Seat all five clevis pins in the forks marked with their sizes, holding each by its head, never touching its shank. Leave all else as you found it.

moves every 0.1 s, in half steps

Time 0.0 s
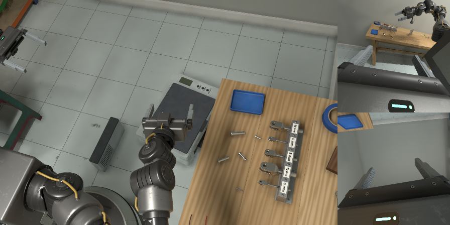C561 R471723376512543589401505511110e468694251 L357716428587527460459498409110e240726439

hold
R500496500 L500496500
R500488500e500490500 L500488500e500490500
R500478500e500476500 L500478500e500478500
R500466500e500464500 L500466500e500464500
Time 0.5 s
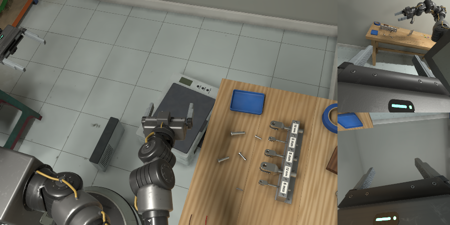C561 R471721376512543589401505511110e468692252 L357715428587527460459498409110e240724439

R499456498e500458500 L499456498e500456500
R499446498e500452500 L499446498e501450502
R500444500e500448500 L500444500e501448502
R500446500e498448501 L500446500e501448502
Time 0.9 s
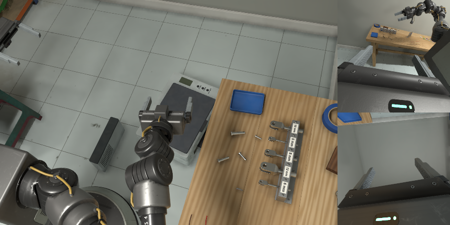C561 R471711376512543589401505511110e468683251 L357704427587527460459498409110e241715439

R500450500e500452500 L500450500e500452500
R500452500e500452500 L500452500e500452500
R500454500e500452500 L500454500e500452500
R500454500e500452500 L500454500e500454500
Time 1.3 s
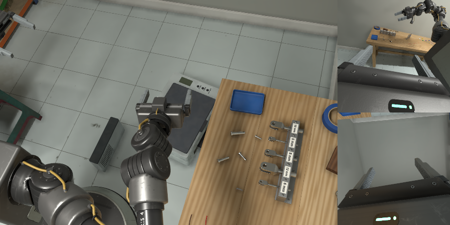C561 R471701376512543589401505511110e468673252 L357694428587527460459498409110e241705439

R500452500e500454500 L500452500e500454500
R500454500e500454500 L500454500e500454500
R500456500e500456500 L500456500e499456498
R500454500e500456500 L498454501e500456500
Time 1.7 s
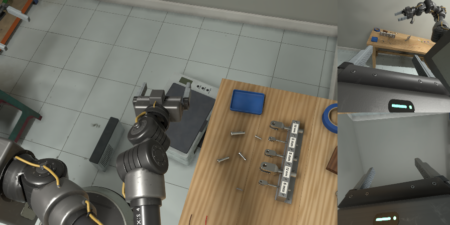C561 R471693376512544589401505511110e468664251 L357686428587527460459498409110e241696439

R500456500e500456500 L500456500e499456498
R499456498e500456500 L499456498e500456500
R499454498e500454500 L499454498e500454500
R500452500e500452500 L500452500e500452500
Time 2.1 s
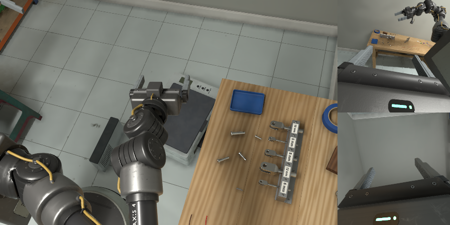C561 R471683376512544589401505511110e468656251 L357676428587527460459498409110e241687439

R498454501e501454502 L500454500e500454500
R500456500e500456500 L500456500e500456500
R500462500e500458500 L500460500e499458498
R500468500e502460499 L500468500e496462498
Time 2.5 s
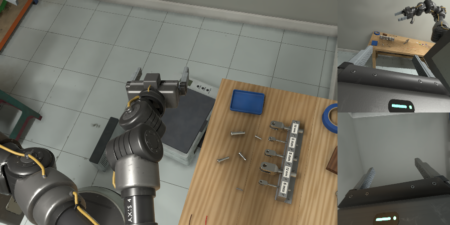C561 R471674376512543589401505511110e468647251 L357667428587527460459498409110e241678439

R500478500e503472500 L500480500e497474500
L500492500
hold
hold
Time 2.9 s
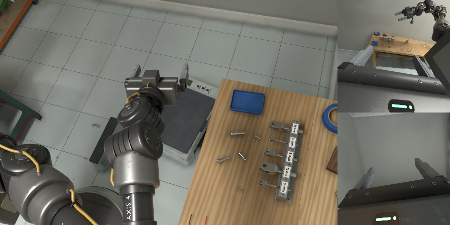C561 R471672376512544589401505511110e468643251 L357665428587527460459498409110e240675439

hold
hold
R501502502500502500460
R517516511501508507460
R537538526500516516460
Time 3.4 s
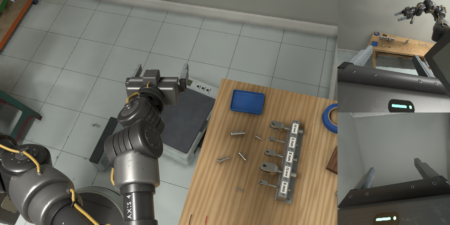C561 R471672376513543589401505512108e469644252 L357665427587527460459498409110e240675439

R561566538499524524460
R574590542497532528460 L501500502
R578608537496536529460
R571616529493538526472
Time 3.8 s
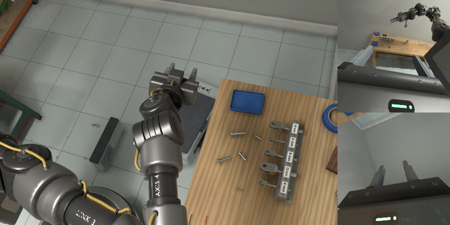C561 R483686383520547586405488529050e478649263 L357665428588527460459498409110e240675439

R564624517491538523500
R556628508490536522500
R551634499487536519500
R545636491487534516500
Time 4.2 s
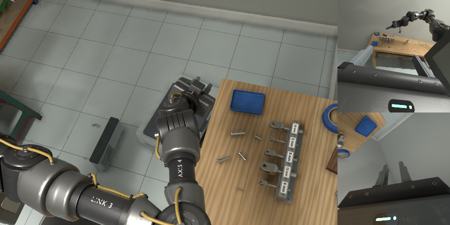C561 R496710387532556576418476552029e485657274 L357665428588527460459498409110e240675439

R537638482486534512500
R529638473485534510500
R522636464482534507500
R517636457482532507500
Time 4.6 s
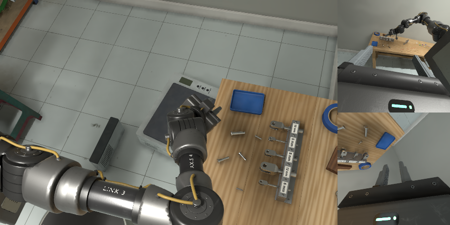C561 R503741382544567559437477574029e489667283 L357665428587527460459498409110e240675439

R510634450483530504500
R505632441480528501500
R499628433479528500500
R493622430480526498500
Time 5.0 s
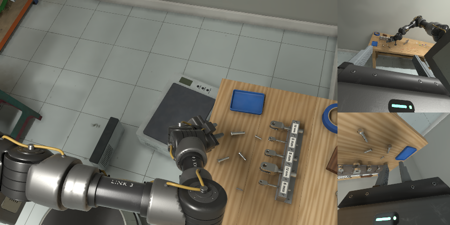C561 R505764373552574543451485586029e490679290 L357665428587527460459498409110e240675439

R489608431482522497500
R490588438483518496500
R491564452488514495500
R492544465492510496500
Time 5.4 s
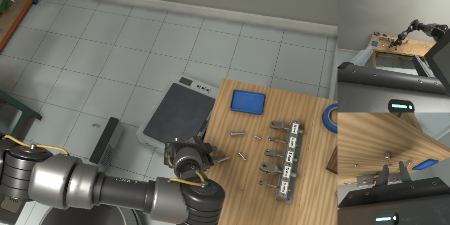C561 R503786359559577525464497593029e489689294 L357665428587527460459498409110e240675439

R494524477
R497514487497502500500
R498506494497502500500
hold
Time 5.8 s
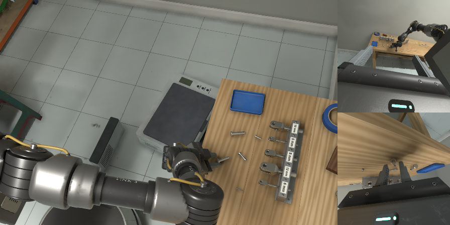C561 R502790356560577521467500594029e489692295 L357665427587527460459498409110e240675439

hold
R500500500
hold
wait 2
R504510502500498500500
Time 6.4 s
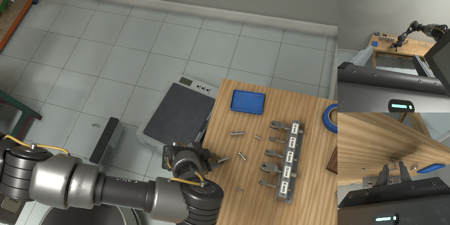C561 R502790356560577521467500594029e489692295 L357665428587527460459498409110e240675439

R509518505
R511522504
R509518505
R507512502
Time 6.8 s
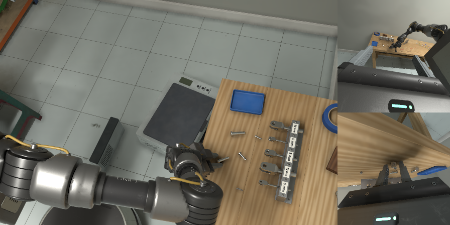C561 R504793357560577521466500594029e488694296 L357665428587527460459498409110e240675439

R503508500
R500502500
hold
hold
R500500500500500500495
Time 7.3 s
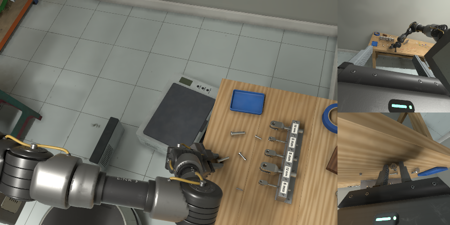C561 R505794357560577521466500594029e488695296 L357665428587527460459498409110e240675439

hold
hold
R500500500500500500495
hold
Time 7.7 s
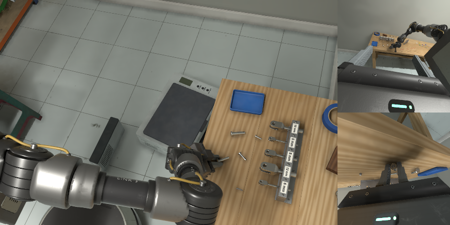C561 R505794357560577521466500594019e488695296 L357665428587527460459498409110e240675439

R500500500500500500495
hold
R500498500500500500495
hold
R500498500500500500495
R500500500
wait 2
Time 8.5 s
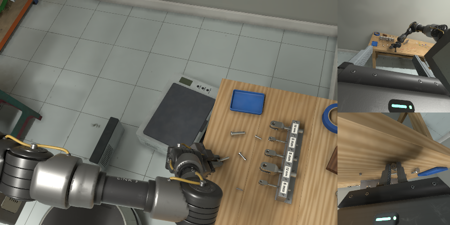C561 R505794357560577521466500594017e488695296 L357665428587527460459498409110e240675439

R494474499503502500500
R491446502507510502500
R503424513526536507500
R519424523546564514500e506476510
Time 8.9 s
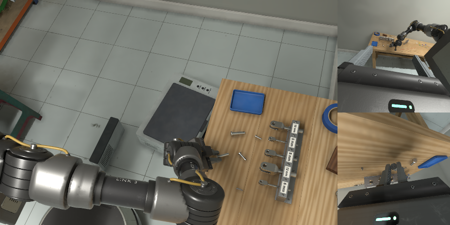C561 R504784358561576521481488597017e489691295 L357665427587527460459498409110e240675439

R534436529558584517500e508488522
R543448532564592517500
R545462532567594517500
R548468530568592516500
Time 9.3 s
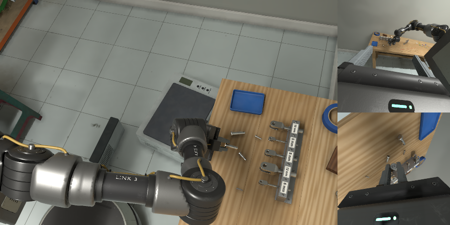C561 R513774364563576517541450576017e490689299 L357665428587527460459498409110e240675439

R548472530568590513500
R550472531570592512500
R550476531571592511500
R551478533571592511500
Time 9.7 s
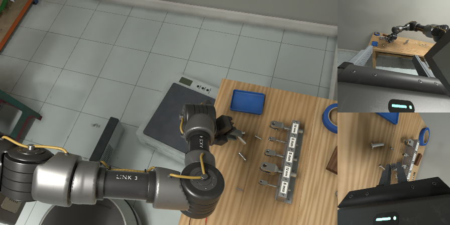C561 R521770370566574513572433519017e490692303 L357665427587527460459498409110e240675439

R554482533573590509500
R554484533572588508500
R555486532572588505500
R558488532572588505500
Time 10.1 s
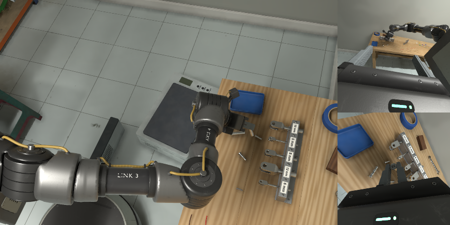C561 R532767376568573508564447444017e488698309 L357665428587527460459498409110e240675439

R563492531574588504500e491524536
R567496530571584501500
R568502529562572500500
R565508524550556500500
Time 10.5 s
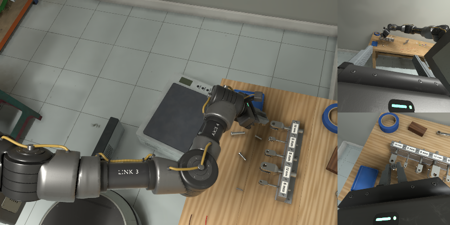C561 R547767383569572503514490401017e486703317 L357665428588527460459498409110e240675439

R554512515530534498500
R540512508514516498500
R527510504
R516508500
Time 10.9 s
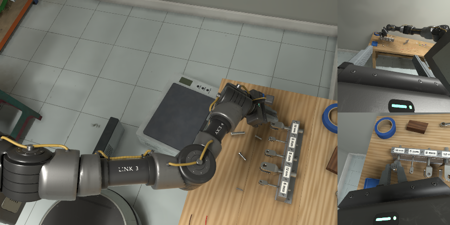C561 R554769384569572502502500400017e485705321 L357665428587527460459498409110e240675439

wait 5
R500500500
hold
hold
hold
R500502500
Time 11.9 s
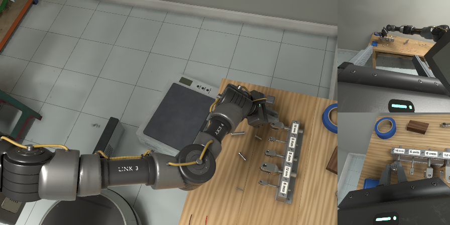C561 R555770384570572502503500400017e485705321 L357665428587527460459498409110e240675439

R502506499
R502506499
R500504500
R498504501
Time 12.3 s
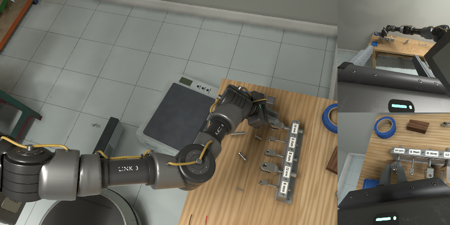C561 R555771384570572502503500400017e485705321 L357665428587527460459498409110e240675439

R500504500
R500506500
R499506498
R499506498
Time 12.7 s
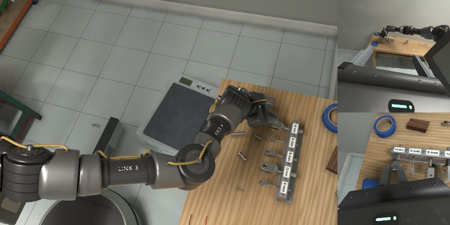C561 R555772384570572502503500400017e484706322 L357665428587527460459498409110e240675439

R500504500
hold
R500500500
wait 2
R500508500499500506500
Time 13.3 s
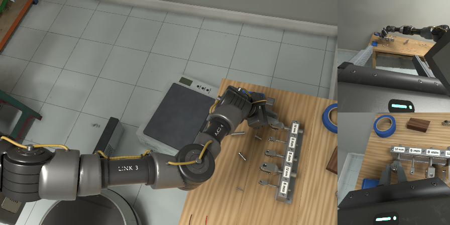C561 R555773384570572502503500400017e484706322 L357665428587527460459498409110e240675439

R500516500500500513500
R500522500499500524500
R499522498500500534500
R499522498499500540500
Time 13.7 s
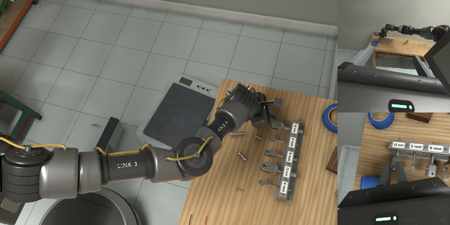C561 R555776384559581502503500400017e484706327 L356665427588527460459499409110e240675439

R500526500498500541500
R500516500497500534500
R504512502499500527500
R507504502500500518500e485456575
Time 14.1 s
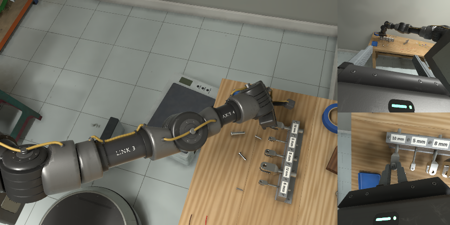C561 R554779384538593501504500400017e481699343 L357665428588527460459498409110e240675439

R506502501500502516500
R500506500499500511500
R500506500501500507500
R502504499
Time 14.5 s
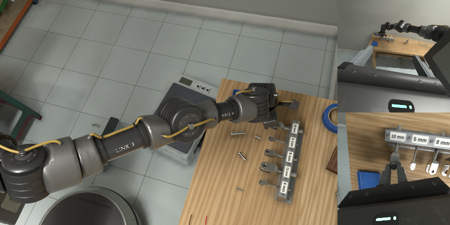C561 R554780384529596501504500400017e480694350 L357665428587527460459498409110e240675439

hold
hold
R500498500499500498510
R500500500500500500509
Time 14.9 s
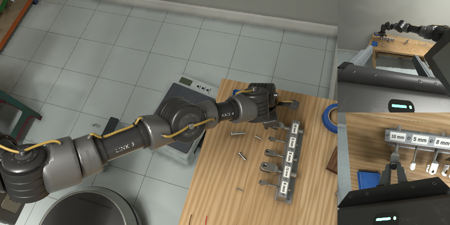C561 R554780384529596501504500400017e480694350 L357665428588527460459498409110e240675439

hold
hold
R500498500
hold
Re501508494
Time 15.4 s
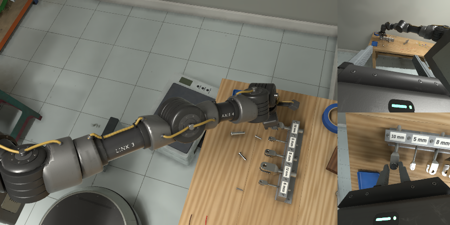C561 R554780384529596501504500400026e480694350 L357665428587527460459498409110e240675439

hold
hold
hold
hold
R487482506499494498505e506508479
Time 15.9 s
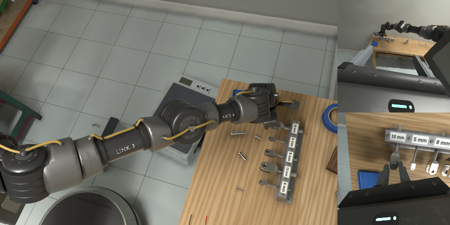C561 R554780384529596502504500400026e480695349 L357665428587527460459498409110e240675439

R468470509496488498500e513522453
R449466504488464495500e519528429
R436476499475430489500e520526415
R431484495464402485500e517520421
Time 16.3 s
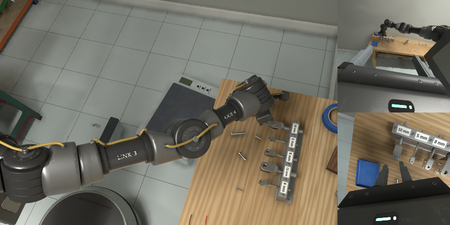C561 R546774386534594502527492404031e483700337 L357665428587527460459498409110e240675439

R436492496459392485500
R445498497454390486500
R451502497450392484500
R455506496449392483500
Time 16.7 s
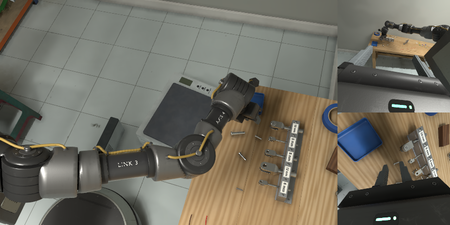C561 R536773385542591502576466445031e485702326 L357665428587527460459498409110e240675439

R458506496446394482500
R459508495443396482500
R459510495441398482500
R461514494439400483500
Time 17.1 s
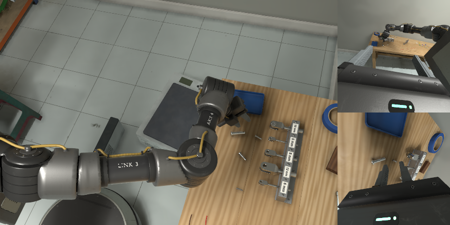C561 R528775384552586502583449522031e486701322 L357665427587527460459498409110e240675439

R461516496436402483500
R462520495434404480500
R462524495431406480500
R466530494435414481500
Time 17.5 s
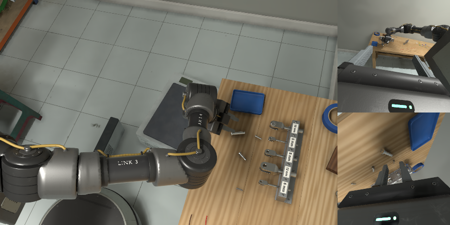C561 R519779383562579503531471591031e486701323 L357665428587527460459498409110e240675439

R472536495443428485500
R481540495457450489500
R492540496476474494500
R500532497
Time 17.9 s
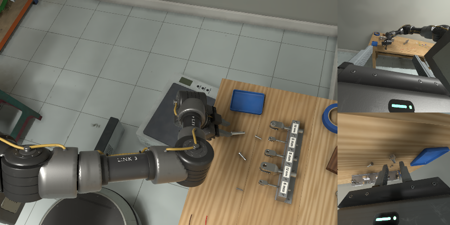C561 R515786382567575504494500600031e485704325 L357665428587527460459498409110e240675439

R503522497500498500500
R503512500
hold
hold
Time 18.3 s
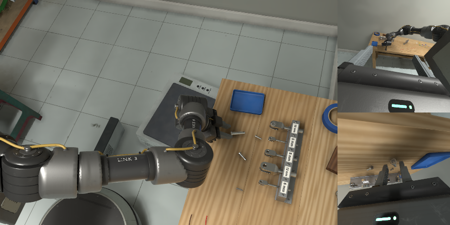C561 R516789382567574504493500600031e484705325 L357665428587527460459498409110e240675439

hold
hold
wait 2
R504510499
R508520501
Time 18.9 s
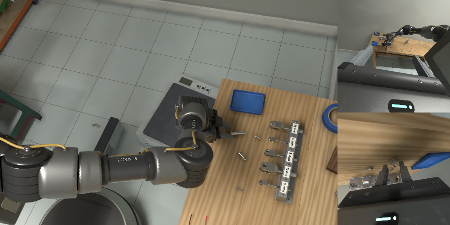C561 R516791382567575504494500600031e484705325 L357665428587527460459498409110e240675439

R510524499
R508518501
R507512499
R503506500
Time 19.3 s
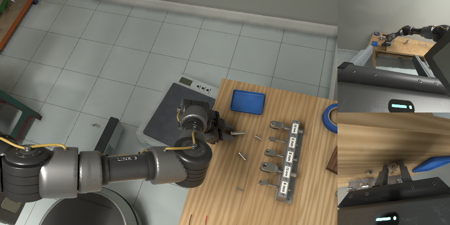C561 R518794382567575504494500600031e484706325 L357665428587527460459498409110e240675439

hold
R500500500
R500500500500500500495
hold
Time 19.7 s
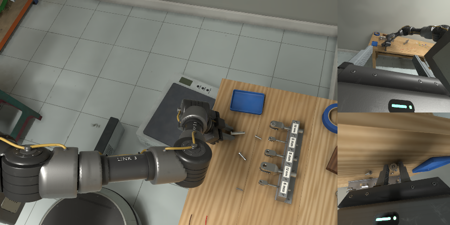C561 R518794382567575504494500600026e484706325 L357665428587527460459498409110e240675439

R500500500500500500495
hold
R500500500500500500495
hold
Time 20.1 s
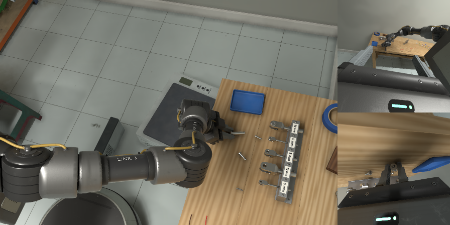C561 R518794382567575504494500600019e484706325 L357665428587527460459498409110e240675439

R500498500500500500495
hold
R500500500500500500495
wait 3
R491472495503502500500
R481444487509508498500
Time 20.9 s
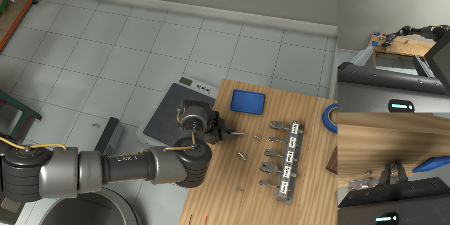C561 R517793382566575505494500600019e484706325 L357665428587527460459498409110e240675439

R485424476535532492500e514478470
R493422464562558487500
R507430458582574486500
R514442457589578488500
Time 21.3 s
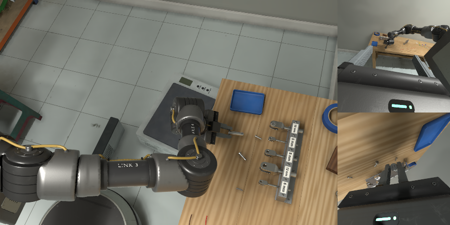C561 R516778376573568508524464590019e486702317 L357665428587527460459498409110e240675439

R521456459593578493500
R522462461596576496500
R526466460597576500500
R525470461598574504500
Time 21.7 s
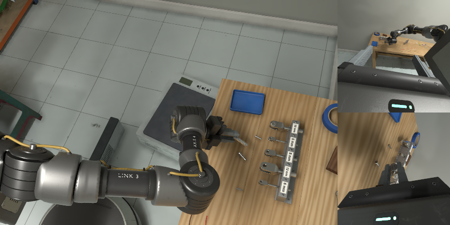C561 R520771368579560509556422529019e487702307 L357665428587527460459498409110e240675439

R529472460596574509500
R531476459597574510500e506466451
R532478457595576514500e508460457
R535482458591576518500
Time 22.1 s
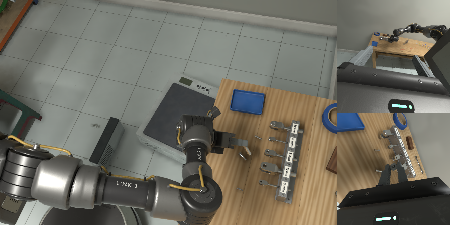C561 R526766360579560507555434449019e488696297 L357665427587527460459498409110e240675439

R540486454589578522500
R542490454582578523500
R547496453572572523500
R548504457556562521500
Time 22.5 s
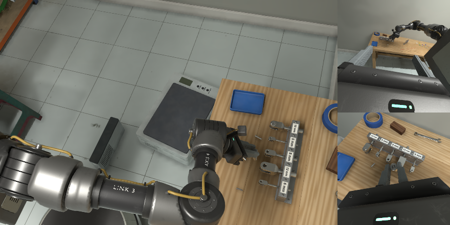C561 R533764353574568504526478406019e489687290 L357665428587527460459498409110e240675439

R543510467534540513500
R533514477516520507500
R521514488
R512510493
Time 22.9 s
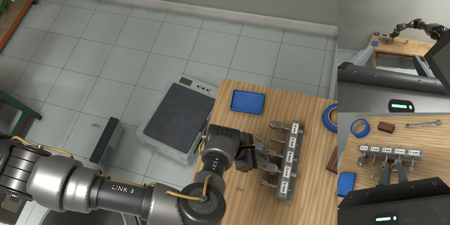C561 R541766346568573502503500400019e489684289 L357665428587527460459498409110e240675439

R505506496
hold
hold
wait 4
R500500500
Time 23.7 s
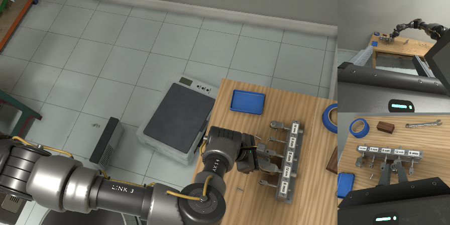C561 R542767346568573502503500400019e489684288 L357665428587527460459498409110e240675439

R500502500498500501500
R500504500
R498504501
R500504500
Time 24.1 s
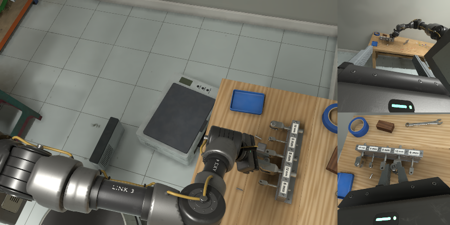C561 R542768346568574501503499400019e489685289 L357665428587527460459498409110e240675439

R500506500
R500506500
hold
R500502500
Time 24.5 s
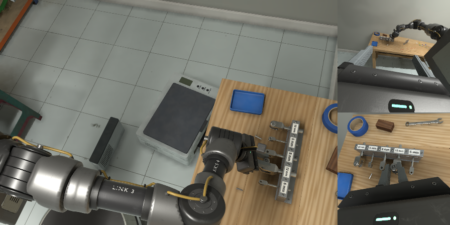C561 R542769346568574501503499400019e489686289 L357665428587527460459498409110e240675439

hold
hold
hold
R500510500501500504500
R500520500501500510500
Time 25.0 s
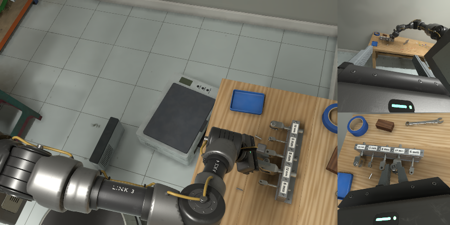C561 R542770346567574502503499400019e489686289 L357665428587527460459498409110e240675439

R497528500499500524500
R497528500498500535500
R498528501498500541500
R500526500499500543500
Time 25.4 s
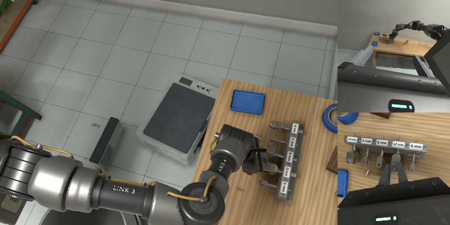C561 R542776346551586501503499400019e489689291 L357665428587527460459498409110e240675439

R499522498499502543500
R499518498499502540500
R498512501498500525500
hold
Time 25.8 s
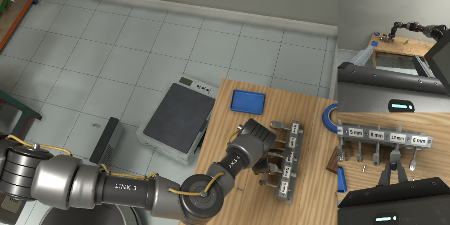C561 R542779346527596500503499400019e488695299 L357665428587527460459498409110e240675439

R500500500
hold
hold
R500500500500500500510
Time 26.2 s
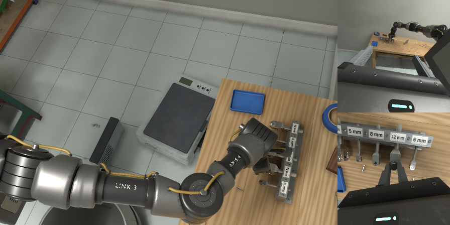C561 R542779346527596500503499400019e488695299 L357665428587527460459498409110e240675439

R500500500500500500509
hold
hold
R500498500
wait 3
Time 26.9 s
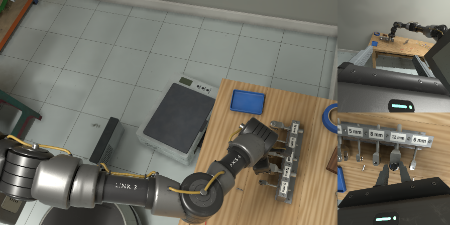C561 R542779346527596500503499400028e488695299 L357665428587527460459498409110e240675439

R481482508497494500497
R463466518492484496500
R452462530474452493500
R450474537457424492500e505498543
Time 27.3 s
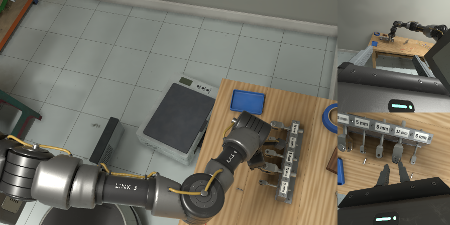C561 R536774349529596497516492402025e489693299 L357665427587527460459498409110e240675439

R458488537448414494500e506498563
R470496530451422497500e504496564
R479502525453432500500e503492566
R481506521454436504500e503480573
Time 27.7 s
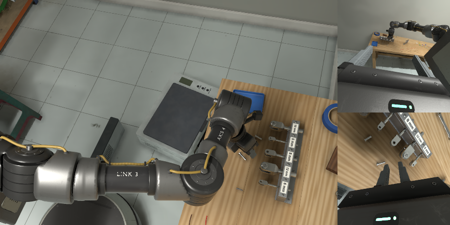C561 R529773355537591483563462432025e490693311 L357665428587527460459498409110e240675439

R483506520454440507500e502472577
R483506517454440510500e498472582
R480512519444434518500e490474600
R480518522432422525500e476484621
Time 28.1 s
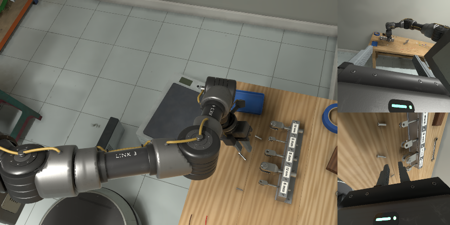C561 R526775359541587471586453480025e489687327 L357665427588527460459498409110e240675439

R479524525426418533500e461490640
R479530525426418539500e446500644
R487534522434432540500e434524630
R490540516446444538500e431548605
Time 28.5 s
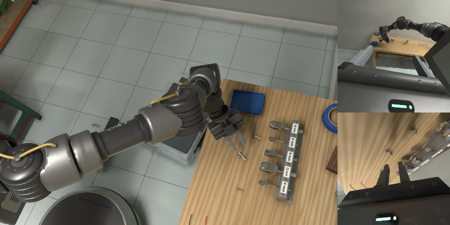C561 R523779363541579455589477540025e480687354 L357665428587527460459498409110e240675439

R494546505465466527500e443560563
R500542497
R504532492497496503500
R505520493
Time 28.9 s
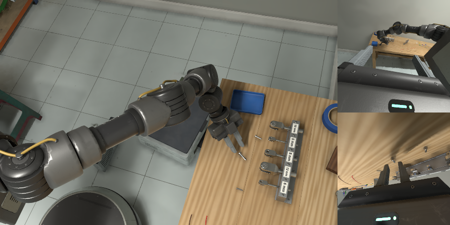C561 R522788365539575447580500560025e472697363 L357665428587527460459498409110e240675439

hold
hold
hold
R500500500
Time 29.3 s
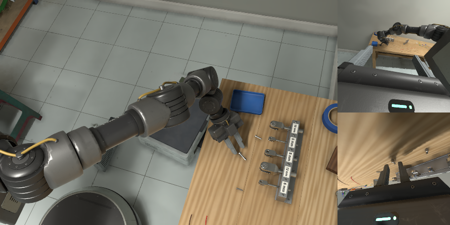C561 R522789364540575447580500560025e471698363 L357665428587527460459498409110e240675439

hold
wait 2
R503510495
R506520492
R507524489
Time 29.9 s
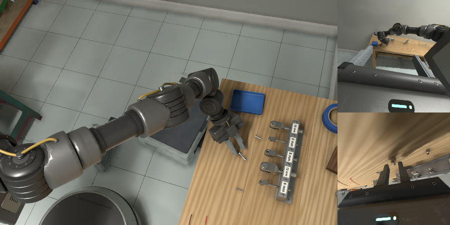C561 R523791363540575447580500560025e471700363 L357665428588527460459498409110e240675439

R506520492
R505512493
R502508496
hold
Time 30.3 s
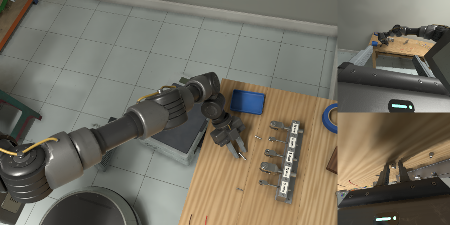C561 R524794362540575447580500560025e469703363 L357665428587527460459498409110e240675439

hold
hold
R500500500500500500496
hold
hold
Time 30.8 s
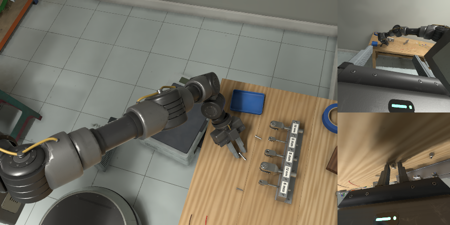C561 R524794362540575447580500560022e469703363 L357665428587527460459498409110e240675439

R500500500500500500496
hold
R500500500500500500496
hold
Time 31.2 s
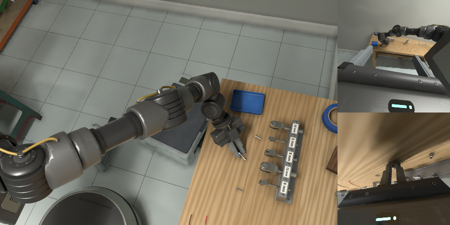C561 R524794362540575447580500560014e469703363 L357665428587527460459498409110e240675439

R500500500500500500497
hold
R500500500500500500497
R500500500500500500497
R500500500500500500497
R500500500500500500497
R500500500500500500497
R500500500500500500497
R498496501500500500497
R498474510502500499497
R500448518505502493506
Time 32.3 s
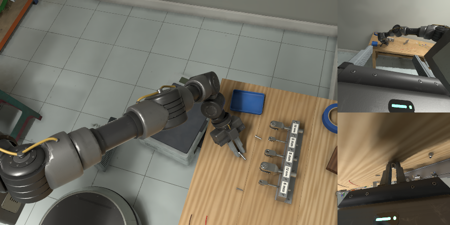C561 R524793363540575447580500560013e470702363 L357665428587527460459498409110e240675439

R515424524518506472500
R529414525534510448500
R540422516556520433500
R542440507572530430500
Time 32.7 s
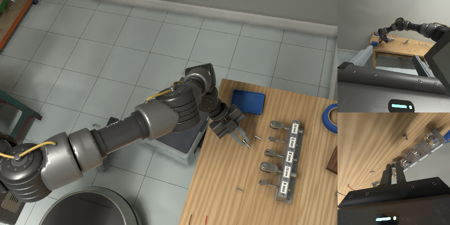C561 R528778368558570459578464551013e480687353 L357665428587527460459498409110e240675439

R540458498585542434500
R536470496593546446500
R529478491597552460500
R527482488599554472500
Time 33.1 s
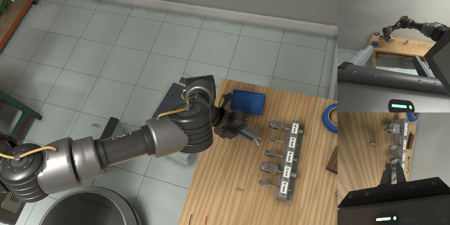C561 R535771367575563479563423491013e487684337 L357665428587527460459498409110e240675439

R521488485602556482500
R518492485599558490500
R517496483598562499500
R517500483596564506500
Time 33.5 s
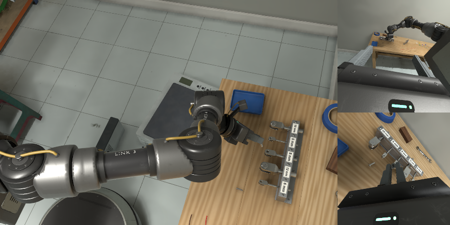C561 R539769364575566493538449423013e491683320 L357665427587527460459498409110e240675439

R517504480586560512500
R517508480571552513500
R519514482547536510500
R519520482525520505500
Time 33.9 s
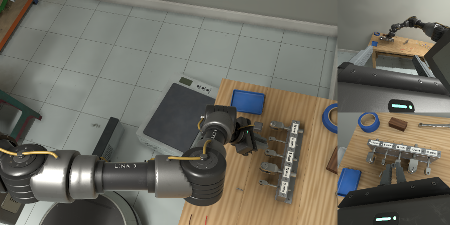C561 R543770360569573501507495400013e492682308 L357665427587527460459498409110e240675439

R515520490510508502500
R510514494
R506506498
hold
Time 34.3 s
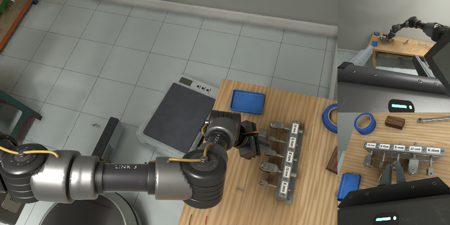C561 R546773359568573502503500400013e492682307 L357665428587527460459498409110e240675439

hold
hold
hold
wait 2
R500502500501500502500
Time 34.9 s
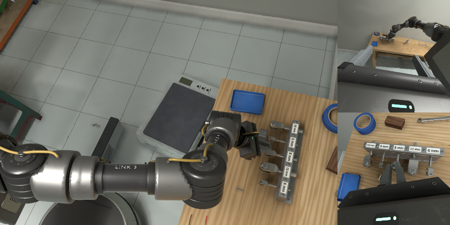C561 R546773359568573502503499400013e492682307 L357665428587527460459498409110e240675439

R500504500
R502506499501500502500
R500506500
R500506500
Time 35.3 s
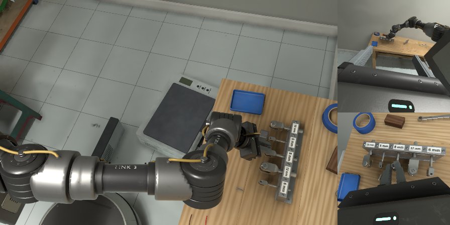C561 R546774359567574502503500400013e492683307 L357665428587527460459498409110e240675439

R500506500
R500504500
R500502500
hold
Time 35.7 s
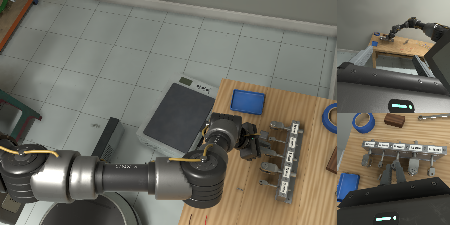C561 R546775359567574502503500400013e492683307 L357665428587527460459498409110e240675439

R500500500
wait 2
R500506500501500504500
R498512501499500511500
R497516500499500524500e502492514
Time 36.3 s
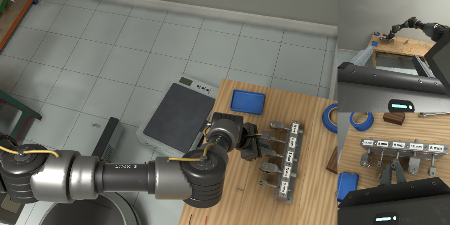C561 R546777359564577502503500400013e492683308 L357665427587527460459498409110e240675439

R497518500498500535500e501492517
R497516500499500540500
R497516500499500543500
R497512500499500543500
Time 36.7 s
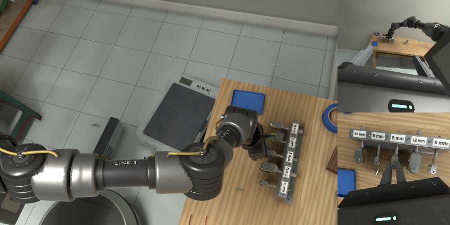C561 R545780359540591502503501400013e492683312 L357665428588527460459498409110e240675439

R497508500499500540500
R498504501498500525500
hold
R500500500
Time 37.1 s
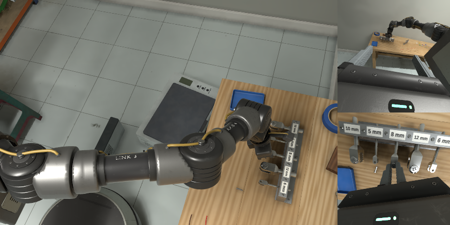C561 R545781359526597501503500400013e491684318 L357665428587527460459498409110e240675439

hold
hold
R500500500500500500510
R500500500500500500509
hold
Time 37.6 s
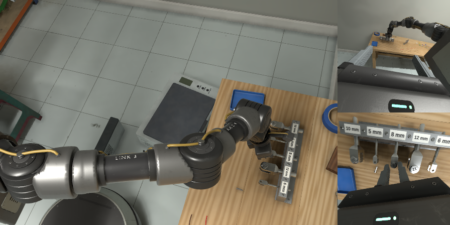C561 R545781359526596501503500400023e491684318 L357665428587527460459498409110e240675439

hold
hold
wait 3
R484482508499494498500
R469464518493482495500
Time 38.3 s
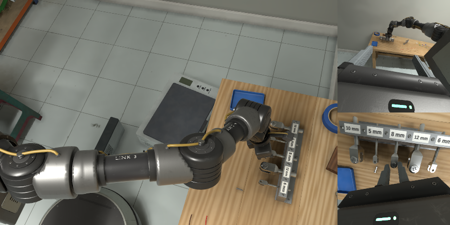C561 R544780359526596501504500400022e491683317 L357665428587527460459498409110e240675439

R463460531479450491500
R467472535463420487500
R474486537452404486500e497490549
R481494534446402488500e493492558
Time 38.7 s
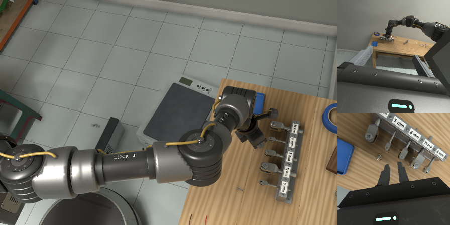C561 R538774365535594495547478415022e492680320 L357665427588527460459498409110e240675439

R487500532441402492500e490496569
R489504527438404494500e485502575
R492506528435406500500e480506582
R493508526432408502500e475508586
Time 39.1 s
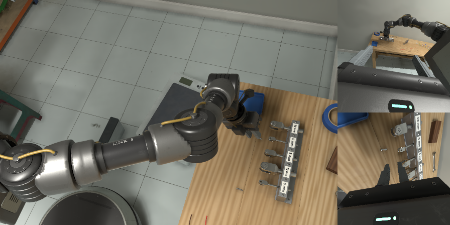C561 R536775371545588484584452476022e489680334 L357665427587527460459498409110e240675439

R495514528430410507500e467512595
R496516527427414509500e459520597
R500520528423416514500e447534602
R502526524423422517500e439554593
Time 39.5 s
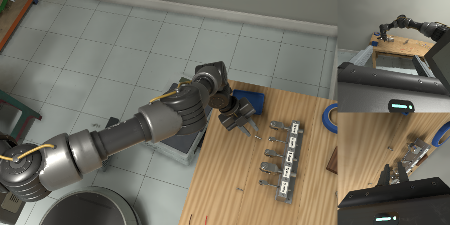C561 R535778377553580472579464550022e481684353 L357665428587527460459498409110e240675439

R505534522432432518500e433572585
R508542516442446518500e421588577
R512542511465468511500e427586556
R511538504e437580534
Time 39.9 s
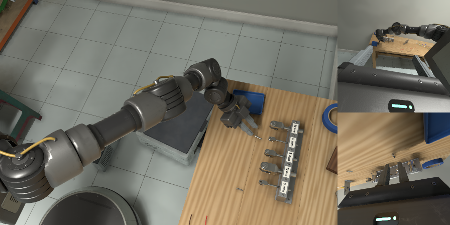C561 R537785380557573462556499583022e467699368 L357665428587527460459498409110e240675439

R512528498498498501500e450564518
R507518496e462548511
Re480526504
hold
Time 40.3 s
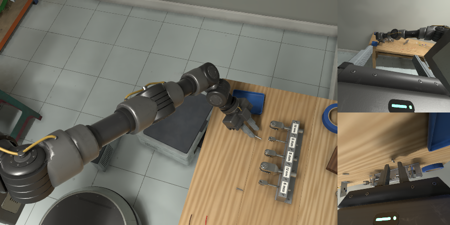C561 R538789380557573462555500583022e459709370 L357665427587527460459498409110e240675439

hold
hold
hold
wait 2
R506510495500498500500
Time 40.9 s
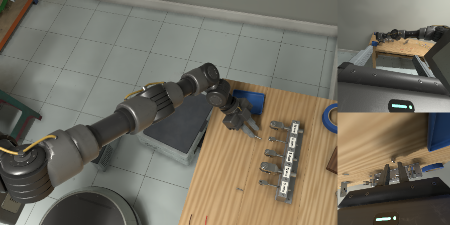C561 R538790380557573462555500583022e459709370 L357665428587527460459498409110e240675439

R509520492500496500500
R509522489
R505518493
R502510496
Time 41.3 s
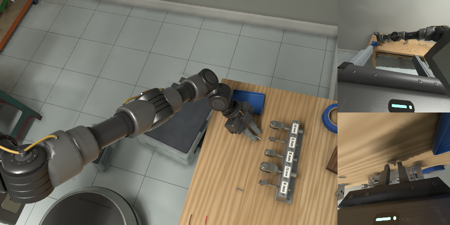C561 R540793378558573464554500584022e457713369 L357665428587527460459498409110e240675439

hold
R502500499
hold
hold
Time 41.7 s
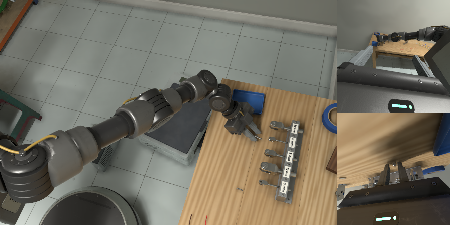C561 R540794378558573463554500584022e457714369 L357665428587527460459498409110e240675439

hold
R502502499503498500500e512488495
R503502500507498502500e526474491
R503500500507498502500
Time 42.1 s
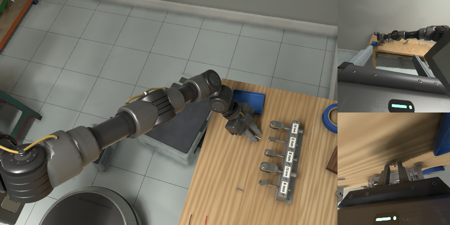C561 R540794378558574465553498585022e459712368 L357665428587527460459498409110e240675439

R501500502505498503500
R501500502504498502500
R501500502504500502500
hold
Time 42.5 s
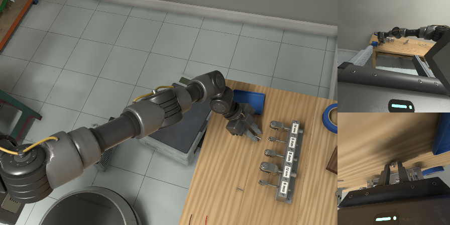C561 R541794378557576469552496585022e465706365 L357665428587527460459498409110e240675439

hold
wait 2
R500500500500500500497
hold
hold
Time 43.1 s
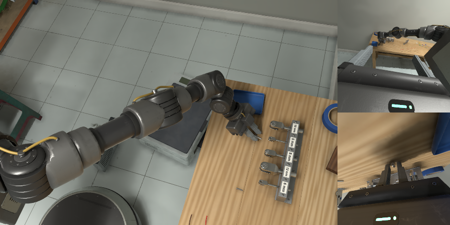C561 R541794379557576469552496585019e465706365 L357665428587527460459498409110e240675439

R500500500500500500497
hold
R499500498500500500497
hold
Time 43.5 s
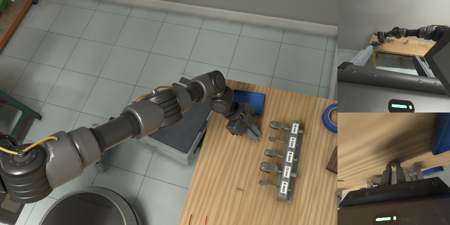C561 R541794379557576469552496585013e465707365 L357665428587527460459498409110e240675439

R500500500500500500497
hold
R500500500500500500497
hold
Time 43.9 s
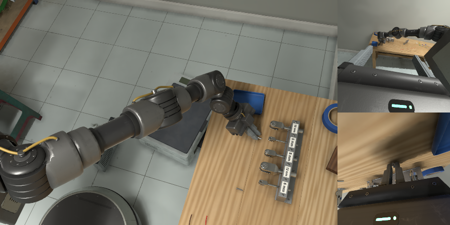C561 R540794379557576469552496585009e465707365 L357665428587527460459498409110e240675439

hold
hold
hold
R489476499502502499500
R477450498505506496500
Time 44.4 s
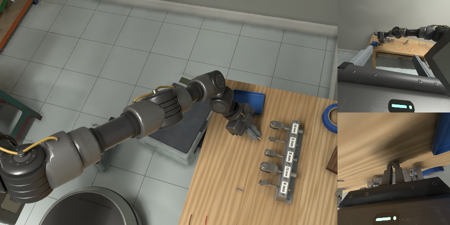C561 R540793378557576468553496585009e467704364 L357665428587527460459498409110e240675439

R470432486524524485500e586410425
R467432467545546476500
R474436454564564467500
R479446447574574464500
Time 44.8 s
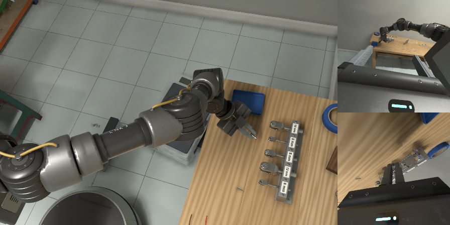C561 R534780373560575473570467564009e483689347 L357665428587527460458498409110e240675439

R484462440580578465500
R488470439584578466500
R491478437586578469500
R494482437588578474500
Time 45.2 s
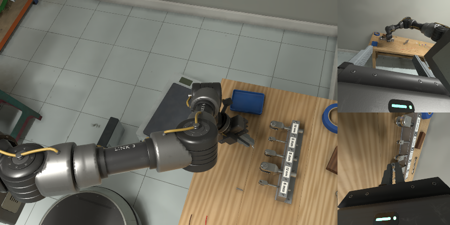C561 R532774363565574481575434504009e490685326 L357665428587527460459498409110e240675439

R496486433590578477500
R499490433590576480500
R502494431591576484500
R506498430592574488500
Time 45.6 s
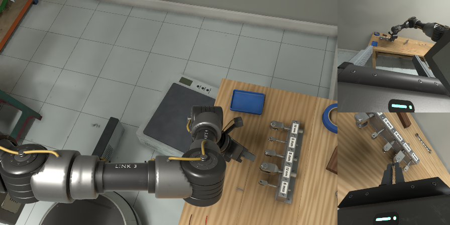C561 R531772349569572491542450424009e492683306 L357665428587527460458498409110e240675439

R511504429584566492500
R514512433571556495500
R518518446548538499500
R519520463526518499500
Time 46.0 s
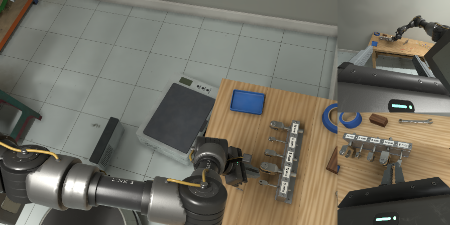C561 R534773336570571499505493400009e490677290 L357665427587527460459499409110e240675439

R516518479510506499500
R511514488
R506508495
hold
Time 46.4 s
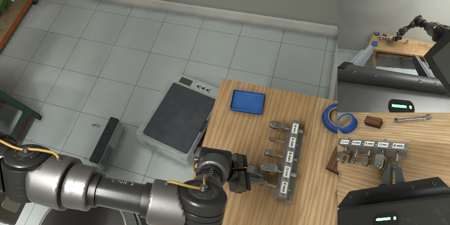C561 R536776333571571500502498400009e490677289 L357665428587527460459498409110e240675439

hold
R500500500
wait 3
R500504500
R500506500500498503500
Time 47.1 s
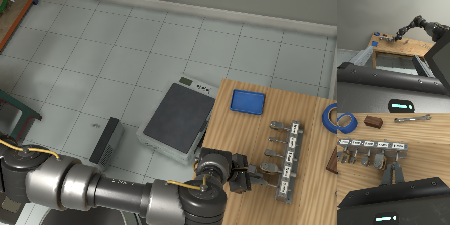C561 R537777333571571500502498400009e490677289 L357665428587527460459498409110e240675439

R500506500
hold
hold
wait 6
R497502500
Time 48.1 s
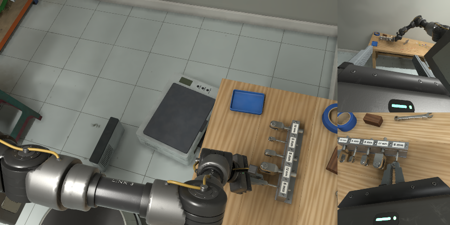C561 R537777333570572501503498400009e490677289 L357665428587527460459498409110e240675439

R497506500
hold
R500504500
hold
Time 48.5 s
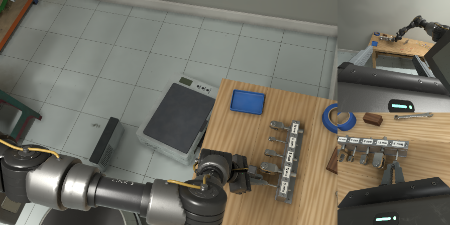C561 R536778333570572501503498400009e490677289 L357665428587527460459498409110e240675439

hold
R500500500
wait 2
R500504500500500503500
R500508500499500511500
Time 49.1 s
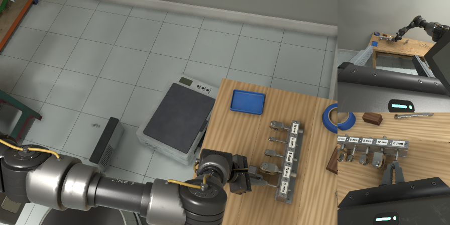C561 R536779333569573501503498400009e490678289 L357665428587527460459498409110e240675439

R499510498499502524500
R497510500500502534500
R497510500499502540500
R497508500499500543500
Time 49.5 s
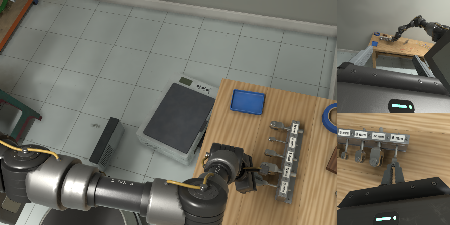C561 R536781333550586500503498400009e490677289 L357665428587527460459498409110e240675439

R497506500498500544500
R497504500499500540500
R498502501499502527500
hold
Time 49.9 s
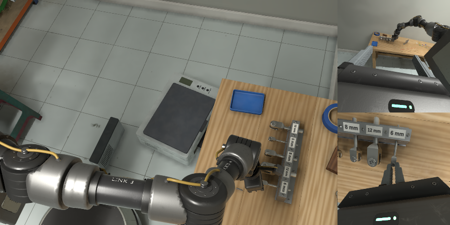C561 R536782333530595499503498400009e491677292 L357665428587527460459498409110e240675439

hold
R500500500
hold
R500500500500500500509
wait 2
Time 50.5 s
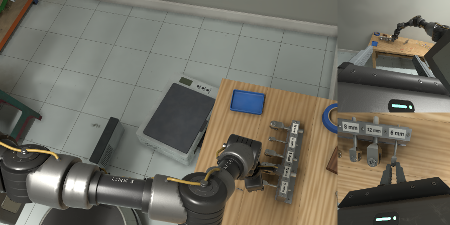C561 R536782333529596499503498400018e491677292 L357665428587527460459498409110e240675439

hold
hold
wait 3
R481480503497492500500
R462464508492478496500
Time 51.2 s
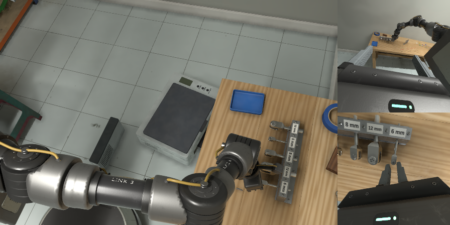C561 R534780333529596498506496400018e491677292 L357665428587527460459498409110e240675439

R451460510478446492500
R451470507463414490500
R459484503453396490500
R467494504448394491500
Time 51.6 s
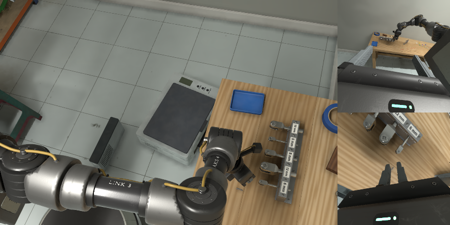C561 R526775335537593495551475417018e490674289 L356665427588527460459498409110e240675439

R473502502445396494500
R476504499441396495500
R477506498438398497500e507512530
R477508498436400499500
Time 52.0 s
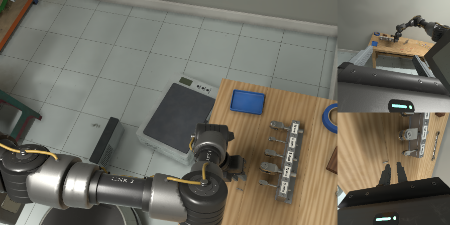C561 R520776335547587488588452494018e491677293 L357665427587527460459498409110e240675439

R480510498432402500500
R481516495429404502500
R485520497429406505500
R488524495427410506500
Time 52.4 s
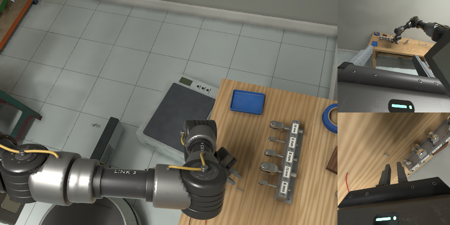C561 R517779334556581482566470568018e492681301 L357665428587527460459498409110e240675439

R491532492431422508500
R494538492443438506500e497530549
R501542492464462504500e497522537
R505538493484482503500
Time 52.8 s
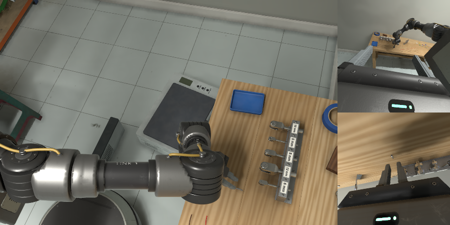C561 R516785333561576477537498593018e491687310 L357665428588527460459498409110e240675439

R508526494
R506516495
R503508497
hold
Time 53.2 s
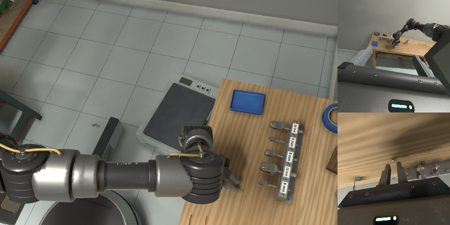C561 R517790332560576477536500593018e491689311 L357665427587527460459498409110e240675439

hold
hold
hold
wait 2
R504510499
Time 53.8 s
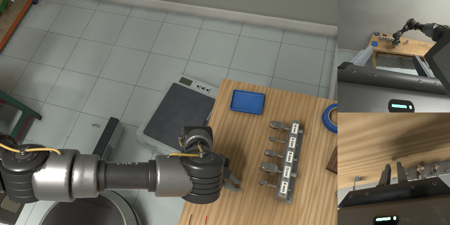C561 R517790332560576477536500593018e491689311 L357665428587527460459498409110e240675439

R509520495
R510524494
R509518495
R506512498
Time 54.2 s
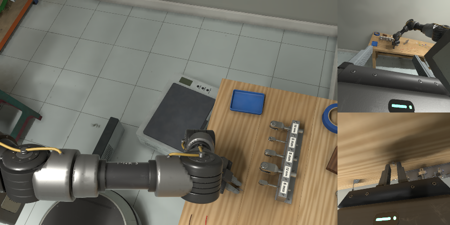C561 R519794331560576477536500593018e490690311 L357665428587527460459498409110e240675439

hold
R500502500
hold
R500500500500500500497
hold
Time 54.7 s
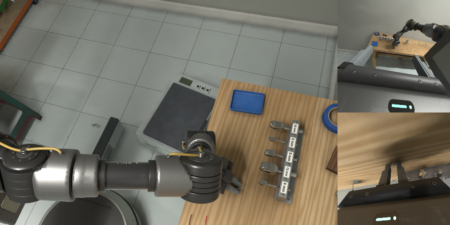C561 R519794331560576477536500593018e490691311 L357665428587527460459498409110e240675439

R500500500
R500500500500500500497
hold
R500500500500500500497
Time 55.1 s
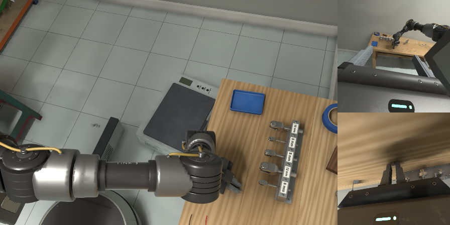C561 R519794331560576477536500593012e490691311 L357665428587527460459498409110e240675439

hold
R500500500500500500497
hold
hold
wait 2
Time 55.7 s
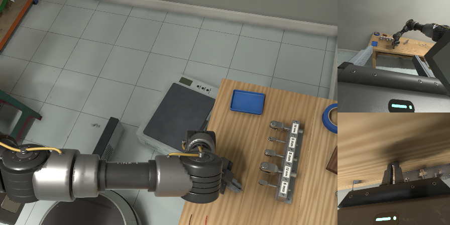C561 R519794331560576477536500593007e490691311 L357665428587527460459498409110e240675439

R491476508502502499500
R487452519507506496500
R491432539525526489500
R501430551547550481500
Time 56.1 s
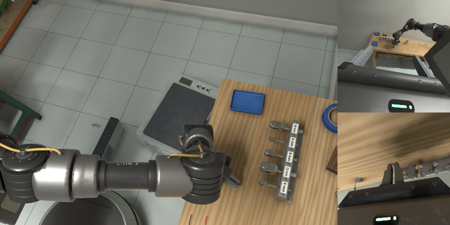C561 R518789333561576478538496592007e491688311 L357665428587527460459498409110e240675439

R512440558563568476500
R522456555572574474500
R528468552575576474500
R531474550577576477500
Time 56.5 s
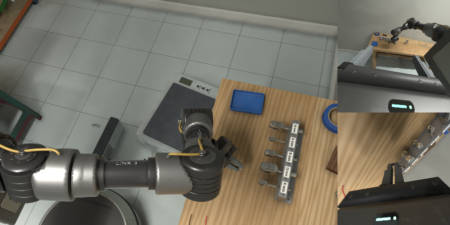C561 R521777345564575483571449549007e491686312 L357665428587527460459498409110e240675439

R531478550579576479500
R533482548580576480500e502496506
R534486547580574483500e501496507
R537488547584574485500
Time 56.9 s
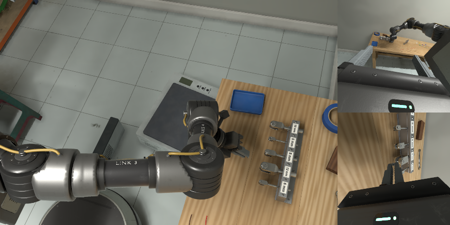C561 R528773355567573489570433476007e491686313 L357665428587527460459498409110e240675439

R538492546582572486500
R540496545582572489500
R546500545583572490500
R550504547583570493500
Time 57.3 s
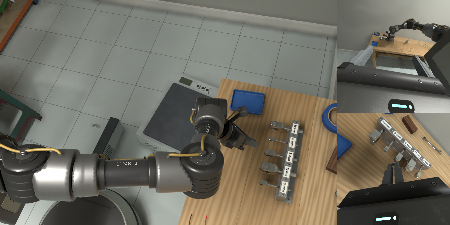C561 R536773364570572496537460416007e491688314 L357665427587527460459498409110e240675439

R552510540571560495500
R551516533558546498500
R542520522536528499500
R533520511517512499500
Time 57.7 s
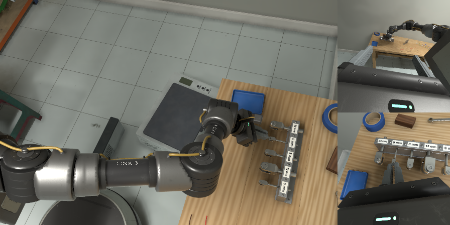C561 R545775371571571501506496400007e490691316 L357665428587527460459498409110e240675439

R521516503
R513512500
hold
hold
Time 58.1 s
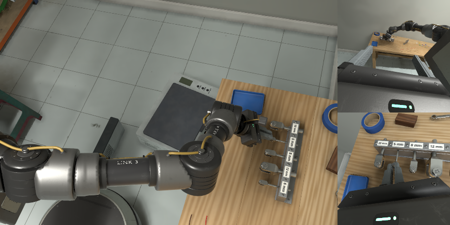C561 R549778372571571502503500400007e489693317 L357665428587527460459498409110e240675439

hold
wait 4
R500502500501500502500
R502506499503500503500
hold
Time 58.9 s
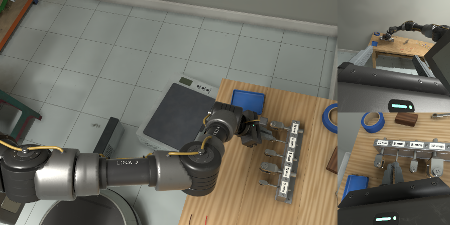C561 R549779372570571502503500400007e489693317 L357665428587527460459498409110e240675439

R499502498500500503500
hold
hold
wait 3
R501500502
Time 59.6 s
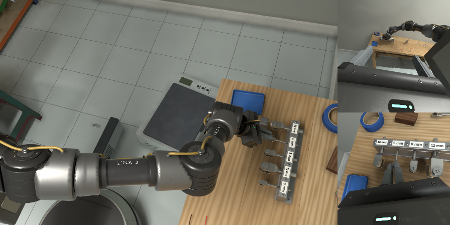C561 R549779371569572502503500400007e489693317 L357665428587527460459498409110e240675439

hold
R500502500
R500504500
R500506500
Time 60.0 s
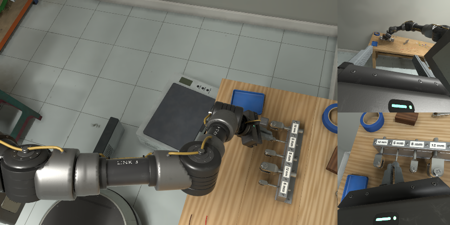C561 R549779372569572502503500400007e489693317 L357665428587527460459498409110e240675439

R500504500
R500504500
hold
hold
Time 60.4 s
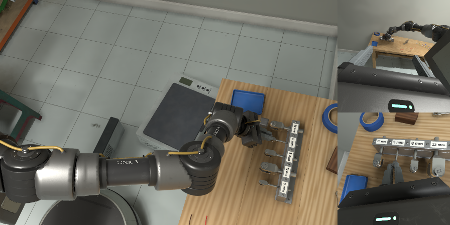C561 R549780372569572502503500400007e489694317 L357665428587527460459498409110e240675439

hold
R499502498501500504500e502490506
R499504498501500510500e502490506
R498506501500500518500
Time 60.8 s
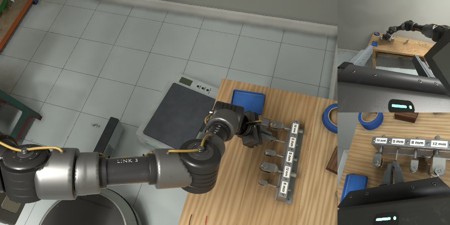C561 R549780371567574503503501400007e489693318 L357665428587527460459498409110e240675439

R497506500499500530500
R497506500498500535500
R497506500500500537500
R497506500498500535500
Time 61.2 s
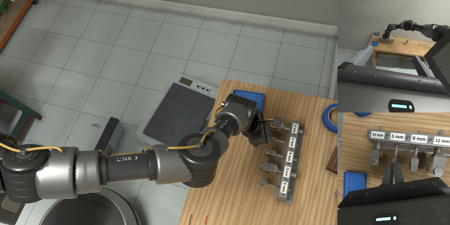C561 R549782371547588502503501400007e489692321 L357665428588527460459498409110e240675439

R497504500498500535500
R500506500498500535500
R498504501500500534500
R498500501500500521500
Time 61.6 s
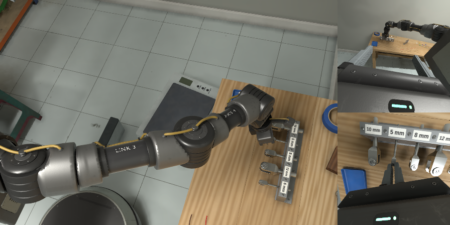C561 R548783371525597502503501400007e487693333 L357665427588527460459498409110e240675439

R498500501499500508500
hold
hold
R500498500
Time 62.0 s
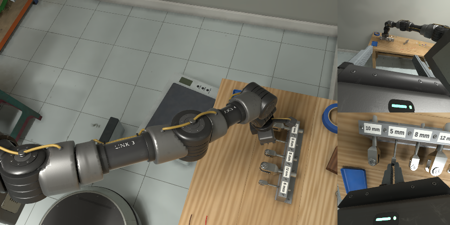C561 R548783371524597501503501400007e485693338 L357665427587527460459498409110e240675439

R500498500500500500509
hold
R500500500
hold
hold
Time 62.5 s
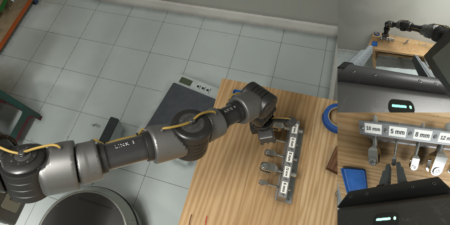C561 R548783372524597501503501400016e485693338 L357665428588527460459498409110e240675439

hold
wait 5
R496480498500500497540
R490462498501500494540
R479444497501498489540
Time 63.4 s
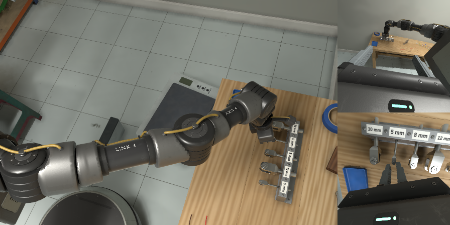C561 R548779371526597501503500400018e487691332 L357665428587527460459498409110e240675439

R467436499500498484540
R458432496500498479527
R452436499502496477500
R453448497500496479500
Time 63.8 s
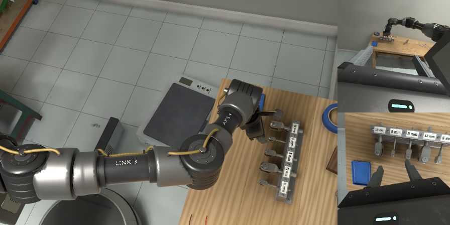C561 R540767371538592502505501400060e491684316 L357665427587527460458498409110e240675439

R460460499500498482500
R470472499500498484500
R480480498499498490500
R487490500501500494500
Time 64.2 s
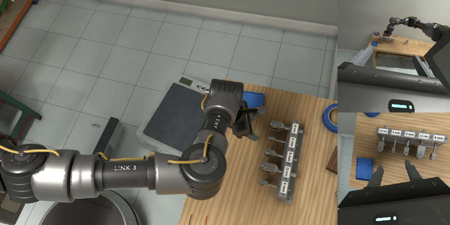C561 R534760370548587503507500400060e492682311 L357665428587527460459498409110e240675439

R492494499500500497500
R494498499
hold
hold
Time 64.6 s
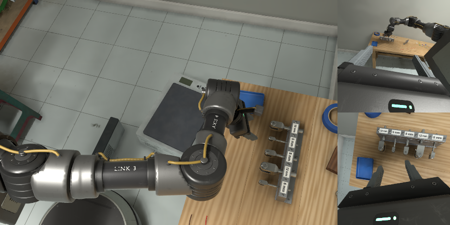C561 R533759370550587503507500400060e492681310 L357665428587527460459498409110e240675439

hold
hold
hold
hold
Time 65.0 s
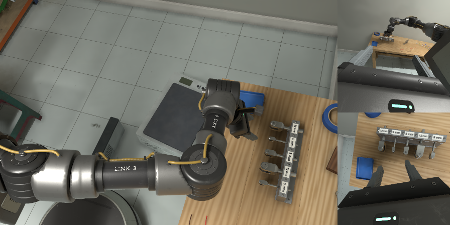C561 R533759370550587503507500400060e492681310 L357665428587527460459498409110e240675439

hold
hold
hold
hold
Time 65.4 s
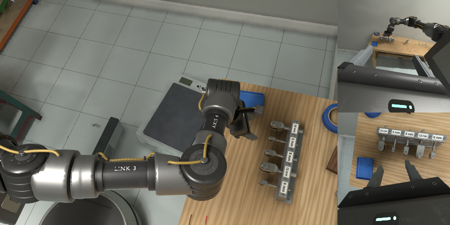C561 R533759370549587503507500400060e492681310 L357665428587527460459498409110e240675439

done
